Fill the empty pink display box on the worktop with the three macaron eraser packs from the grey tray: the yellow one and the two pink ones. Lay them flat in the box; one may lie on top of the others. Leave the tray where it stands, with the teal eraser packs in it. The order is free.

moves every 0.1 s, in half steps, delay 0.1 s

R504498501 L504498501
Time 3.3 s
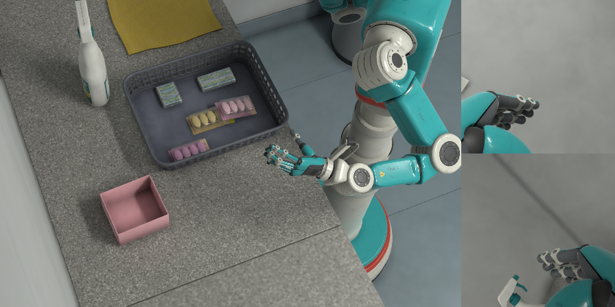C561 R525796524421484441439507579064t510492581i514569582m503570583r492570580l481569568e587846545 L542809429429484569558542570063t510508581i514431582m503430583r492430580l481431568e623834439

L500500500
L491504497502494501500
L474512491502486501500
L451522487502478501500e463526491
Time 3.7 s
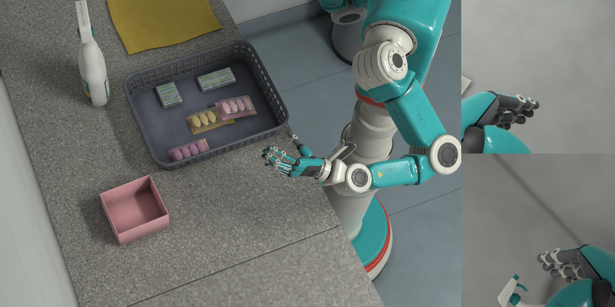C561 R525796524421484441439507579064t510492581i514569582m503570583r492570580l481569568e587846545 L540810428427483567556541572063t510508581i514431582m503430583r492430580l481431568e623834439

L430532488503472497500e447530488
L412542492500468487500
L397552504494468475500
L385558521486472461500e405528488
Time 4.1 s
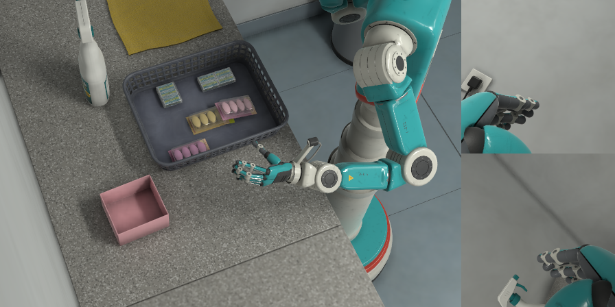C561 R525796524421484441439507579064t510492581i514569582m503570583r492570580l481569568e587846545 L522818426414488550543538582063t510508581i514431582m503430583r492430580l481431568e612841437

L381562539473476450500e396520489
L388562554460484439500e391508491
L403554559448490431500e392492494
L424546554437496427500e396478493
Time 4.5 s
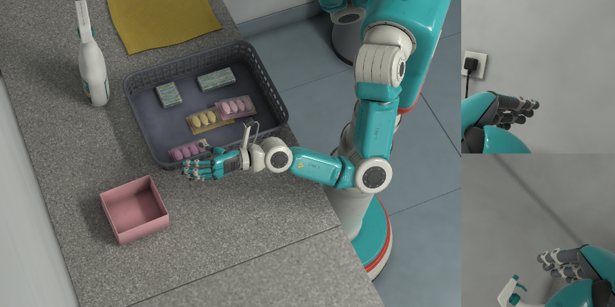C561 R525796524421484441439507579064t510492581i514569582m503570583r492570580l481569568e587846545 L497833434411531534545540580063t510508581i514431582m503430583r492430580l481431568e590845435

R504500501 L446536540428502426500e405468494
L469526523426504427500e415462494
L488514504429504431500e429458492
L504504489437502438500e443458493
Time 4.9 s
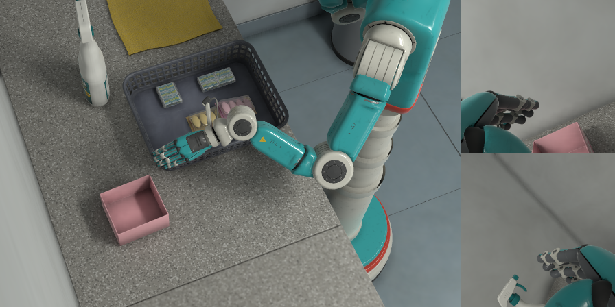C561 R525796524421484441439507579064t510492581i514569582m503570583r492570580l481569568e587846545 L487841440443582503569546556063t510508581i514431582m503430583r492430580l481431568e570840434

L513496481447500445500e455462495
L515492480459498458500
L514492484472498471500
L510494491484500484500
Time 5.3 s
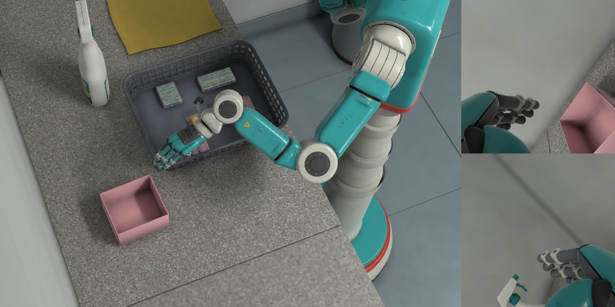C561 R525796524421484441439507579064t510492581i514569582m503570583r492570580l481569568e587846545 L489841435476593471584535542063t510508581i514431582m503430583r492430580l481431568e561832432

hold
L504498501501500498500
hold
L504498501
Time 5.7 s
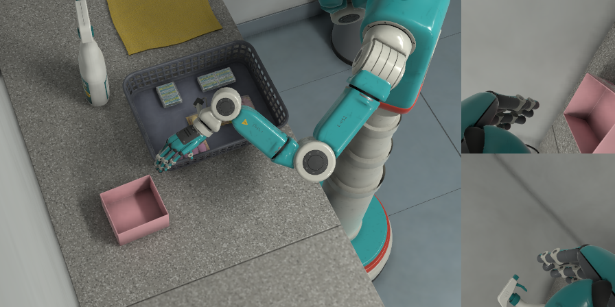C561 R525796524421484441439507579064t510492581i514569582m503570583r492570580l481569568e587846545 L490841435480593468586532540063t510508581i514431582m503430583r492430580l481431568e560830432

hold
hold
L508496501
hold
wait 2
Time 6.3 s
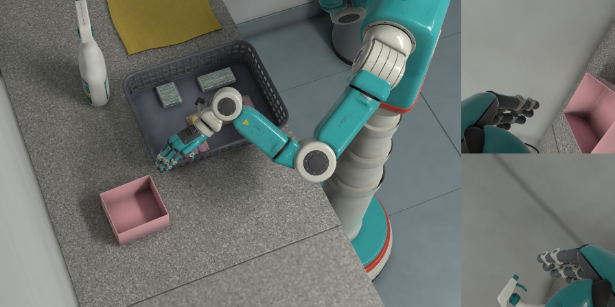C561 R525796524421484441439507579064t510492581i514569582m503570583r492570580l481569568e587846545 L491841435481593468586532540063t510508581i514431582m503430583r492430580l481431568e560830432

R504500501 L504500501
R504510501e493500532 L504510501e497524514
R504528501e486506559 L504526501e497552522
R501542503e485512567 L503542503e495568526
R501550503e488516557 L501550503e497570527
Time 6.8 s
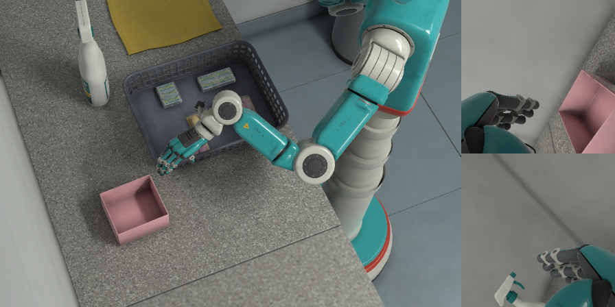C561 R525799524421484441439507579064t510492581i514569582m503570583r492570580l481569568e586847551 L491844434480593468586532541063t510508581i514431582m503430583r492430580l481431568e560835434

R504550501e494528534 L502548501e497566527
R506542500e494536511 L504542499e496562524
R505528498e487534502 L506528500e491554525
R504510499 Le492534523
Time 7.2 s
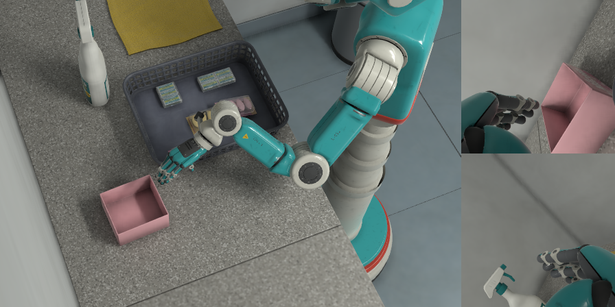C561 R525811524421484441439507579064t510492581i514569582m503570583r492570580l481569568e585853559 L491855435480593468586532540063t510508581i514431582m503430583r492430580l481431568e560850439

hold
hold
hold
hold
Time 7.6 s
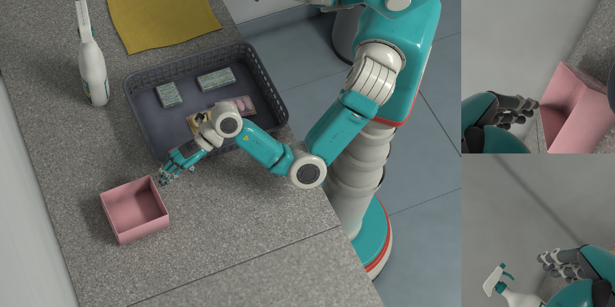C561 R525811524421484441439507579064t510492581i514569582m503570583r492570580l481569568e584854559 L491856435480593468586532540063t510508581i514431582m503430583r492430580l481431568e559854441

L492508493t500494501i500506501m500507500r500507500l500505503
L481516487t500488501i500512501m500512500r500512500l500509504
L472524482t500487500i500513500m500512500r500512500l500510504
L467530478499500502500t500489500i500510500m500511500r500511500l500510502
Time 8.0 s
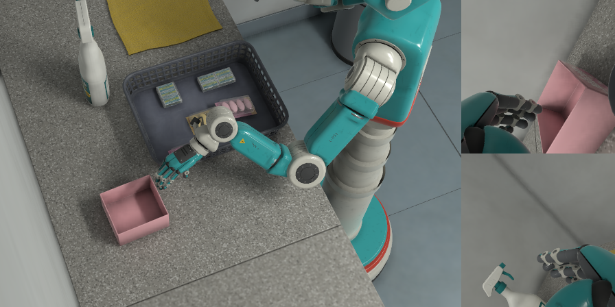C561 R525811524421484441439507579064t510492581i514569582m503570583r492570580l481569568e584855559 L488858433481593468586532541051t510500583i514439583m503439583r492438580l481438571e559854442

L472534482t500495500i500501500m500502500r500505500l500505501
L483534488t502475494i500513498m500510498r500504500l500503500
L493534495t500488498i500506499m500503499
L500534500t502471489i500517496m500510498
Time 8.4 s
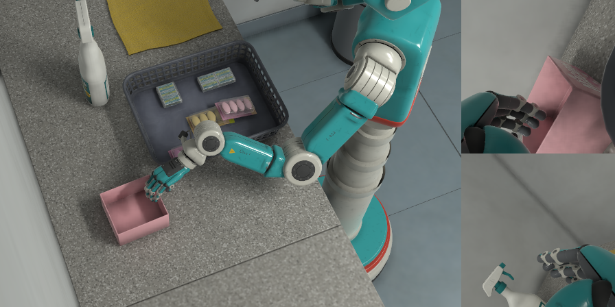C561 R525811524421484441439507579064t510492581i514569582m503570583r492570580l481569568e584855559 L482866429480593468585533540024t511483581i514450583m503448582r492446580l481445572e557853443

L508526503t499512502i500495501m500498501
L515518505
L521508507
L525502509
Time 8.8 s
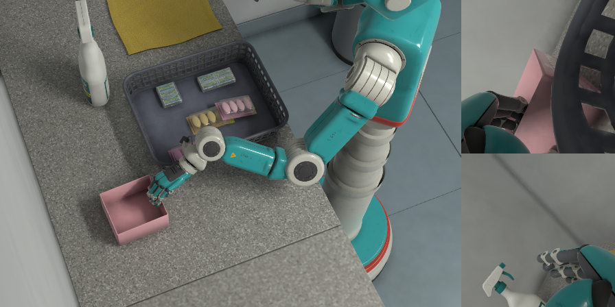C561 R525811524421484441439507579064t510492581i514569582m503570583r492570580l481569568e584855559 L483871430480592468585533540026t510485582i514449583m503448582r492447580l481445572e559855444

L529498508
L531498509
L533498509
L531498509
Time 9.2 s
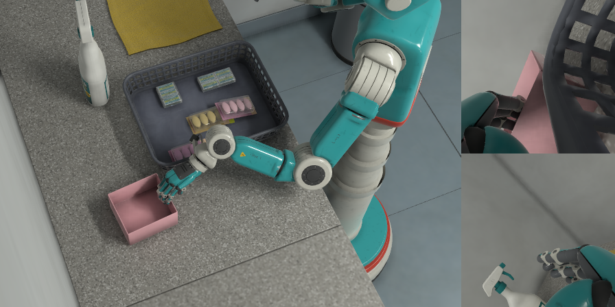C561 R525811524421484441439507579064t510492581i514569582m503570583r492570580l481569568e584855559 L489872431480592468585533540033t510491582i514447583m503447583r492447580l481445572e563858442

L528498505
L522498503
L516498503
L509500503
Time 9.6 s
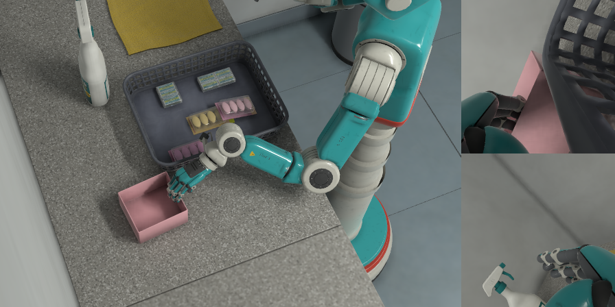C561 R525811524421484441439507579064t510492581i514569582m503570583r492570580l481569568e584855559 L494872432480592468585533540033t510491582i514447583m503447583r492447580l481445572e567859442

L506498502
hold
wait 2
L498492499
L494484498
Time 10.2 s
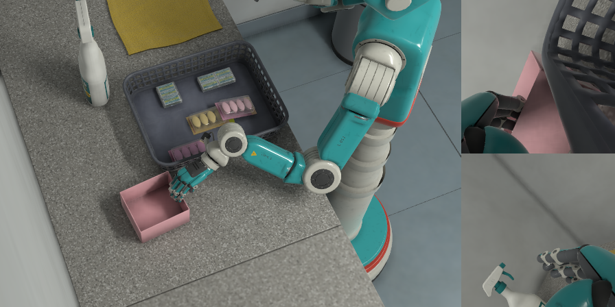C561 R525811524421484441439507579064t510492581i514569582m503570583r492570580l481569568e584855559 L494872432480592468585533540033t510491582i514447583m503447583r492447580l481445572e568860441

L496466499
L500448500
L509438510499508497500
L521438524499518496500
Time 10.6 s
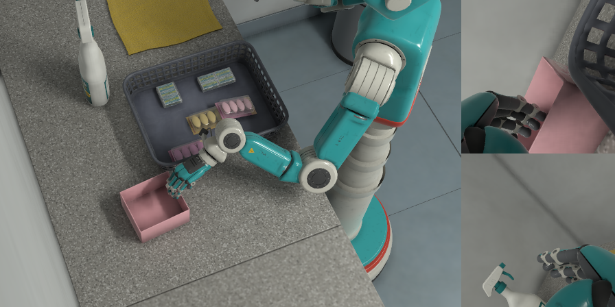C561 R525811524421484441439507579064t510492581i514569582m503570583r492570580l481569568e584855559 L493865432480592468585533540033t510491582i514447583m503447583r492447580l481445572e565858441

L530452542498532493500
L535472557499548491500
L538488568498558489500
L538496573496562488500
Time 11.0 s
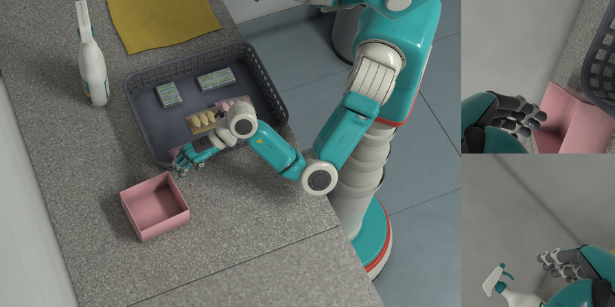C561 R525811524421484441439507579064t510492581i514569582m503570583r492570580l481569568e584855559 L498855440478593472594528519033t510491582i514447583m503447583r492447580l481445572e566856438

L538500575496564488500
L538500575494564487500
L538500575494564487500
L538500575491564488500
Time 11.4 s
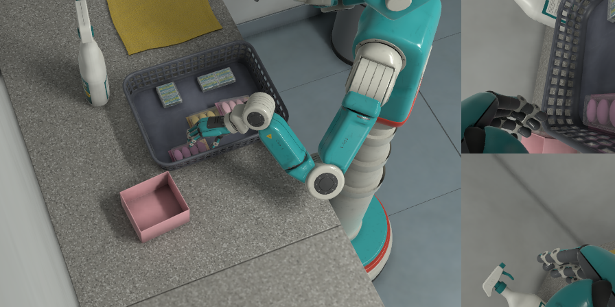C561 R525811524421484441439507579064t510492581i514569582m503570583r492570580l481569568e584855559 L505855456475594479595520474033t510491582i514447583m503447583r492447580l481445572e568855435

L538500575491564490500
L538500575490564492500
L538500575489564494500
L536500572489562494500
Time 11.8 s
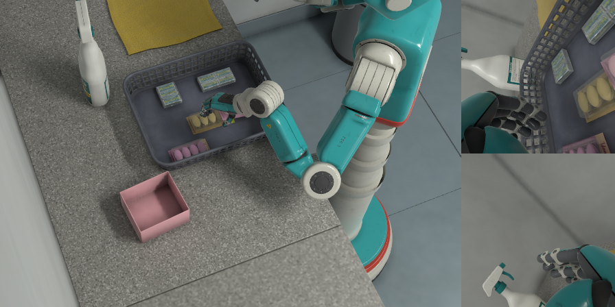C561 R525811524421484441439507579064t510492581i514569582m503570583r492570580l481569568e584855559 L513855472473595484573510433033t510491582i514447583m503447583r492447580l481445572e566853434

L532500560491552495500
L524498547492540497500
L514498526496522499500
hold
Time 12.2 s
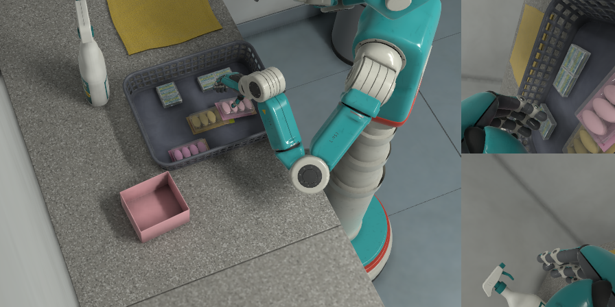C561 R525811524421484441439507579064t510492581i514569582m503570583r492570580l481569568e584855559 L519855485471595488542502409033t510491582i514447583m503447583r492447580l481445572e560851436

L504500501
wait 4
L502500501
hold
hold
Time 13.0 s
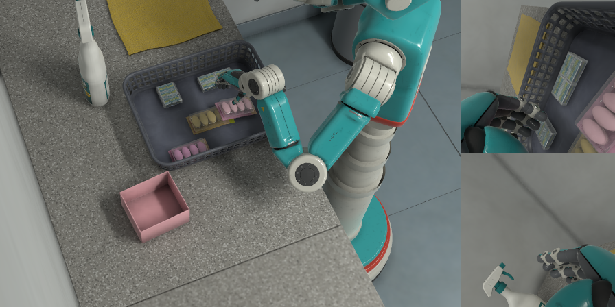C561 R525811524421484441439507579064t510492581i514569582m503570583r492570580l481569568e584855559 L519856486471595489540501408033t510491582i514447583m503447583r492447580l481445572e560851437

hold
Lt500501500i500499500
Lt500504501i499495501m500506498r500504499l501501500
Lt500510501i498489500m500517487r500515492l502511499
Lt500514500i497486499m501522475r501526477l504526489
Lt500513499i497488498m502516471r502521470l504528474
Lm501508479r501512472l503518470
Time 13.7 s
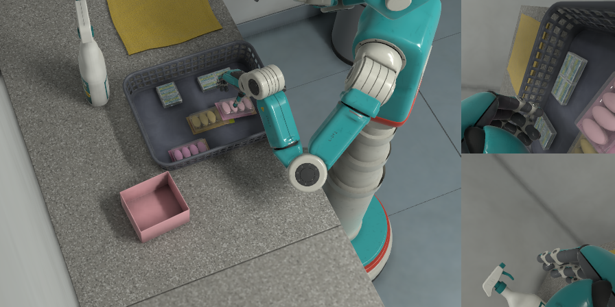C561 R525811524421484441439507579064t510492581i514569582m503570583r492570580l481569568e584855559 L519856486471595489540501408039t510500583i512437583m503464571r492462572l483457571e560851437

Ll501505479
Lm500501496l500499491
Lr500500498
L504508506499500502500t500495501i500505501l500500498
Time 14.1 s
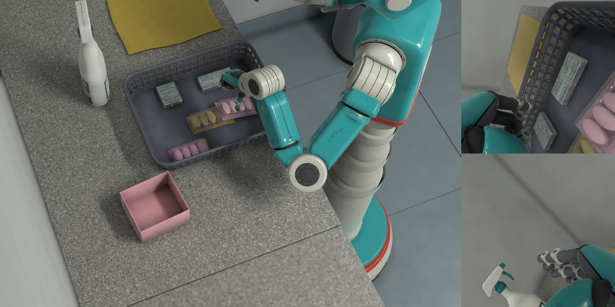C561 R525811524421484441439507579064t510492581i514569582m503570583r492570580l481569568e584855559 L519856486471595489540501408047t510507581i510430582m504471550r493474545l486475541e560851437

L508524513499502504500l500500499
L510540518i500505501
L512550519499502504500t500484502i500515502r500500499l500500499
L516550514501500504500t500499500i500501500
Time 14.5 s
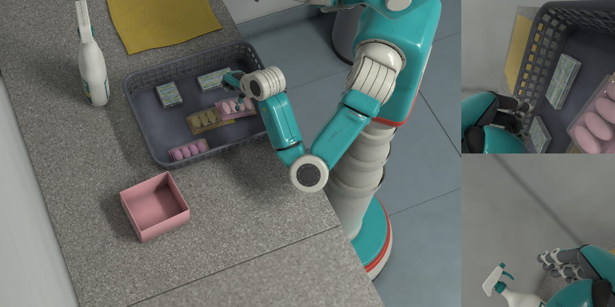C561 R525811524421484441439507579064t510492581i514569582m503570583r492570580l481569568e584855559 L520861488469595489539502408040t510503582i510435583m504471549r493474544l486474540e562853437

L519544507
L516536502
L513528500r500500501
L511518500
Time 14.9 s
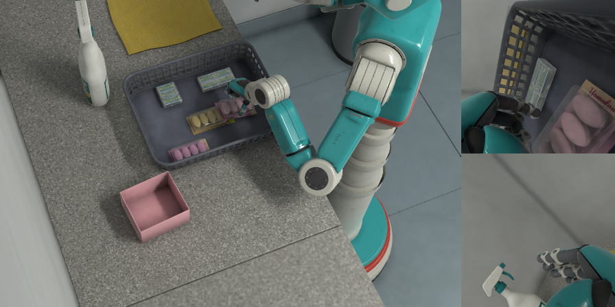C561 R525811524421484441439507579064t510492581i514569582m503570583r492570580l481569568e584855559 L523870490468594489539503408037t510501582i510437583m504471549r493474543l486474539e568857437

hold
Ll500500501
hold
hold
Lt500495500i500505500
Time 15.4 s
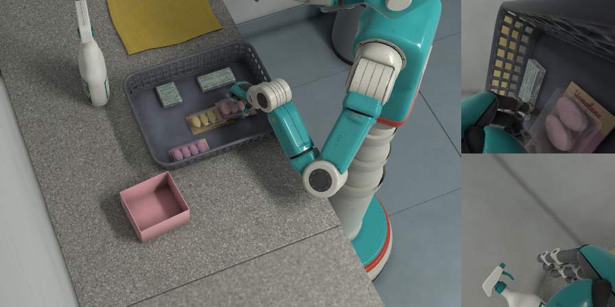C561 R525811524421484441439507579064t510492581i514569582m503570583r492570580l481569568e584855559 L524873490468594489539503408038t510502582i510437583m504471549r493474544l485474540e570857436

hold
Li500505500
Lt500496500i500505500
Lt500496500i500505500
Lt500496500i500505500
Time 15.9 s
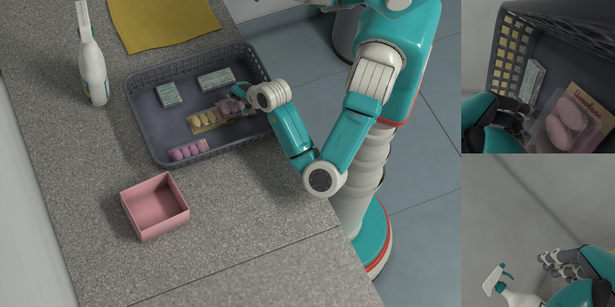C561 R525811524421484441439507579064t510492581i514569582m503570583r492570580l481569568e584855559 L524873490468594489539503408030t510497582i510442583m504471549r493474544l485474540e570857436

Lt500496500i500505500
hold
Lt501488499i501512498m500500499r500500498l501500498
Lt501479497i502520496m500500498
L502492501t501478496i502521495
L498482499t501476495i502522494m500500498r500500498l501500498
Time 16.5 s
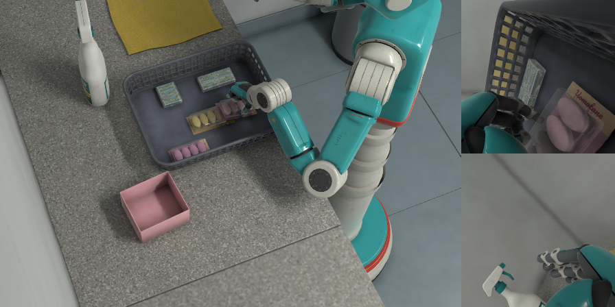C561 R525811524421484441439507579064t510492581i514569582m503570583r492570580l481569568e584855559 L524873490468594489539503408025t510494582i510447583m504471548r493474543l486474538e570857436

L490462499m500500498
L480442497m500500498r500500498
L471428492500498500500m500500498r500500498l500500498
L464426483500492500500
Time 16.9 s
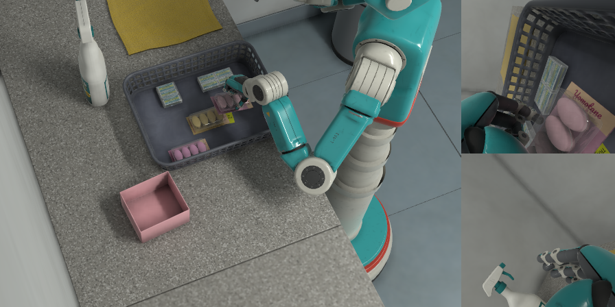C561 R525811524421484441439507579064t510492581i514569582m503570583r492570580l481569568e584855559 L520863489468594489539502408024t510493582i509447583m504471545r493474541l487474536e565855437

L460440469501480498500
L460464452502466494500m500500498r500500498
L460484437503454492500
L461498429503444492500e500496494
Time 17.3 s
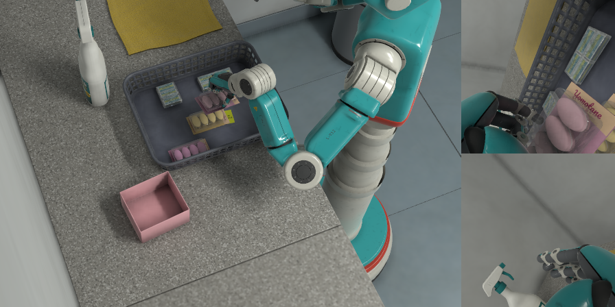C561 R525811524421484441439507579064t510492581i514569582m503570583r492570580l481569568e584855559 L511853481473595484555502417024t510493582i509447583m504471543r494474539l486474535e557849437

L462504425503440492500e501500496
L461506425505440493500
L461506425505440493500
L461506423505440493500
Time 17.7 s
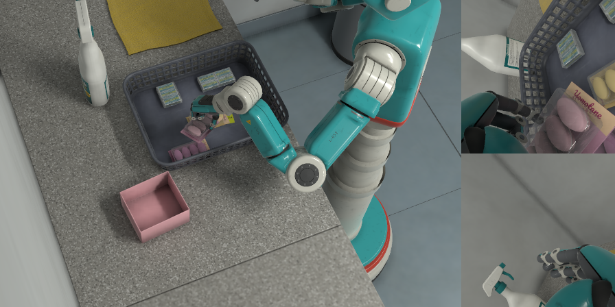C561 R525811524421484441439507579064t510492581i514569582m503570583r492570580l481569568e583855559 L503854464487597479585500448024t510493582i509447583m504471543r494474538l486474535e558848435

L462506421506440494500
L461504423508440496500
L461504423507440498500
L461506423507440498500
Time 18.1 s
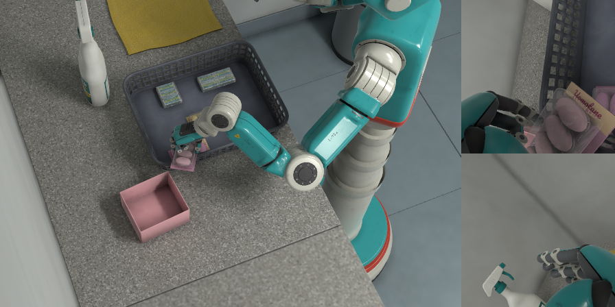C561 R525811524421484441439507579064t510492581i514569582m503570583r492570580l481569568e584855559 L494855448501598482599497489024t510493582i509447583m504471543r494474538l486474535e556846435

L462506421509440499500
L463506424509440499500
L467504431506446500500
L473504444504458499500
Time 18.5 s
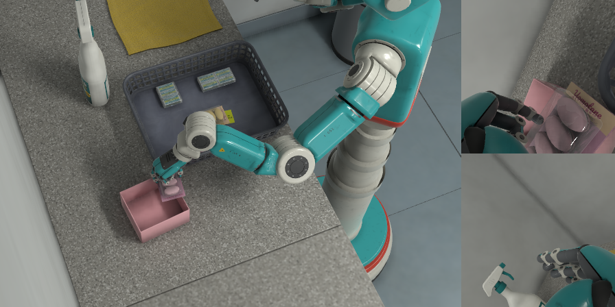C561 R525811524421484441439507579064t510492581i514569582m503570583r492570580l481569568e584855559 L486857431509599491594495533024t510493582i509447583m504471543r494474538l486474535e550841437

L483502462502472501500
L495500483
L503498499499496502500
hold
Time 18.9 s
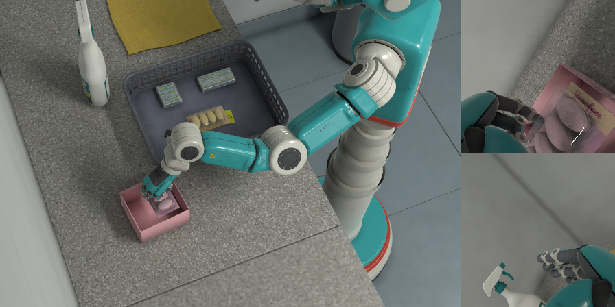C561 R525811524421484441439507579064t510492581i514569582m503570583r492570580l481569568e584855559 L482858424510599494588494548024t510493582i509447583m504471543r494474538l486474535e546836440

Lt500477495i503523494m500499499r500499500l500499499
L504508501501502498500
L504524501503502492500
L506540502504500489500
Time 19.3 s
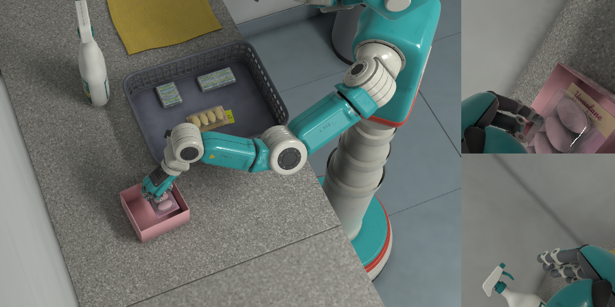C561 R525811524421484441439507579064t510492581i514569582m503570583r492570580l481569568e584855559 L482859425511599495588493548024t509493582i509447583m504470542r494473538l486473534e546837440

L507552505505500487500
L509552505504502489500
L511544506
L511534504
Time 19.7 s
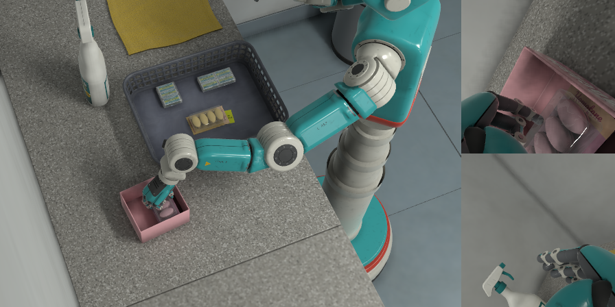C561 R525811524421484441439507579064t510492581i514569582m503570583r492570580l481569568e584855559 L482869425519598498587484547024t508493582i509447583m504470542r494473538l486473534e545837443

L509522503
L508512503
hold
hold
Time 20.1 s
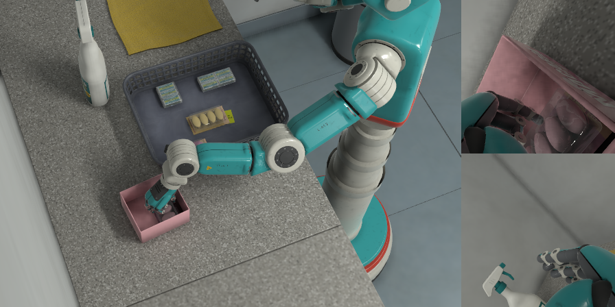C561 R525811524421484441439507579064t510492581i514569582m503570583r492570580l481569568e584855559 L483875425519598498587484547025t508493582i509447582m504470542r494473538l486473534e546840443

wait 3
L508498503
hold
L508498503
hold
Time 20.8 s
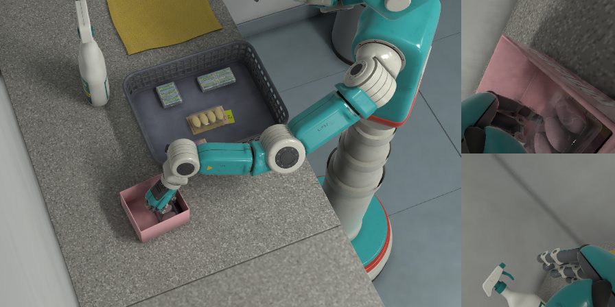C561 R525811524421484441439507579064t510492581i514569582m503570583r492570580l481569568e584855559 L484875426519598498587484547025t508493582i509447582m504470542r494473538l486473534e546840443

Lt503477495r500499499l500499500
Lt502482497i502517497
Lt501494500i501506500r499500500l500499500
Lt500501500i500499500r500501501l500501500
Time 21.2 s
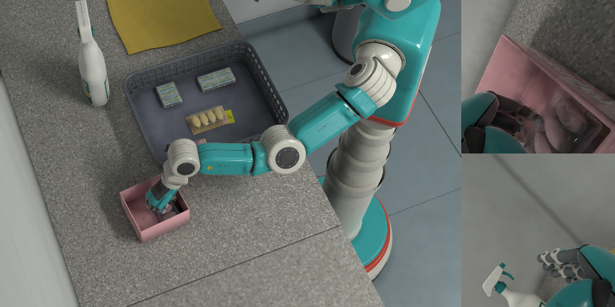C561 R525811524421484441439507579064t510492581i514569582m503570583r492570580l481569568e584855559 L484875426519598498587484547025t509493582i509447582m504470542r494473537l486473534e546840442

Lt500503500i500497500l500501500
Lt500505500i500495500
Li500495500m500501503r500500501l501501502
Lt501502500i501497500m500500504r500499503l501501504
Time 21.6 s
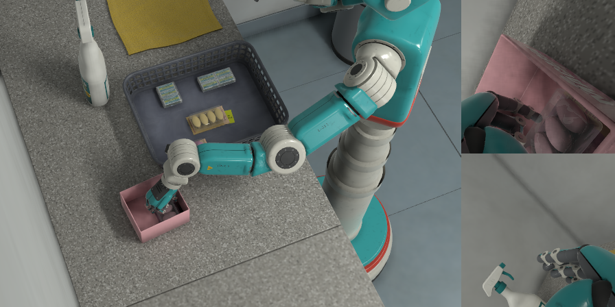C561 R525811524421484441439507579064t510492581i514569582m503570583r492570580l481569568e584855559 L484875426519598498587484547030t509496582i509444583m504470542r494474538l486473534e546840443

Lt501499500m500500504r500500503
Lm500500504l500500502
L506496502r500501502l500500501
Lm500501503r500500501l500500501
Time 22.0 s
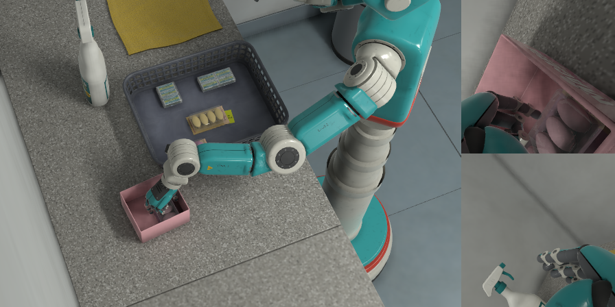C561 R525811524421484441439507579064t510492581i514569582m503570583r492570580l481569568e584855559 L484875426520598498587484547032t510498582i510441583m504471547r494474541l486474538e546840443

Lm500500502r500500501
Lr500500501l500500501
hold
Lr500500501
L504494501
L502480501
L503460499
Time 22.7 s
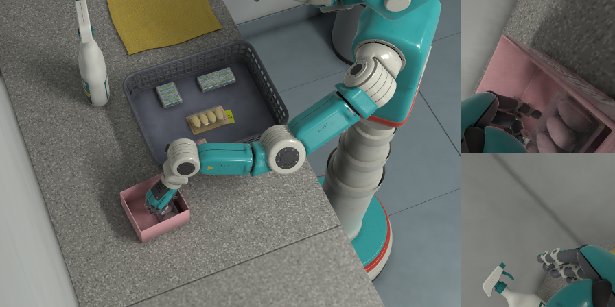C561 R525811524421484441439507579064t510492581i514569582m503570583r492570580l481569568e584855559 L484874426519598498587484547032t510497582i510441583m504471549r494474543l486474539e546840442

L501436498502500501500
L499420502502502501500
L509426516498514499500
L520442533494528500500
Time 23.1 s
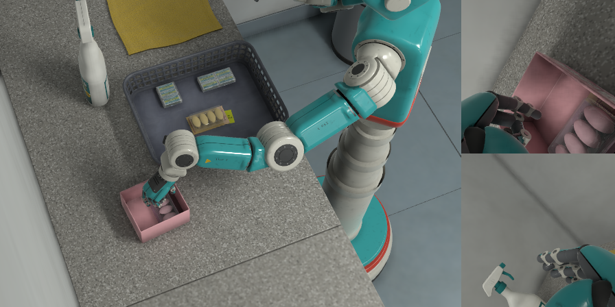C561 R525811524421484441439507579064t510492581i514569582m503570583r492570580l481569568e584855559 L483862425519598499587483546032t510497582i510441583m504471549r494474543l486474539e544835442

L535468552490544503500
L546490569490556505500
L553502578490564505500
L555504579490566505500
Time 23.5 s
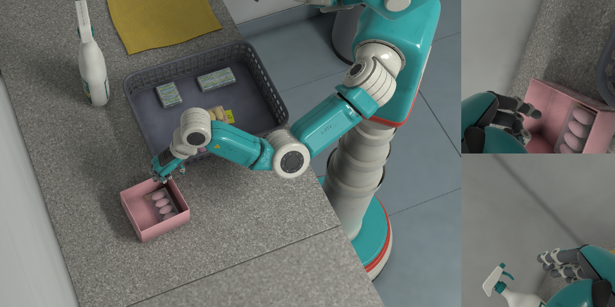C561 R525811524421484441439507579064t510492581i514569582m503570583r492570580l481569568e584855559 L488855435515598487597487519031t510497582i510441583m504471549r494474543l486474539e549840438

L553504578490564505500
L553506578491564507500
L553506578493564508500
L553506578494564511500
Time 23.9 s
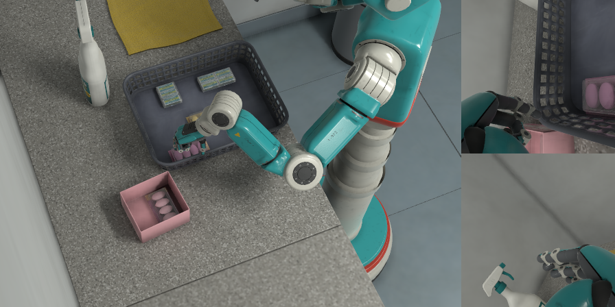C561 R525811524421484441439507579064t510492581i514569582m503570583r492570580l481569568e584855559 L499856451501597475596492473032t510497582i510441583m504471549r494474543l486474539e556846435

L551504577496566511500
L552504575496566511500
L552506575498564512500
L551506573500562511500
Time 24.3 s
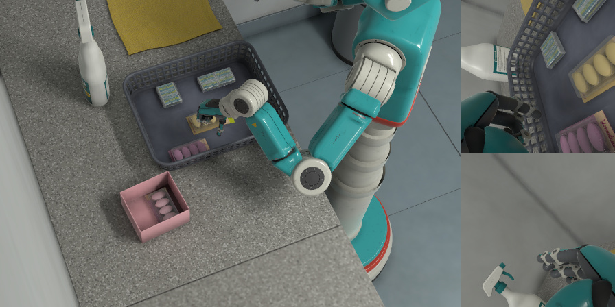C561 R525811524421484441439507579064t510492581i514569582m503570583r492570580l481569568e584855559 L509857467481595474573496432032t510497582i510441583m504471549r494474543l486474539e561850434

L544504562501552509500
L533502545500540506500
L519500526501522504500
hold
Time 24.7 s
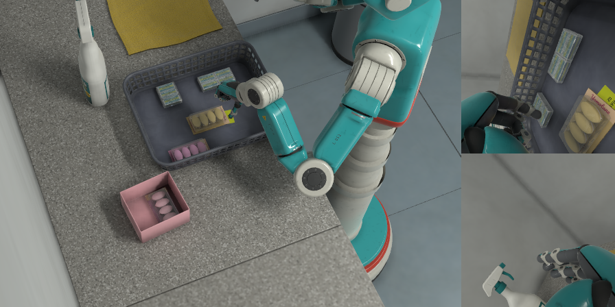C561 R525811524421484441439507579064t510492581i514569582m503570583r492570580l481569568e583855559 L517858479468593483545500411032t510497582i510441583m504471549r494474543l486474539e563852435

hold
L504498501500500500500
L501502503t500505500i500495500
L490516505
L478530509
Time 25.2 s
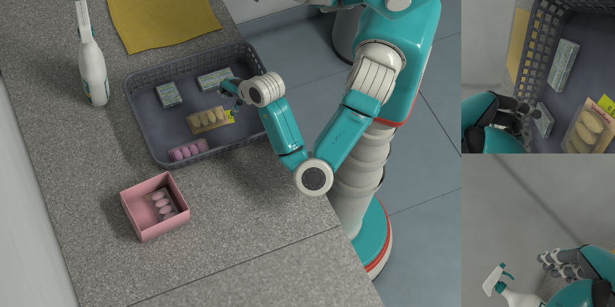C561 R525811524421484441439507579064t510492581i514569582m503570583r492570580l481569568e583855559 L518858482466593486539500408033t510498582i510440583m504471549r494474543l486474539e563852435

L469544510i500499500
L468552508
L473550503
L482542498
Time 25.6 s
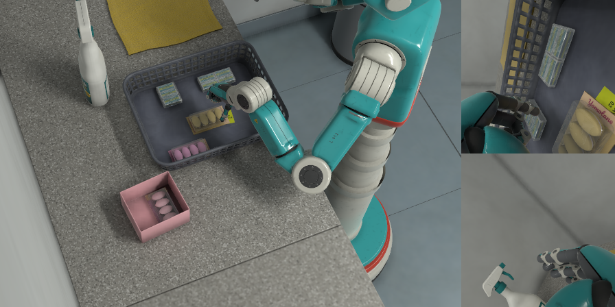C561 R525811524421484441439507579064t510492581i514569582m503570583r492570580l481569568e583855559 L511867483466593486539500408039t510502582i510436583m504471549r494474543l486474539e563855438

L489532496
L494524498
L498512499
hold
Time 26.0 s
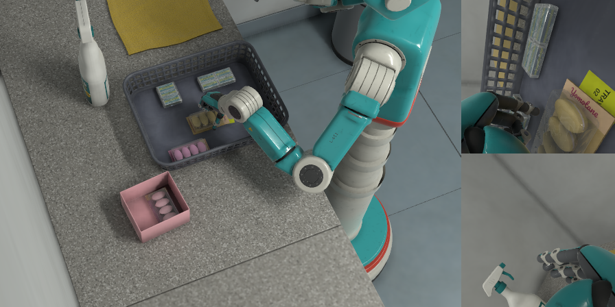C561 R525811524421484441439507579064t510492581i514569582m503570583r492570580l481569568e583855559 L508875483466593486539500408039t510502582i510436583m504471549r494474543l486474539e564856439

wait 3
L502498501
L500498500
hold
hold
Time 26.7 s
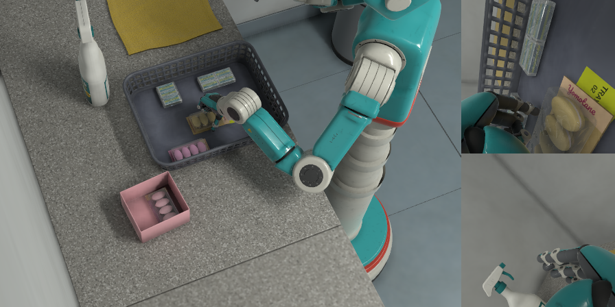C561 R525811524421484441439507579064t510492581i514569582m503570583r492570580l481569568e583855559 L507875483466593485539500408039t510502582i510436583m504471549r494474543l486474539e564856439

hold
Lt500496500i500505500
hold
Lt500496500i500505500
Lt500497500i500505500
Lt500497500i500505500
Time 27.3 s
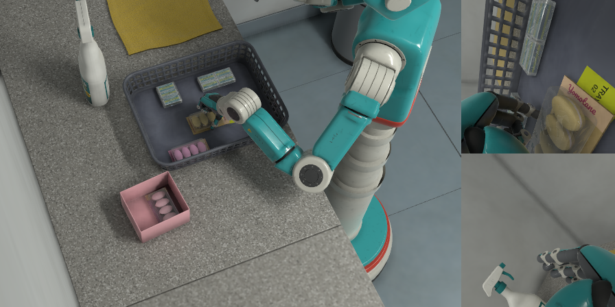C561 R525811524421484441439507579064t510492581i514569582m503570583r492570580l481569568e583855559 L507875483466593485539500408032t510498582i510441583m504471549r494474543l486474539e564856439

Lt500497500i500505500
Lt500497500i500505500
Lt500497500i500505500
Li500504500
Lt501488499i501511498m500500498r500500499l500500499
Lt501480497i502519496r500500498l500500498
Lt501477496i502521495m500500498
L504490501t501476495i502522494m500500498r500500498
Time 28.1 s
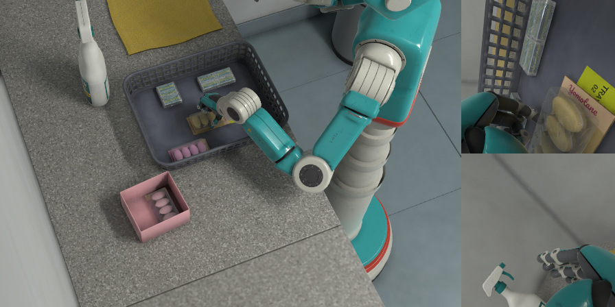C561 R525811524421484441439507579064t510492581i514569582m503570583r492570580l481569568e583855559 L507875483466593485539500408026t510495582i510447583m504471548r494474543l486474539e564856439

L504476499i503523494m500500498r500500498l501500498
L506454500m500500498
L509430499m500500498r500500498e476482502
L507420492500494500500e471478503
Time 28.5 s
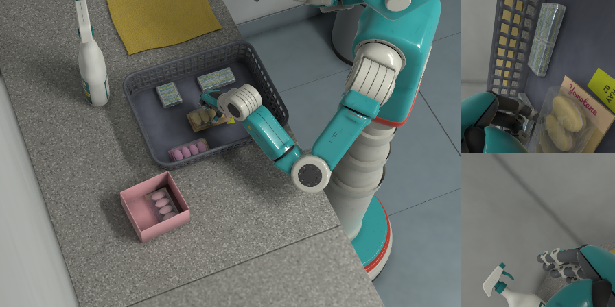C561 R525811524421484441439507579064t510492581i514569582m503570583r492570580l481569568e583855559 L507870483466593485539500408024t509494582i511447583m504471546r494474540l486474536e563855438

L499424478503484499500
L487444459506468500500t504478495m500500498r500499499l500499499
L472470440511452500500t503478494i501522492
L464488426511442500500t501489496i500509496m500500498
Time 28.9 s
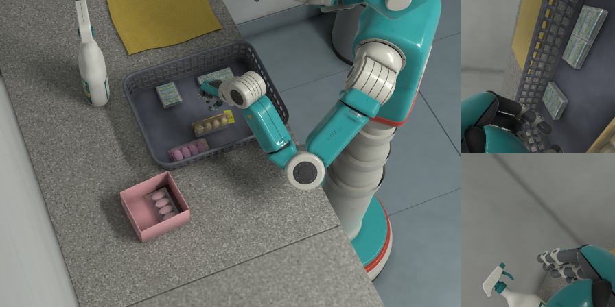C561 R525811524421484441439507579064t510492581i514569582m503570583r492570580l481569568e584855559 L506855478468593483550502414000t510476579i513467578m504471544r494474539l487474535e558850437

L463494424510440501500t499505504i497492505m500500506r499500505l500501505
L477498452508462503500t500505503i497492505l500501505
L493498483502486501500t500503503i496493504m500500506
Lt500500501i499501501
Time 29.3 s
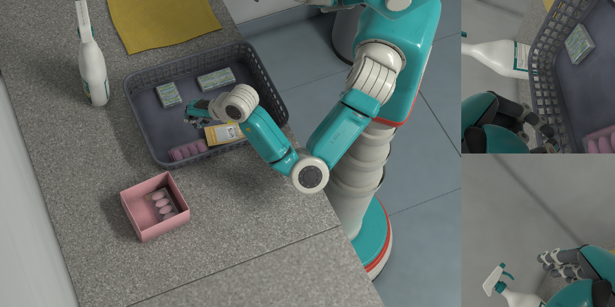C561 R525811524421484441439507579064t510492581i514569582m503570583r492570580l481569568e584855559 L500854464474595480577508437000t510475580i513466581m504471545r494473541l486474537e559849435

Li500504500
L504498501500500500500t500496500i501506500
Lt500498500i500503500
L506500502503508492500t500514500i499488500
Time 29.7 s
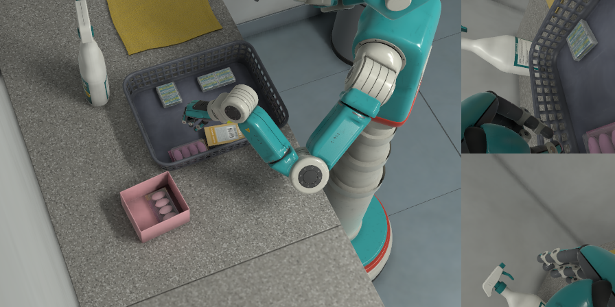C561 R525811524421484441439507579064t510492581i514569582m503570583r492570580l481569568e584855559 L499854463475595479579507439000t510476582i511465583m504471549r493473543l486475540e559849435

L511504506508518484500t500527500i499471500
L516508510511530474500t500526500i499471500
L519510511514538465500i500480499
L521510514518544460500
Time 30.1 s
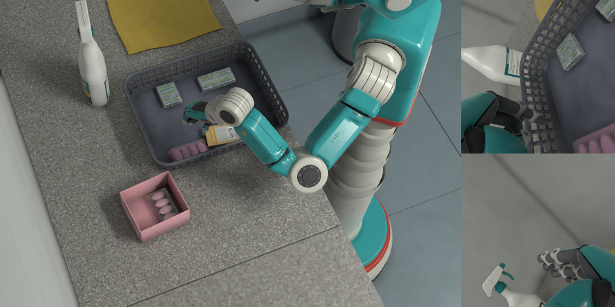C561 R525811524421484441439507579064t510492581i514569582m503570583r492570580l481569568e584855559 L501855464484598487572502430030t510496583i510442584m504471549r493473543l486475540e558848435

L523510514518544460500
L523512514518544460500
L522512516518544460500e466476518
L518512515516540465500e470472513
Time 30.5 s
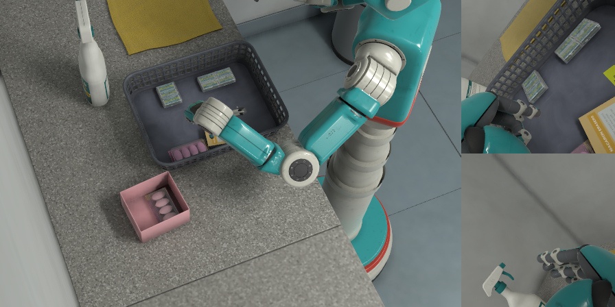C561 R525811524421484441439507579064t510492581i514569582m503570583r492570580l481569568e584855559 L505858467512599500545495411039t510503582i510438584m504471549r493473543l486475540e553845438

L516508510512530472500e474476514
L511504504507518481500e483486513
L508500503503508492500e490494509
Le496498505
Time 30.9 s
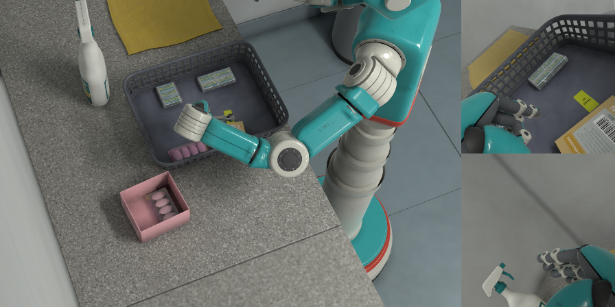C561 R525811524421484441439507579064t510492581i514569582m503570583r492570580l481569568e584855559 L508860470534594504522497403039t510503582i510437584m504471549r493473543l486475540e548840440

hold
L504500501
Li500498499
hold
L506500502
hold
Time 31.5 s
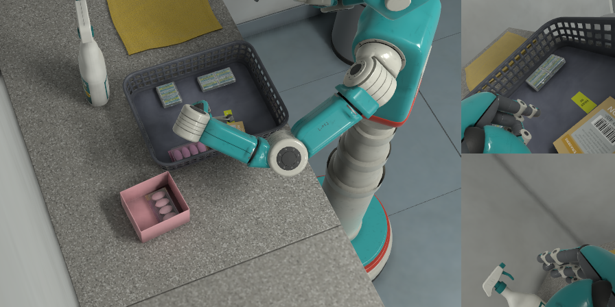C561 R525811524421484441439507579064t510492581i514569582m503570583r492570580l481569568e584855559 L509860470534594504522497402039t510503582i510437584m504471549r493473543l486475540e548840440

hold
L504512501
L504526501
L502536501498500499500
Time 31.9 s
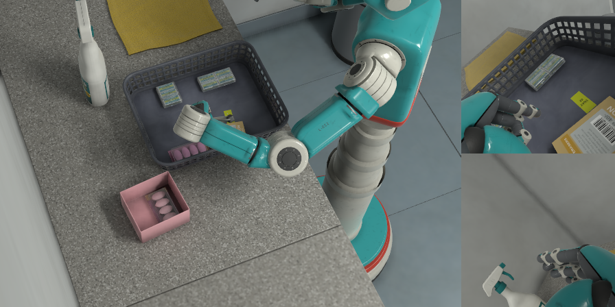C561 R525811524421484441439507579064t510492581i514569582m503570583r492570580l481569568e584855559 L509861470534594504522497402039t510503582i510438584m504471549r493473543l486475540e548841440

L502542501
L504540501497498501500
L504534501497498501500
L504528501
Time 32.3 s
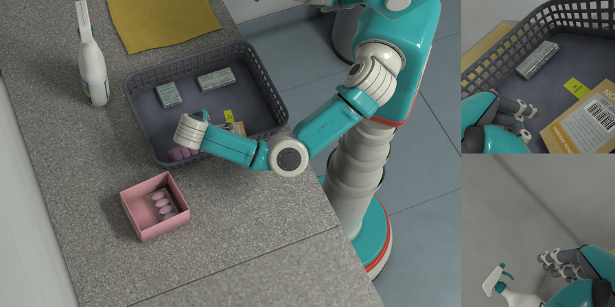C561 R525811524421484441439507579064t510492581i514569582m503570583r492570580l481569568e584855559 L508870470534594503522495403039t510503582i510437584m504471549r493473543l486475540e549843441

L502522501
L502518501
L504514501
hold
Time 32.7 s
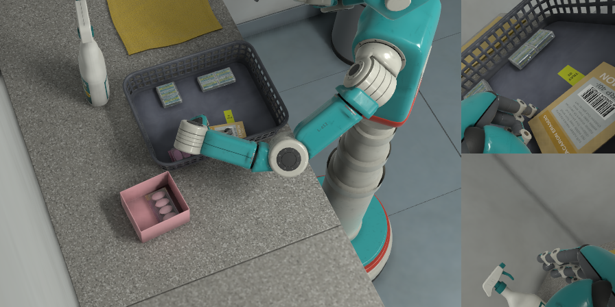C561 R525811524421484441439507579064t510492581i514569582m503570583r492570580l481569568e584855559 L508875470534594503522495403039t510503582i510437584m504471549r493473543l486475540e549845442

hold
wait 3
L504496501
hold
hold
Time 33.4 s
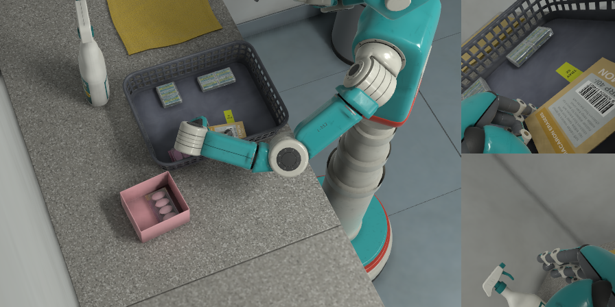C561 R525811524421484441439507579064t510492581i514569582m503570583r492570580l481569568e584855559 L508876470534594503522495403040t510503582i510436583m504471549r493473543l486475540e550845442

hold
Lt500496500i500501500
hold
Li500501499
Lt500500499i500497499
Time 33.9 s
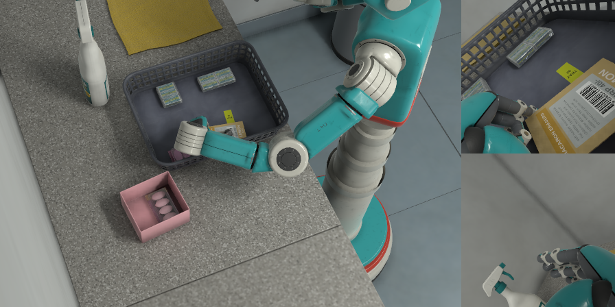C561 R525811524421484441439507579064t510492581i514569582m503570583r492570580l481569568e584855559 L508876470534594503522495403036t510501583i510438584m504471549r493473543l486475540e550845442

Lt500495501i499500500m500500499
Lt500489501i500506501m500500498r500500498l500500498
Lt500485501i500511501
Lt501488500i501511501m500500498l501500498
L504492501i501511501m500500498r500500498l501500498
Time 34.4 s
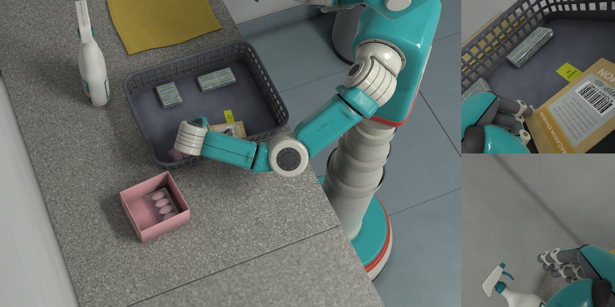C561 R525811524421484441439507579064t510492581i514569582m503570583r492570580l481569568e584855559 L508876470534594503522495403031t510497583i510440584m504471547r493473542l486474538e550845442

L504484501t501489500m500500498
L503468503m500500498r500500498
L501450509499500502500m500500498r500500498l500500498
L497440516497500509500
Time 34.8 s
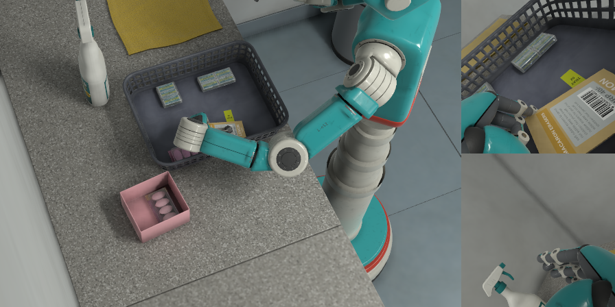C561 R525811524421484441439507579064t510492581i514569582m503570583r492570580l481569568e584855559 L508872470534594503522495403031t510497583i510440584m504471545r493473540l486474536e549844442

L491440520494498523500
L484448522491496537500m500500498r500499498l500499499
L479458522489494549500
L476468519488494557500
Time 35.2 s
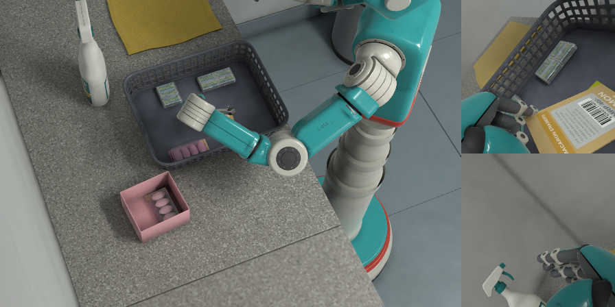C561 R525811524421484441439507579064t510492581i514569582m503570583r492570580l481569568e584855559 L504860474514599498525495403031t510497583i510440584m504471543r493473538l486474534e548841441

L476474515486494559500
L476478513483494560500
L475482510483496560500
L477488507483496560500
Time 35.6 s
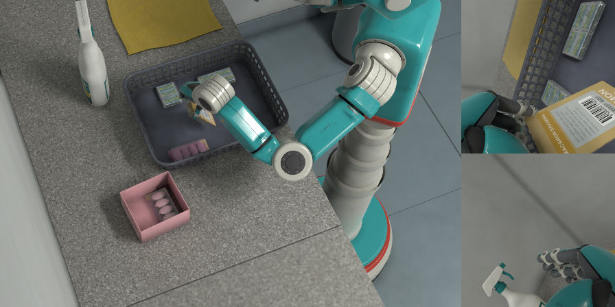C561 R525811524421484441439507579064t510492581i514569582m503570583r492570580l481569568e584855559 L497855477471595487531496405031t510497583i510441584m504471542r493472537l486473534e550842438

L478492501481494559500
L477496498482494557500
L478498497480494557500
L478502497480494557500
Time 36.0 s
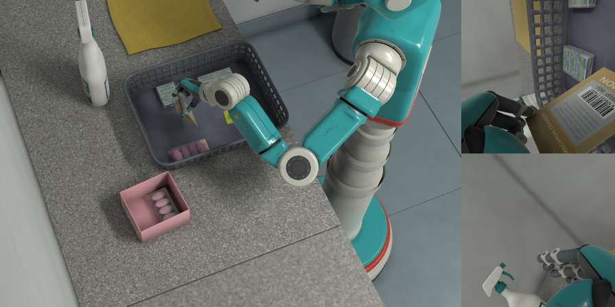C561 R525811524421484441439507579064t510492581i514569582m503570583r492570580l481569568e584855559 L491853477439576475536498407031t510497583i511441584m504471542r493472537l486473534e554844436

L479508495481494555500
L482512496482496547500
L489514496486496533500
L494510498491498520500
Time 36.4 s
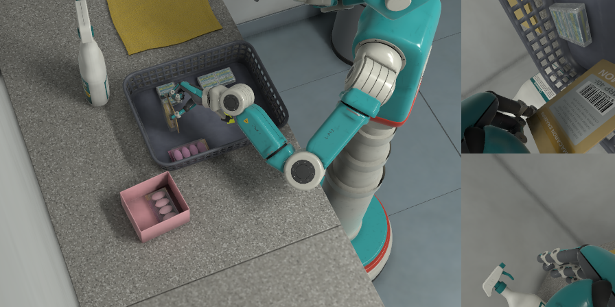C561 R525811524421484441439507579064t510492581i514569582m503570583r492570580l481569568e584855559 L485855475416540464540500408031t510497583i511441584m504471542r493472537l486473534e559850437

L500504500
L502500501
hold
hold
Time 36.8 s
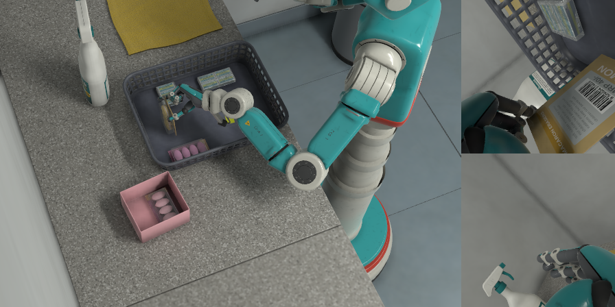C561 R525811524421484441439507579064t510492581i514569582m503570583r492570580l481569568e584855559 L484856475414534462540500408031t510497583i511441584m504471542r493472537l486473534e560853438

hold
hold
L503498499
hold
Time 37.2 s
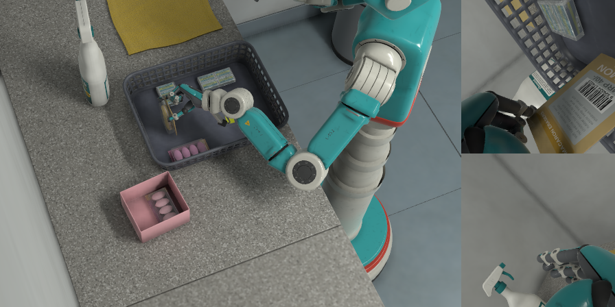C561 R525811524421484441439507579064t510492581i514569582m503570583r492570580l481569568e584855559 L484856475414534462540500408031t510497583i511441584m504471542r493472537l486473534e560852438

L502498501
hold
hold
L500504500
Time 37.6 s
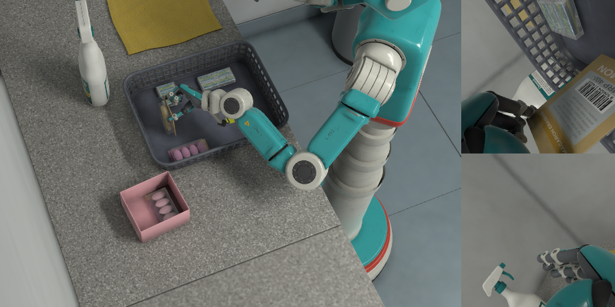C561 R525811524421484441439507579064t510492581i514569582m503570583r492570580l481569568e584855559 L484856475414534462540500408031t510497583i511441584m504471542r493472537l486473534e560852438

L497510497
L497514497
L498516499
L508510503
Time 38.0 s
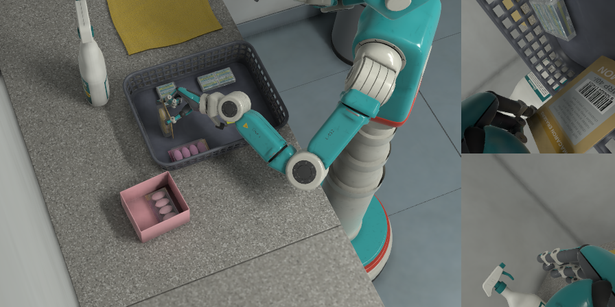C561 R525811524421484441439507579064t510492581i514569582m503570583r492570580l481569568e584855559 L483858474414534462540500408031t510497583i511441584m504471542r493472537l486473534e561853438

L519506507502498501500
L528504512
L533504516t502489500m500499499r500499499l500499500
L535508516
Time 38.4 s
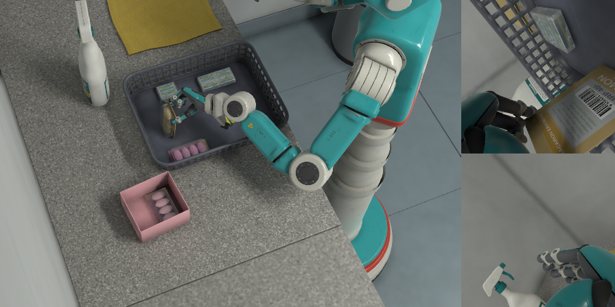C561 R525811524421484441439507579064t510492581i514569582m503570583r492570580l481569568e584855559 L486860476414534462541501409031t509497583i510441584m504471542r493472537l486473534e563855439

L533510516
L533512514501500498500
L533514514502500494500
L531514513505500485500
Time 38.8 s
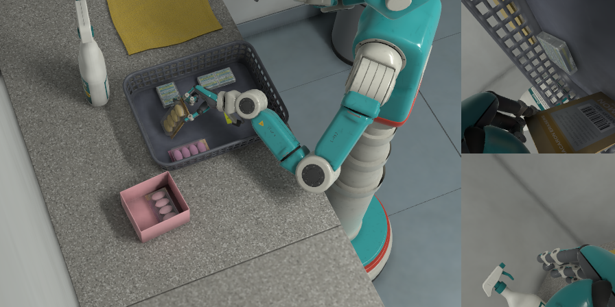C561 R525811524421484441439507579064t510492581i514569582m503570583r492570580l481569568e584855559 L493862479415536462541500409031t510497583i511441584m504470541r493472537l486472534e567858440

L530516512510502476500
L528518512516502467500
L524520510518500460500t500491499i500507499
L520522509520500454500t500484496i501515495
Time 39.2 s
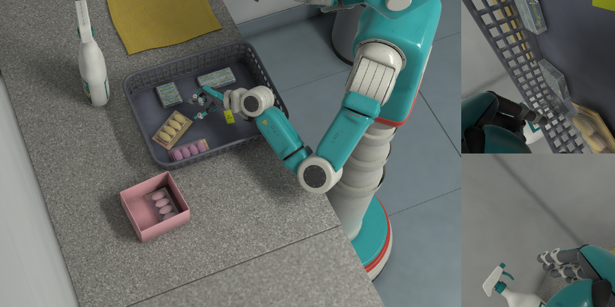C561 R525811524421484441439507579064t510492581i514569582m503570583r492570580l481569568e584855559 L499867482423555466540500409017t512487583i511450585m504470541r493472537l486472534e568858439

L516522508520500456500t498495499i499508498m500501504r500501503l500501502
L511512504511500474500t499497500i500510499m500501508r500502507l500502505
L506502502503500491500t499501501i499502501
Li500505500
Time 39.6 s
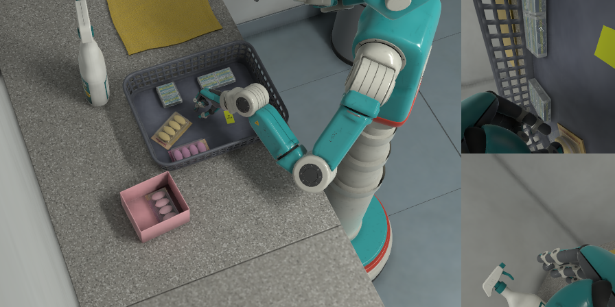C561 R525811524421484441439507579064t510492581i514569582m503570583r492570580l481569568e584855559 L502871483440575473541500409003t510479582i510461583m504471547r493473541l486474537e565856439

Lt500497500i501506499
Lt500496500
L500496500501498498500t500508500i500494500
L494490498504490495500t500521500i499473500
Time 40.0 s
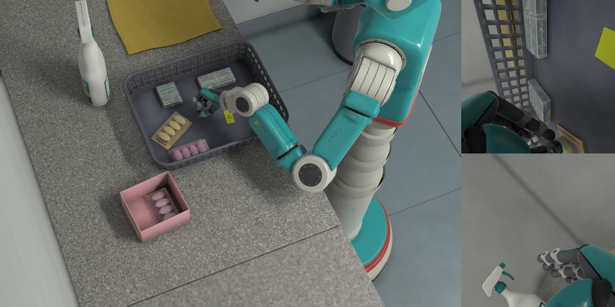C561 R525811524421484441439507579064t510492581i514569582m503570583r492570580l481569568e584855559 L502871483440576473541500409000t510477582i511467583m504471549r493474543l485474539e565856439

L486484497505482491500t500524500i499471500
L479480495508474488500
L475478493512470485500
L474480491512468483500
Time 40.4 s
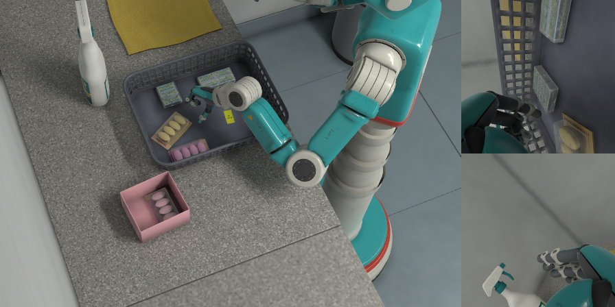C561 R525811524421484441439507579064t510492581i514569582m503570583r492570580l481569568e584855559 L498868482451581469554501416035t510500582i510439583m504471549r493474543l485474539e561856442

L474482491513466486500
L475486491513466486500
L477490492513470488500
L481494493512476491500
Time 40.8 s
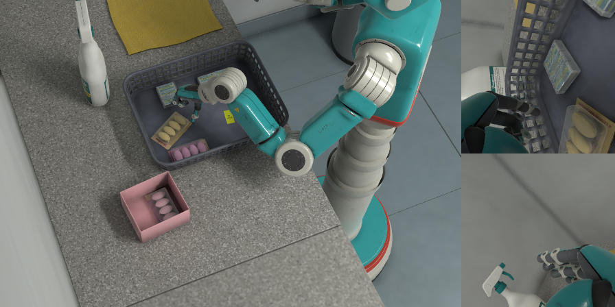C561 R525811524421484441439507579064t510492581i514569582m503570583r492570580l481569568e584855559 L492865480469589468573501432037t510501582i510438583m504471549r493474543l485474539e555855448

L487496495508482494500
hold
hold
hold
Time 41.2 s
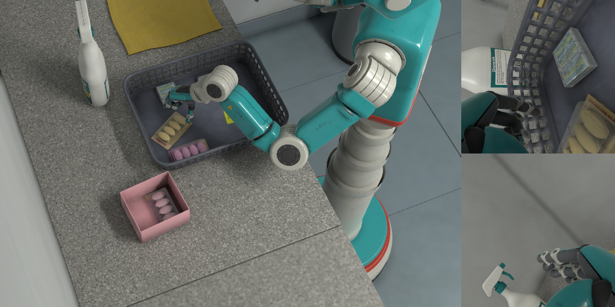C561 R525811524421484441439507579064t510492581i514569582m503570583r492570580l481569568e584855559 L490865479475592469580501440037t510501582i510438583m504471549r493474543l485474539e552854451

L499512496502500501500
L496524492
L493534489500498500500
L492538487
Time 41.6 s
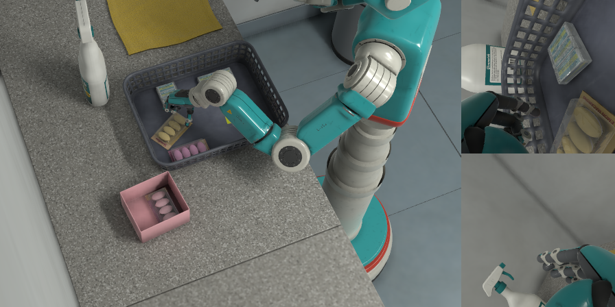C561 R525811524421484441439507579064t510492581i514569582m503570583r492570580l481569568e584855559 L489868478475592470580502440037t510501582i510438583m504471549r493474543l485474539e553854451

L493534489
L496524492
L501512496
hold
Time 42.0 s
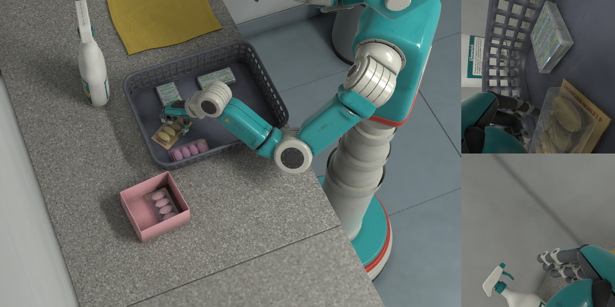C561 R525811524421484441439507579064t510492581i514569582m503570583r492570580l481569568e584855559 L487875475476592470580502440037t510501582i510438583m504471549r493474543l485474539e555856451

L502498501
hold
hold
L504498501t500494500i500506500
hold
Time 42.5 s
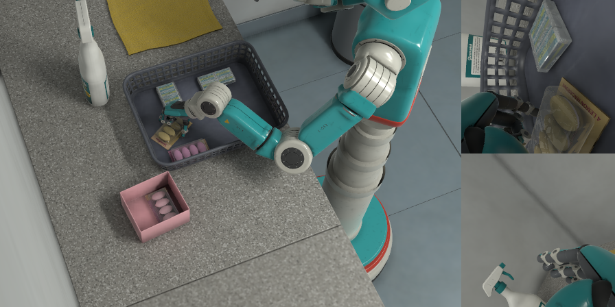C561 R525811524421484441439507579064t510492581i514569582m503570583r492570580l481569568e584855559 L487875475476592470580502440037t510501582i510438583m504471549r493474543l485474539e555856451

hold
Lt500495500i500505500
Lt500495500i500506500
hold
Lt500496500
Lt500488499i501512499m500500498r500500499l501500499
Lt501479497i502520496r500500498l501500498
Lt501477496i502522495m500500498
L504496501t502476495i502523494m500500498r500500498
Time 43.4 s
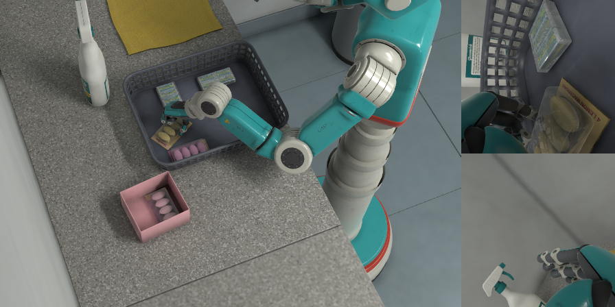C561 R525811524421484441439507579064t510492581i514569582m503570583r492570580l481569568e584855559 L487875475476592470580502440025t510493582i510447583m504471548r493474542l486474538e555856451

L504484501m500500498r500500498l500500498
L504468499m500500498
L509444499m500500498r500500498
L510422497502498501500
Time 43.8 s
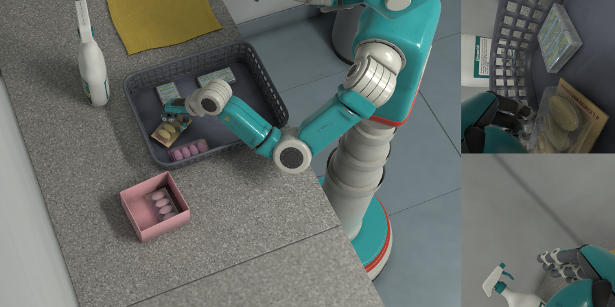C561 R525811524421484441439507579064t510492581i514569582m503570583r492570580l481569568e584855559 L487871475476592470580502440024t510493582i509447583m504471545r494474540l486474536e554855450

L508418484504490501500
L504430465506480502500t500477495m500500498r500500498l500499499
L493454440509464503500
L484476418513450507500
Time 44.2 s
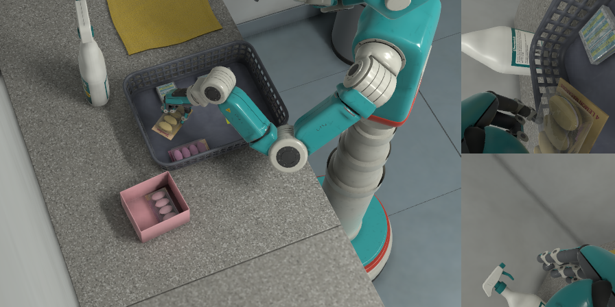C561 R525811524421484441439507579064t510492581i514569582m503570583r492570580l481569568e584855559 L488857471477593470584504446024t511493582i509447583m504471544r494474539l486474535e550850448

L481492404514442507500
L481496398514440509500
L481498398513438511500m500499499r500499500l500499499
L481498398512438513500
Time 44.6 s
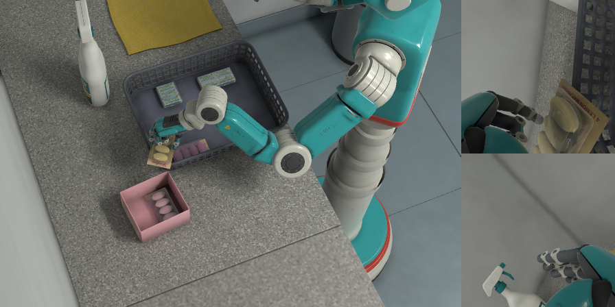C561 R525811524421484441439507579064t510492581i514569582m503570583r492570580l481569568e584855559 L483854449485595473599513490024t509493582i509447583m504471543r494474538l486473534e551848445

L480498400510440514500
L481498404507442515500
L484498418506450513500
L490498437505460510500
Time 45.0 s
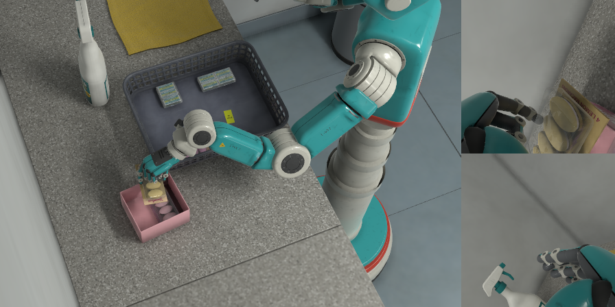C561 R525811524421484441439507579064t510492581i514569582m503570583r492570580l481569568e584855559 L479854430487596474593521529024t509493582i509447583m504470542r494473538l486473534e549846443

L497498465502478507500
L501498490
hold
hold
L504498501
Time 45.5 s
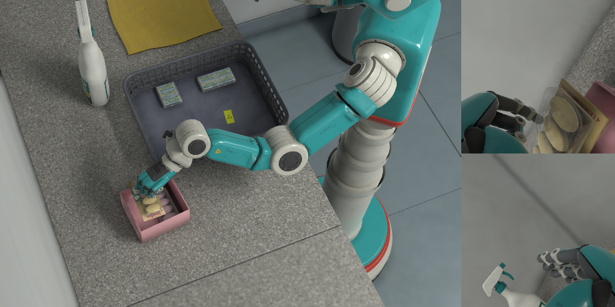C561 R525811524421484441439507579064t510492581i514569582m503570583r492570580l481569568e584855559 L477854422487596474585524546024t509493582i509447583m504470542r494473538l486473534e547843443

L504500501497500501500
L504510501495500509500
L502524501492500516500
L500534500490500518500
L500542500490500518500
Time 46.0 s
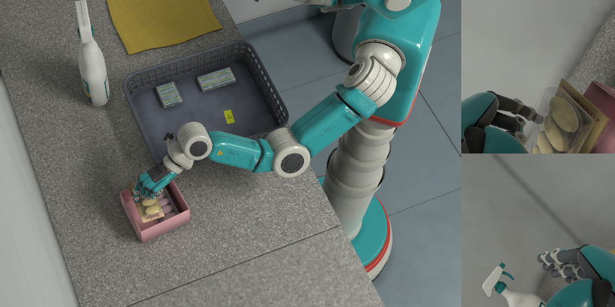C561 R525811524421484441439507579064t510492581i514569582m503570583r492570580l481569568e584855559 L476857421481594471584531545024t509493582i509447583m504470542r494473538l486473534e550846443

L499542502493500513500
L500538500
L502532501500500500500
L502526501502500494500
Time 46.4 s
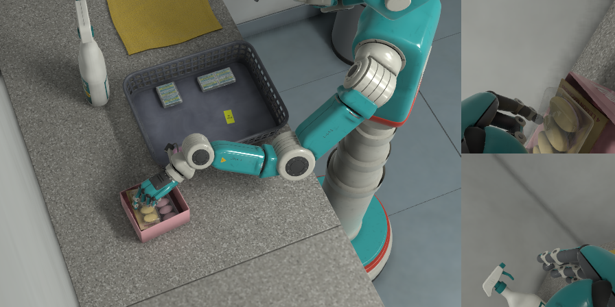C561 R525811524421484441439507579064t510492581i514569582m503570583r492570580l481569568e584855559 L475866421474590466581540543024t509493582i509447583m504470542r494473538l486473534e553850444

L502518501509500486500
L502510501514500477500
L504506501516500472500
L504506501515500469500
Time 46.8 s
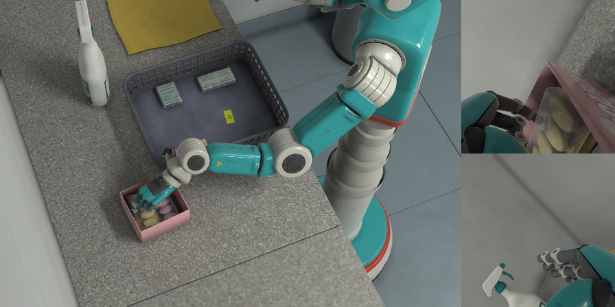C561 R525811524421484441439507579064t510492581i514569582m503570583r492570580l481569568e584855559 L475870421480593470583532545024t509493582i509446583m504470542r494473538l486473534e550848445

L506506502514500473500
L506506502512500479500
L506502500507500487500
hold
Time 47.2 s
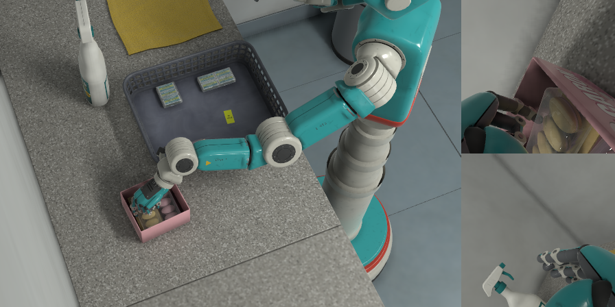C561 R525811524421484441439507579064t510492581i514569582m503570583r492570580l481569568e584855559 L475872421502598481588508548024t508492582i509446583m504470542r494473538l486473534e544840447

hold
L506500502
Lt502483497i502518497
Lt501494500i501506500
Lt500501500i500499500
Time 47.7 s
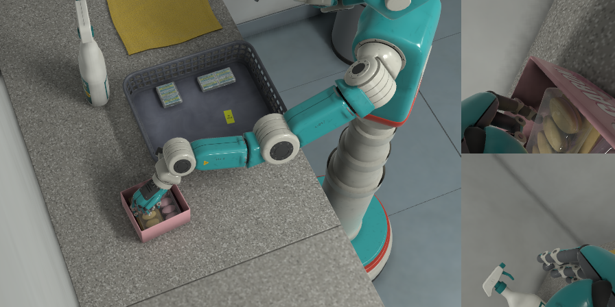C561 R525811524421484441439507579064t510492581i514569582m503570583r492570580l481569568e584855559 L476872421504598482588505548024t508492582i509446583m504470542r494473538l486473534e543839448

Lt500504500i500497500
Lt500506500i499496500
Lt502506500i500496500m500501503r500500501l500501502
Lt503506500m500501505r500501504
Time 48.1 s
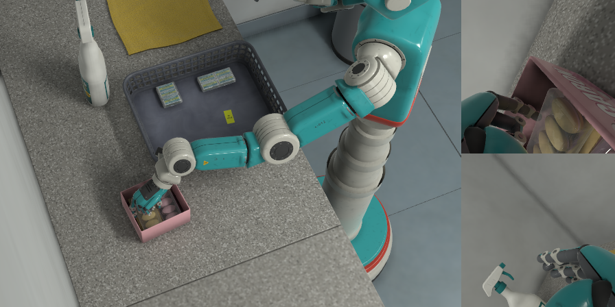C561 R525811524421484441439507579064t510492581i514569582m503570583r492570580l481569568e584855559 L476872421504598482588505548028t507495582i509442583m504470542r494473538l486473534e543839448

Li501497500m500501505l500501504
Lt504504500i501497500m500500504
L504498501i501497499m500500503r500500503l501500503
Lt504503500l501500502
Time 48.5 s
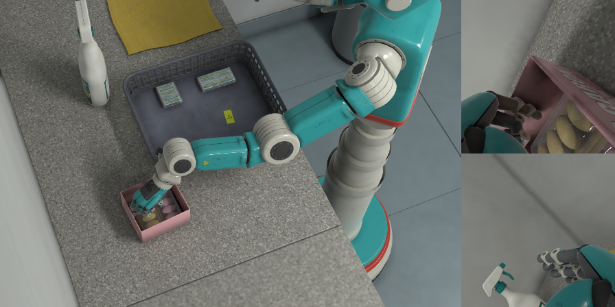C561 R525811524421484441439507579064t510492581i514569582m503570583r492570580l481569568e584855559 L476872421504598482588505548031t508497582i510441583m504471547r494474541l485474537e543839448

Lt504502500i500497499
L506498502i500496499
hold
Lt503500500i500496500
Lt502500500
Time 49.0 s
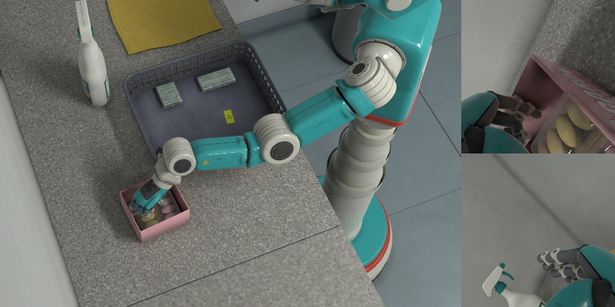C561 R525811524421484441439507579064t510492581i514569582m503570583r492570580l481569568e584855559 L476872421504598482588505548033t510499582i510441582m504471549r494474543l486474539e543839448

hold
L504496501t501499500
L508482503
L509462503t500498500i499499500
L515440505500502500500t499499500i500502500
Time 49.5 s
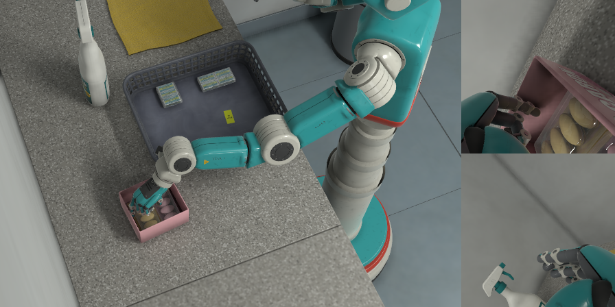C561 R525811524421484441439507579064t510492581i514569582m503570583r492570580l481569568e584855559 L476871421504598482588505548034t512499582i510438583m504471549r494474543l486474539e543839447

L519426511499506502500t498499500i499504500
L526434522497518501500i500504500
L532452530496530501500i500502500
L537476540494544500500
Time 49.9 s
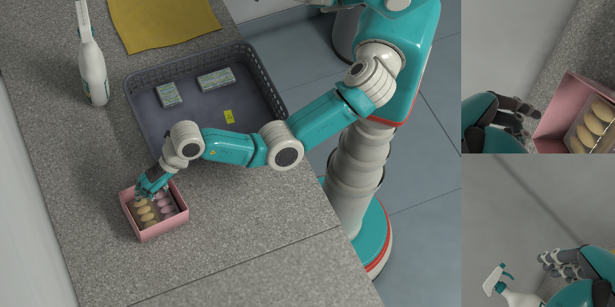C561 R525811524421484441439507579064t510492581i514569582m503570583r492570580l481569568e584855559 L479856425501598481592506539031t510497582i510441583m504471549r494474543l486474539e545840445

L542492549494556500500
L544500551492562499500
L544504551491562501500
L544504551493562502500
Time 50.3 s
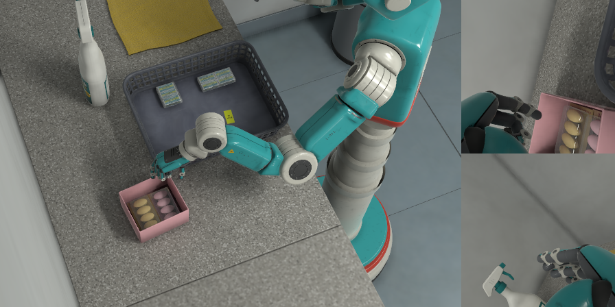C561 R525811524421484441439507579064t510492581i514569582m503570583r492570580l481569568e584855559 L487855434493597476600507499031t510497582i510441583m504471549r494474543l486474539e553847440

L544504551495562502500
L544504551494562504500
L544504551494562506500
L544504549494562506500
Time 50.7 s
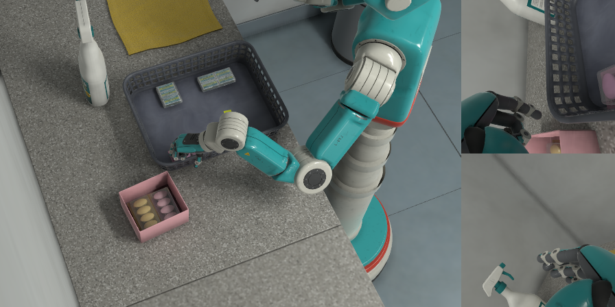C561 R525811524421484441439507579064t510492581i514569582m503570583r492570580l481569568e584855559 L496856445479595478589509454031t510497582i510441583m504471549r494474543l486474539e561852437

L542502549496562505500
L542502549496560505500
L541504546497558508500
L535504540498550506500e509508503
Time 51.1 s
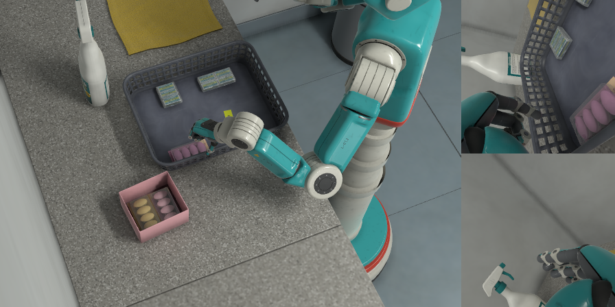C561 R525811524421484441439507579064t510492581i514569582m503570583r492570580l481569568e584855559 L504857456466593486559510420031t510497582i510441583m504471549r494474543l486474539e566854435

L527502531499538504500
L515500518499522502500
L506498506
hold
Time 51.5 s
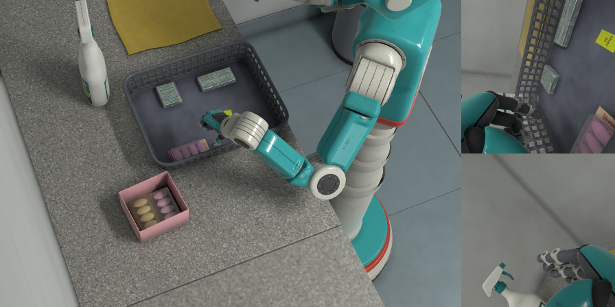C561 R525811524421484441439507579064t510492581i514569582m503570583r492570580l481569568e584855559 L508857461462592494538510408031t510497582i510441583m504471549r494474543l486474539e568856436

hold
L488510511t500503500i500497500
L471522522
L456532529
L450538533
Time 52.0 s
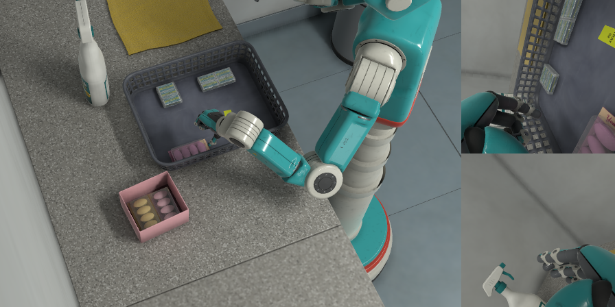C561 R525811524421484441439507579064t510492581i514569582m503570583r492570580l481569568e584855559 L506859462462592494539510408033t510498582i510440583m504471549r494474543l486474539e566856437

L458538530
L469534521
L485530512
L496526505
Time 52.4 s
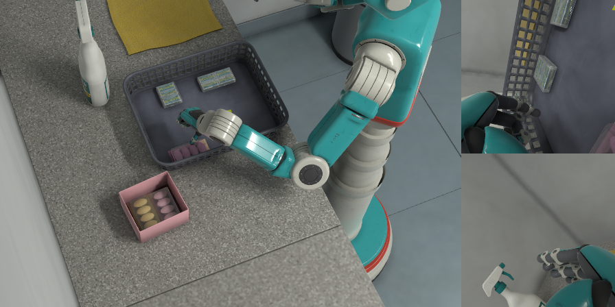C561 R525811524421484441439507579064t510492581i514569582m503570583r492570580l481569568e584855559 L495868469462592494539510408035t510500582i510438583m504471549r494474543l486474539e561856442

L499520504
L499514508
L497508516
L492506523t504498501
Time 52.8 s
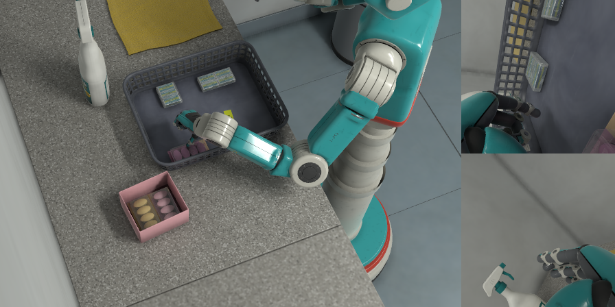C561 R525811524421484441439507579064t510492581i514569582m503570583r492570580l481569568e584855559 L494872470462592494539510408036t508501582i510438583m504471549r494474543l486474539e561857444

L488504530t506496501
L487502531t507494501
L490498528t508491502
L495494521t509490502
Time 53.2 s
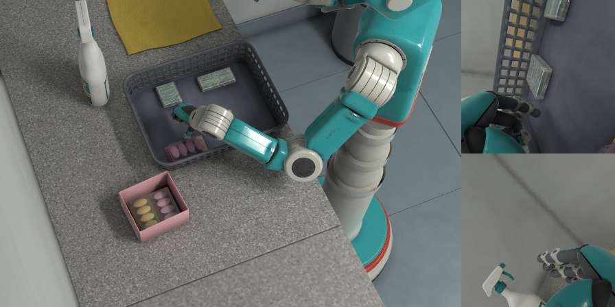C561 R525811524421484441439507579064t510492581i514569582m503570583r492570580l481569568e584855559 L492873475462592493539510408041t505506581i510438583m504471549r494474543l486474539e558857447

L503484510t509490502
L511478498499500497500t508492501
L521476482495500496500t502498500
L530480470492500493500t497503500
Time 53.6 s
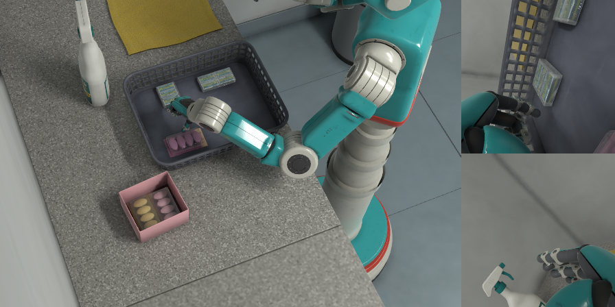C561 R525811524421484441439507579064t510492581i514569582m503570583r492570580l481569568e584855559 L491870477463593493539509408031t514496583i510438583m504471549r494474543l486474539e556856448

L531486466490500492500t495505500e506496483
L527490471492500493500
L518494485495500496500
L508498494
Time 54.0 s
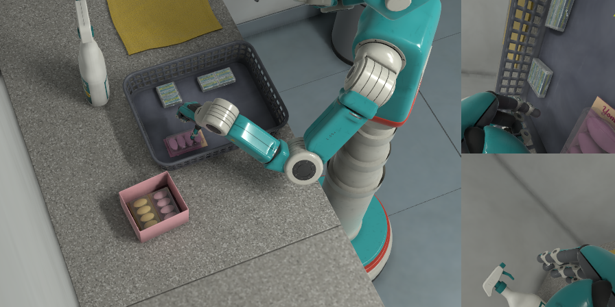C561 R525811524421484441439507579064t510492581i514569582m503570583r492570580l481569568e584855559 L496867472467594488539502408034t511499583i510438583m504471549r494474543l486474539e558855444

hold
hold
L501506496500502500500t500502500i500498500
L501516492
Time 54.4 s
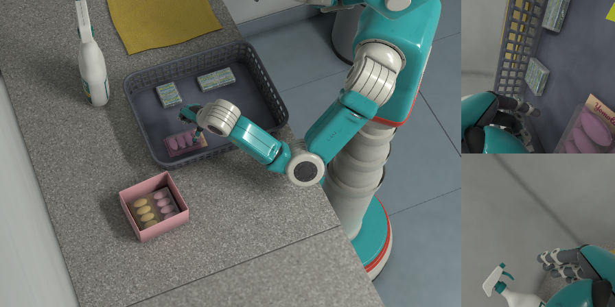C561 R525811524421484441439507579064t510492581i514569582m503570583r492570580l481569568e584855559 L497867470468594487539500408036t510500583i510438583m504471549r494474543l486474539e559855443

L498524489500504500500
L495530490
L496528494
L497522497
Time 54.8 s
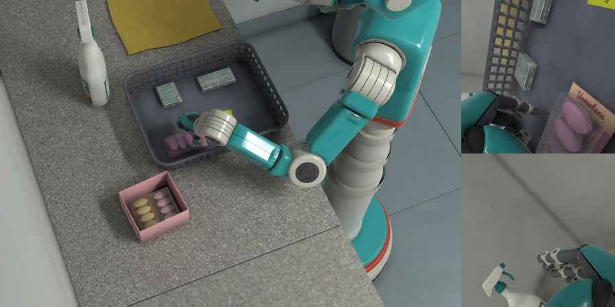C561 R525811524421484441439507579064t510492581i514569582m503570583r492570580l481569568e584855559 L496873468468594488537500407039t510502583i510436583m504471549r494474543l486474539e560856443

L498512499
hold
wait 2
Lt500497500i500505500
hold
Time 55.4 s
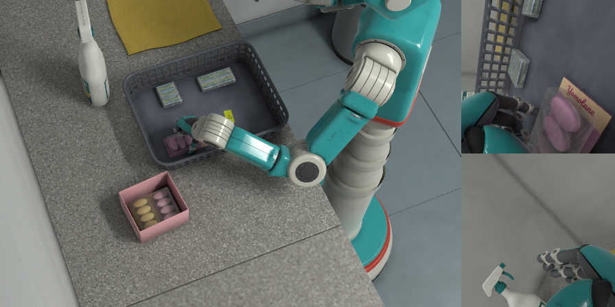C561 R525811524421484441439507579064t510492581i514569582m503570583r492570580l481569568e584855559 L495875467468594488537500407039t510502583i510436583m504471549r494474543l486474539e560856443

Li500505500
Lt500497499i500505500
Li500505500
Lt500497500i500505500
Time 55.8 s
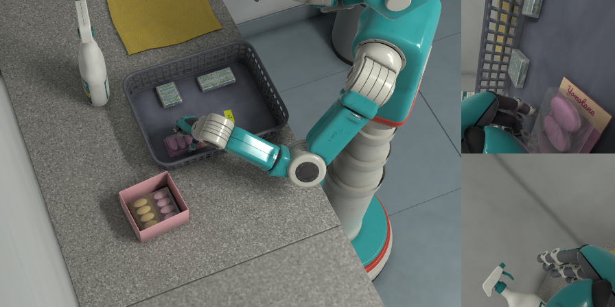C561 R525811524421484441439507579064t510492581i514569582m503570583r492570580l481569568e584855559 L495875467468594488537500407032t510499583i510442583m504471549r494474543l486474539e560856443

Lt500495500i500505500
Lt500494500i500505500
Lt500499500i500501500
Lt500492500i501509499
Lt501483498i502518496m500500498r500500498l500500498
Lt501477496i502522494
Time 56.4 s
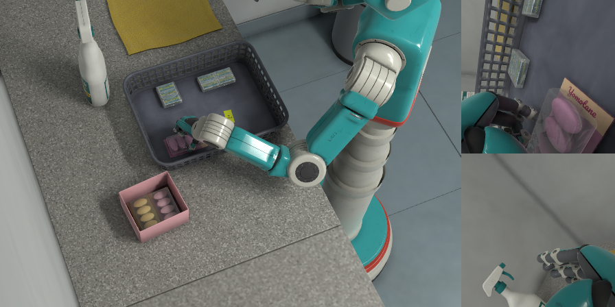C561 R525811524421484441439507579064t510492581i514569582m503570583r492570580l481569568e584855559 L495875467468594488537500407027t510496582i510446583m504471549r494474543l486474539e560856443

L504492501m500500498
L504480501t502476495i503522494m500500498r500500498l500500498
L506460500m500500498
L508436501m500500498r500500498
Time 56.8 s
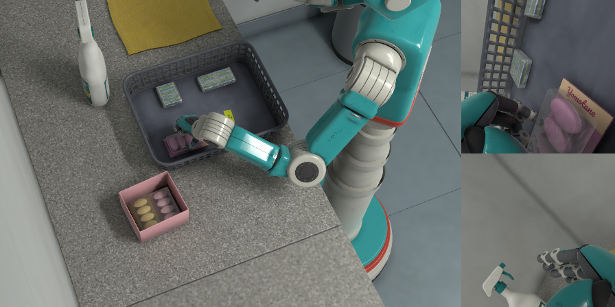C561 R525811524421484441439507579064t510492581i514569582m503570583r492570580l481569568e584855559 L495874467468594488537500407025t510494582i509448582m504471547r494474541l486474537e560856443

L510424497500496500500
L507424492501490498500t501477496m500500498r500500498l500500498
L502440482501478498500
L494464468501462496500
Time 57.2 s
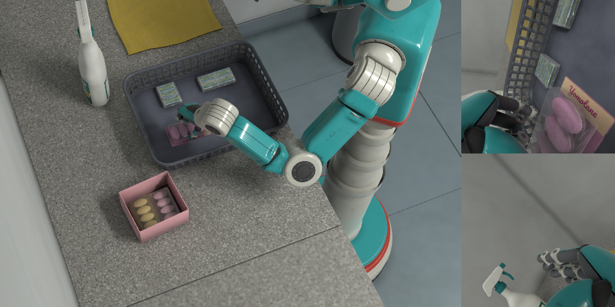C561 R525811524421484441439507579064t510492581i514569582m503570583r492570580l481569568e584855559 L496859466469594487540500408025t510494582i511448583m504471544r494474539l486474535e556851441

L487484457503450497500m500500498r500499499l500499499
L483494452504444495500
L482498449504442495500
L482500449505442498500t503477495m500499499e493498508
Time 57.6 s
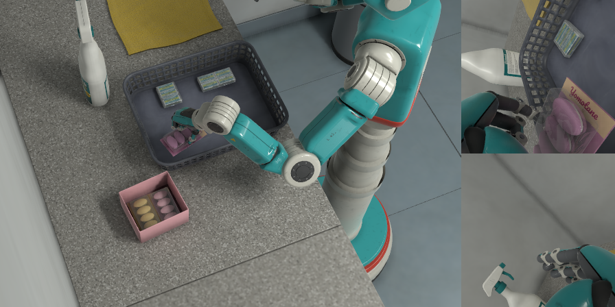C561 R525811524421484441439507579064t510492581i514569582m503570583r492570580l481569568e584855559 L494855459476595480564500423025t509494582i511448583m504471543r494473538l486473534e555849439

L482500449505442498500
L484500450505442498500
L482500447504440499500
L482500447504440499500
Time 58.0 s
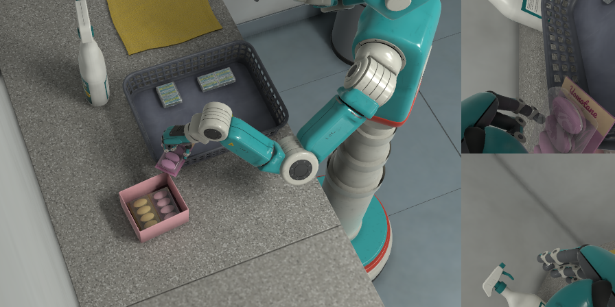C561 R525811524421484441439507579064t510492581i514569582m503570583r492570580l481569568e584855559 L489855446490597476593500462025t510494582i511448583m504470541r494473538l486473534e553848440

L482500449504442499500
L482500449506442500500
L484498450506442502500
L484498450506442502500
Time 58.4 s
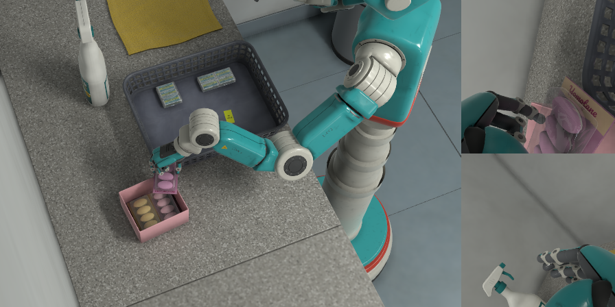C561 R525811524421484441439507579064t510492581i514569582m503570583r492570580l481569568e584855559 L485856436500597478600500500025t510494582i511448583m504470541r494473538l486473534e550845442

L487500453504448501500
L490500463504458501500
L494498475502472501500
hold
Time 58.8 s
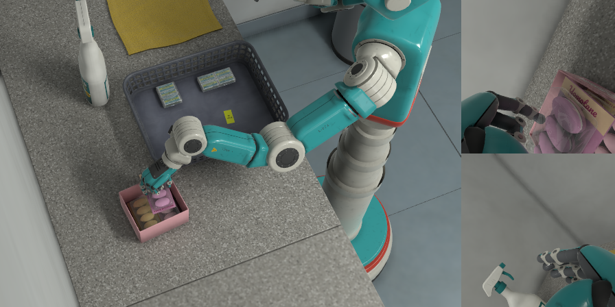C561 R525811524421484441439507579064t510492581i514569582m503570583r492570580l481569568e584855559 L481856425507598484591500542025t510494582i511448583m504470541r494473538l486473534e545839444

hold
L506498502499500502500
hold
hold
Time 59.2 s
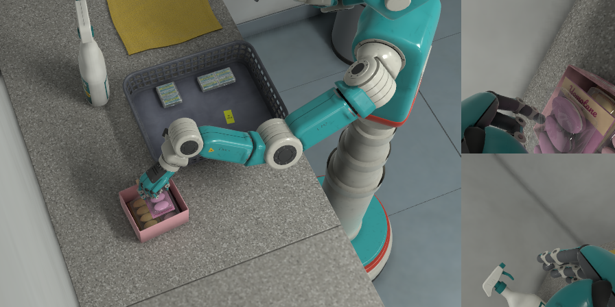C561 R525811524421484441439507579064t510492581i514569582m503570583r492570580l481569568e584855559 L480856423508598484588500547025t510494582i511448583m504470541r494473538l486473534e544838444

L504512501
L504528501500498500500t503477496r499499499
L503542503
L503546503500498500500
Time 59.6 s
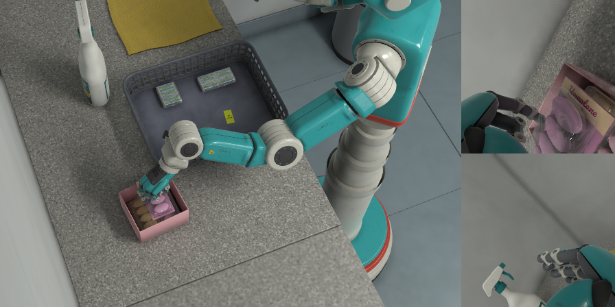C561 R525811524421484441439507579064t510492581i514569582m503570583r492570580l481569568e584855559 L480858423508598484588500547025t510494582i511448583m504470541r494473538l486473534e545839445

L503540503
L503532503
L503522503
L505512504
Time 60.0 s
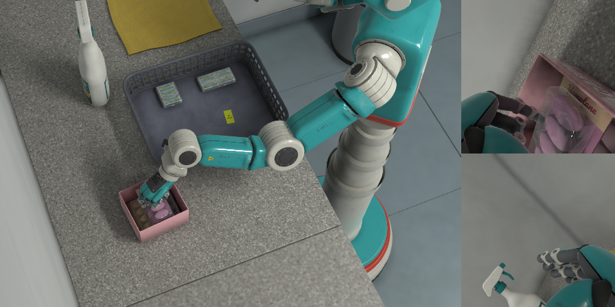C561 R525811524421484441439507579064t510492581i514569582m503570583r492570580l481569568e584855559 L480868424508598485588500548025t512494582i511448583m504470541r493472537l486473534e546842446

L505506504
hold
hold
Lt501482497i501517496
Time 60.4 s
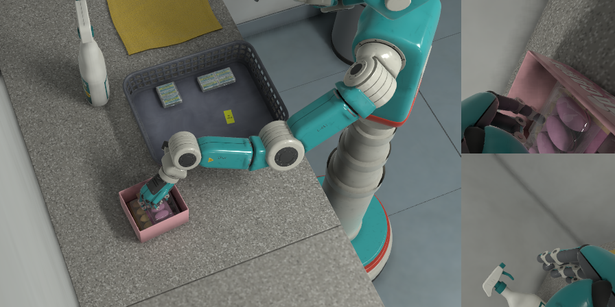C561 R525811524421484441439507579064t510492581i514569582m503570583r492570580l481569568e584855559 L480870424508598485588500548025t512494582i511448583m504470541r493472537l486473534e546842446

Lt500494500i500506500
Lt500501500i500499500
Lt500503500i500497500
Lt501505500i501495500
Lt499506500i500492500m500501503r500500502l500500502
Lt499503500i500494500m500500504r500501502l500501502
Lt498500500i499497500m500500504r500501505l500501504
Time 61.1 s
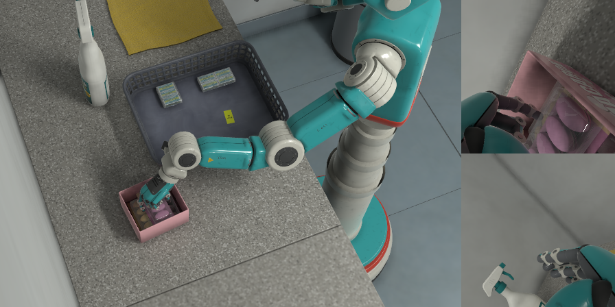C561 R525811524421484441439507579064t510492581i514569582m503570583r492570580l481569568e584855559 L480870424508598485588500548033t512500582i511442583m504470542r493472537l486473534e546842446

L506494502t499498500m500500504r500500503
L506482502m500500503r500500502
L504468501m500501503r500500501
L506448502r500500501l500500501
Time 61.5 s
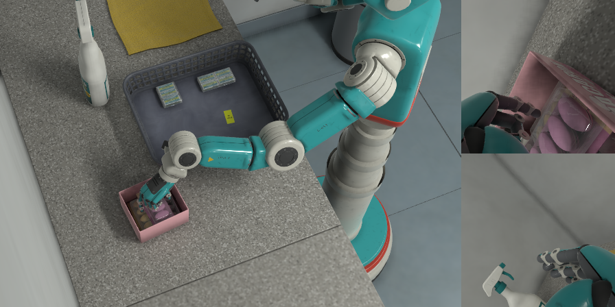C561 R525811524421484441439507579064t510492581i514569582m503570583r492570580l481569568e584855559 L480869424508598485588500548035t510500582i510439583m504471547r493473541l485474538e546842446

L507430505
L511422517r500500501
L517422529r500500501l501500501
L523426544
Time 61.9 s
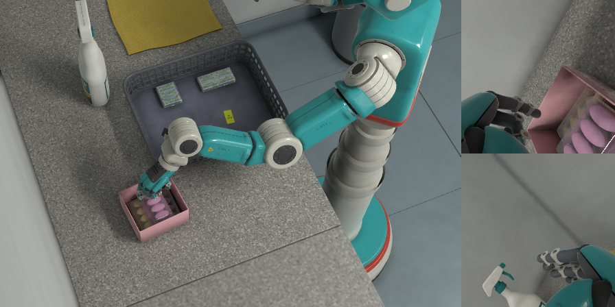C561 R525811524421484441439507579064t510492581i514569582m503570583r492570580l481569568e584855559 L480856425508598485588500548034t510499582i510439583m504471549r493473542l485474538e544839445

L526432554
L525444551
L520458539
L512476521
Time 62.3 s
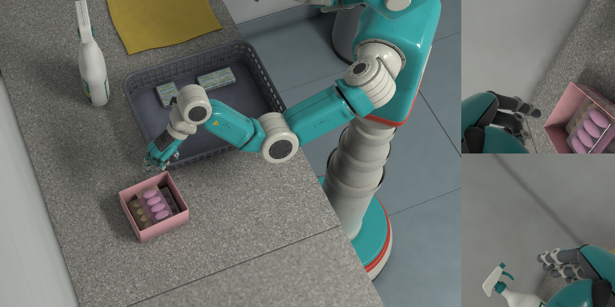C561 R525811524421484441439507579064t510492581i514569582m503570583r492570580l481569568e584855559 L485842435508598484588501548034t510499582i510439583m504471549r493473543l486474539e542837448

hold
L504498501
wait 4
L506498502
hold
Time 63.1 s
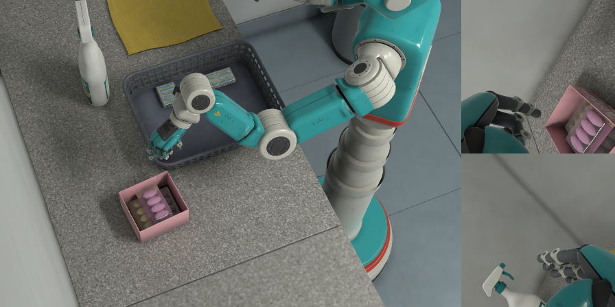C561 R525811524421484441439507579064t510492581i514569582m503570583r492570580l481569568e584855559 L486839438508598485588500548034t510499582i510439583m504471549r493473543l486474539e541836449

hold
hold
hold
hold
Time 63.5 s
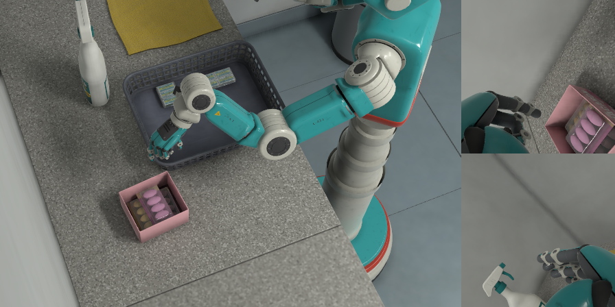C561 R525811524421484441439507579064t510492581i514569582m503570583r492570580l481569568e584855559 L486839438508598485588500548034t510499582i510439583m504471549r493473543l486474539e541836449

hold
hold
hold
hold
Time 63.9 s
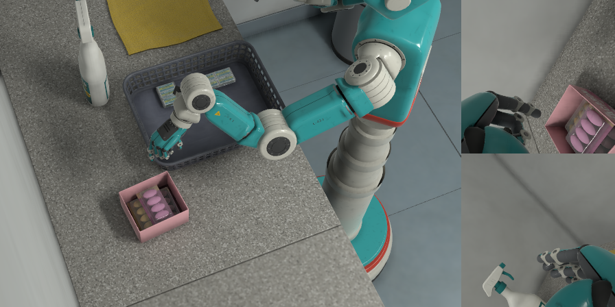C561 R525811524421484441439507579064t510492581i514569582m503570583r492570580l481569568e584855559 L486839438508598485588500548034t510499582i510439583m504471549r493473543l486474539e541836449

done
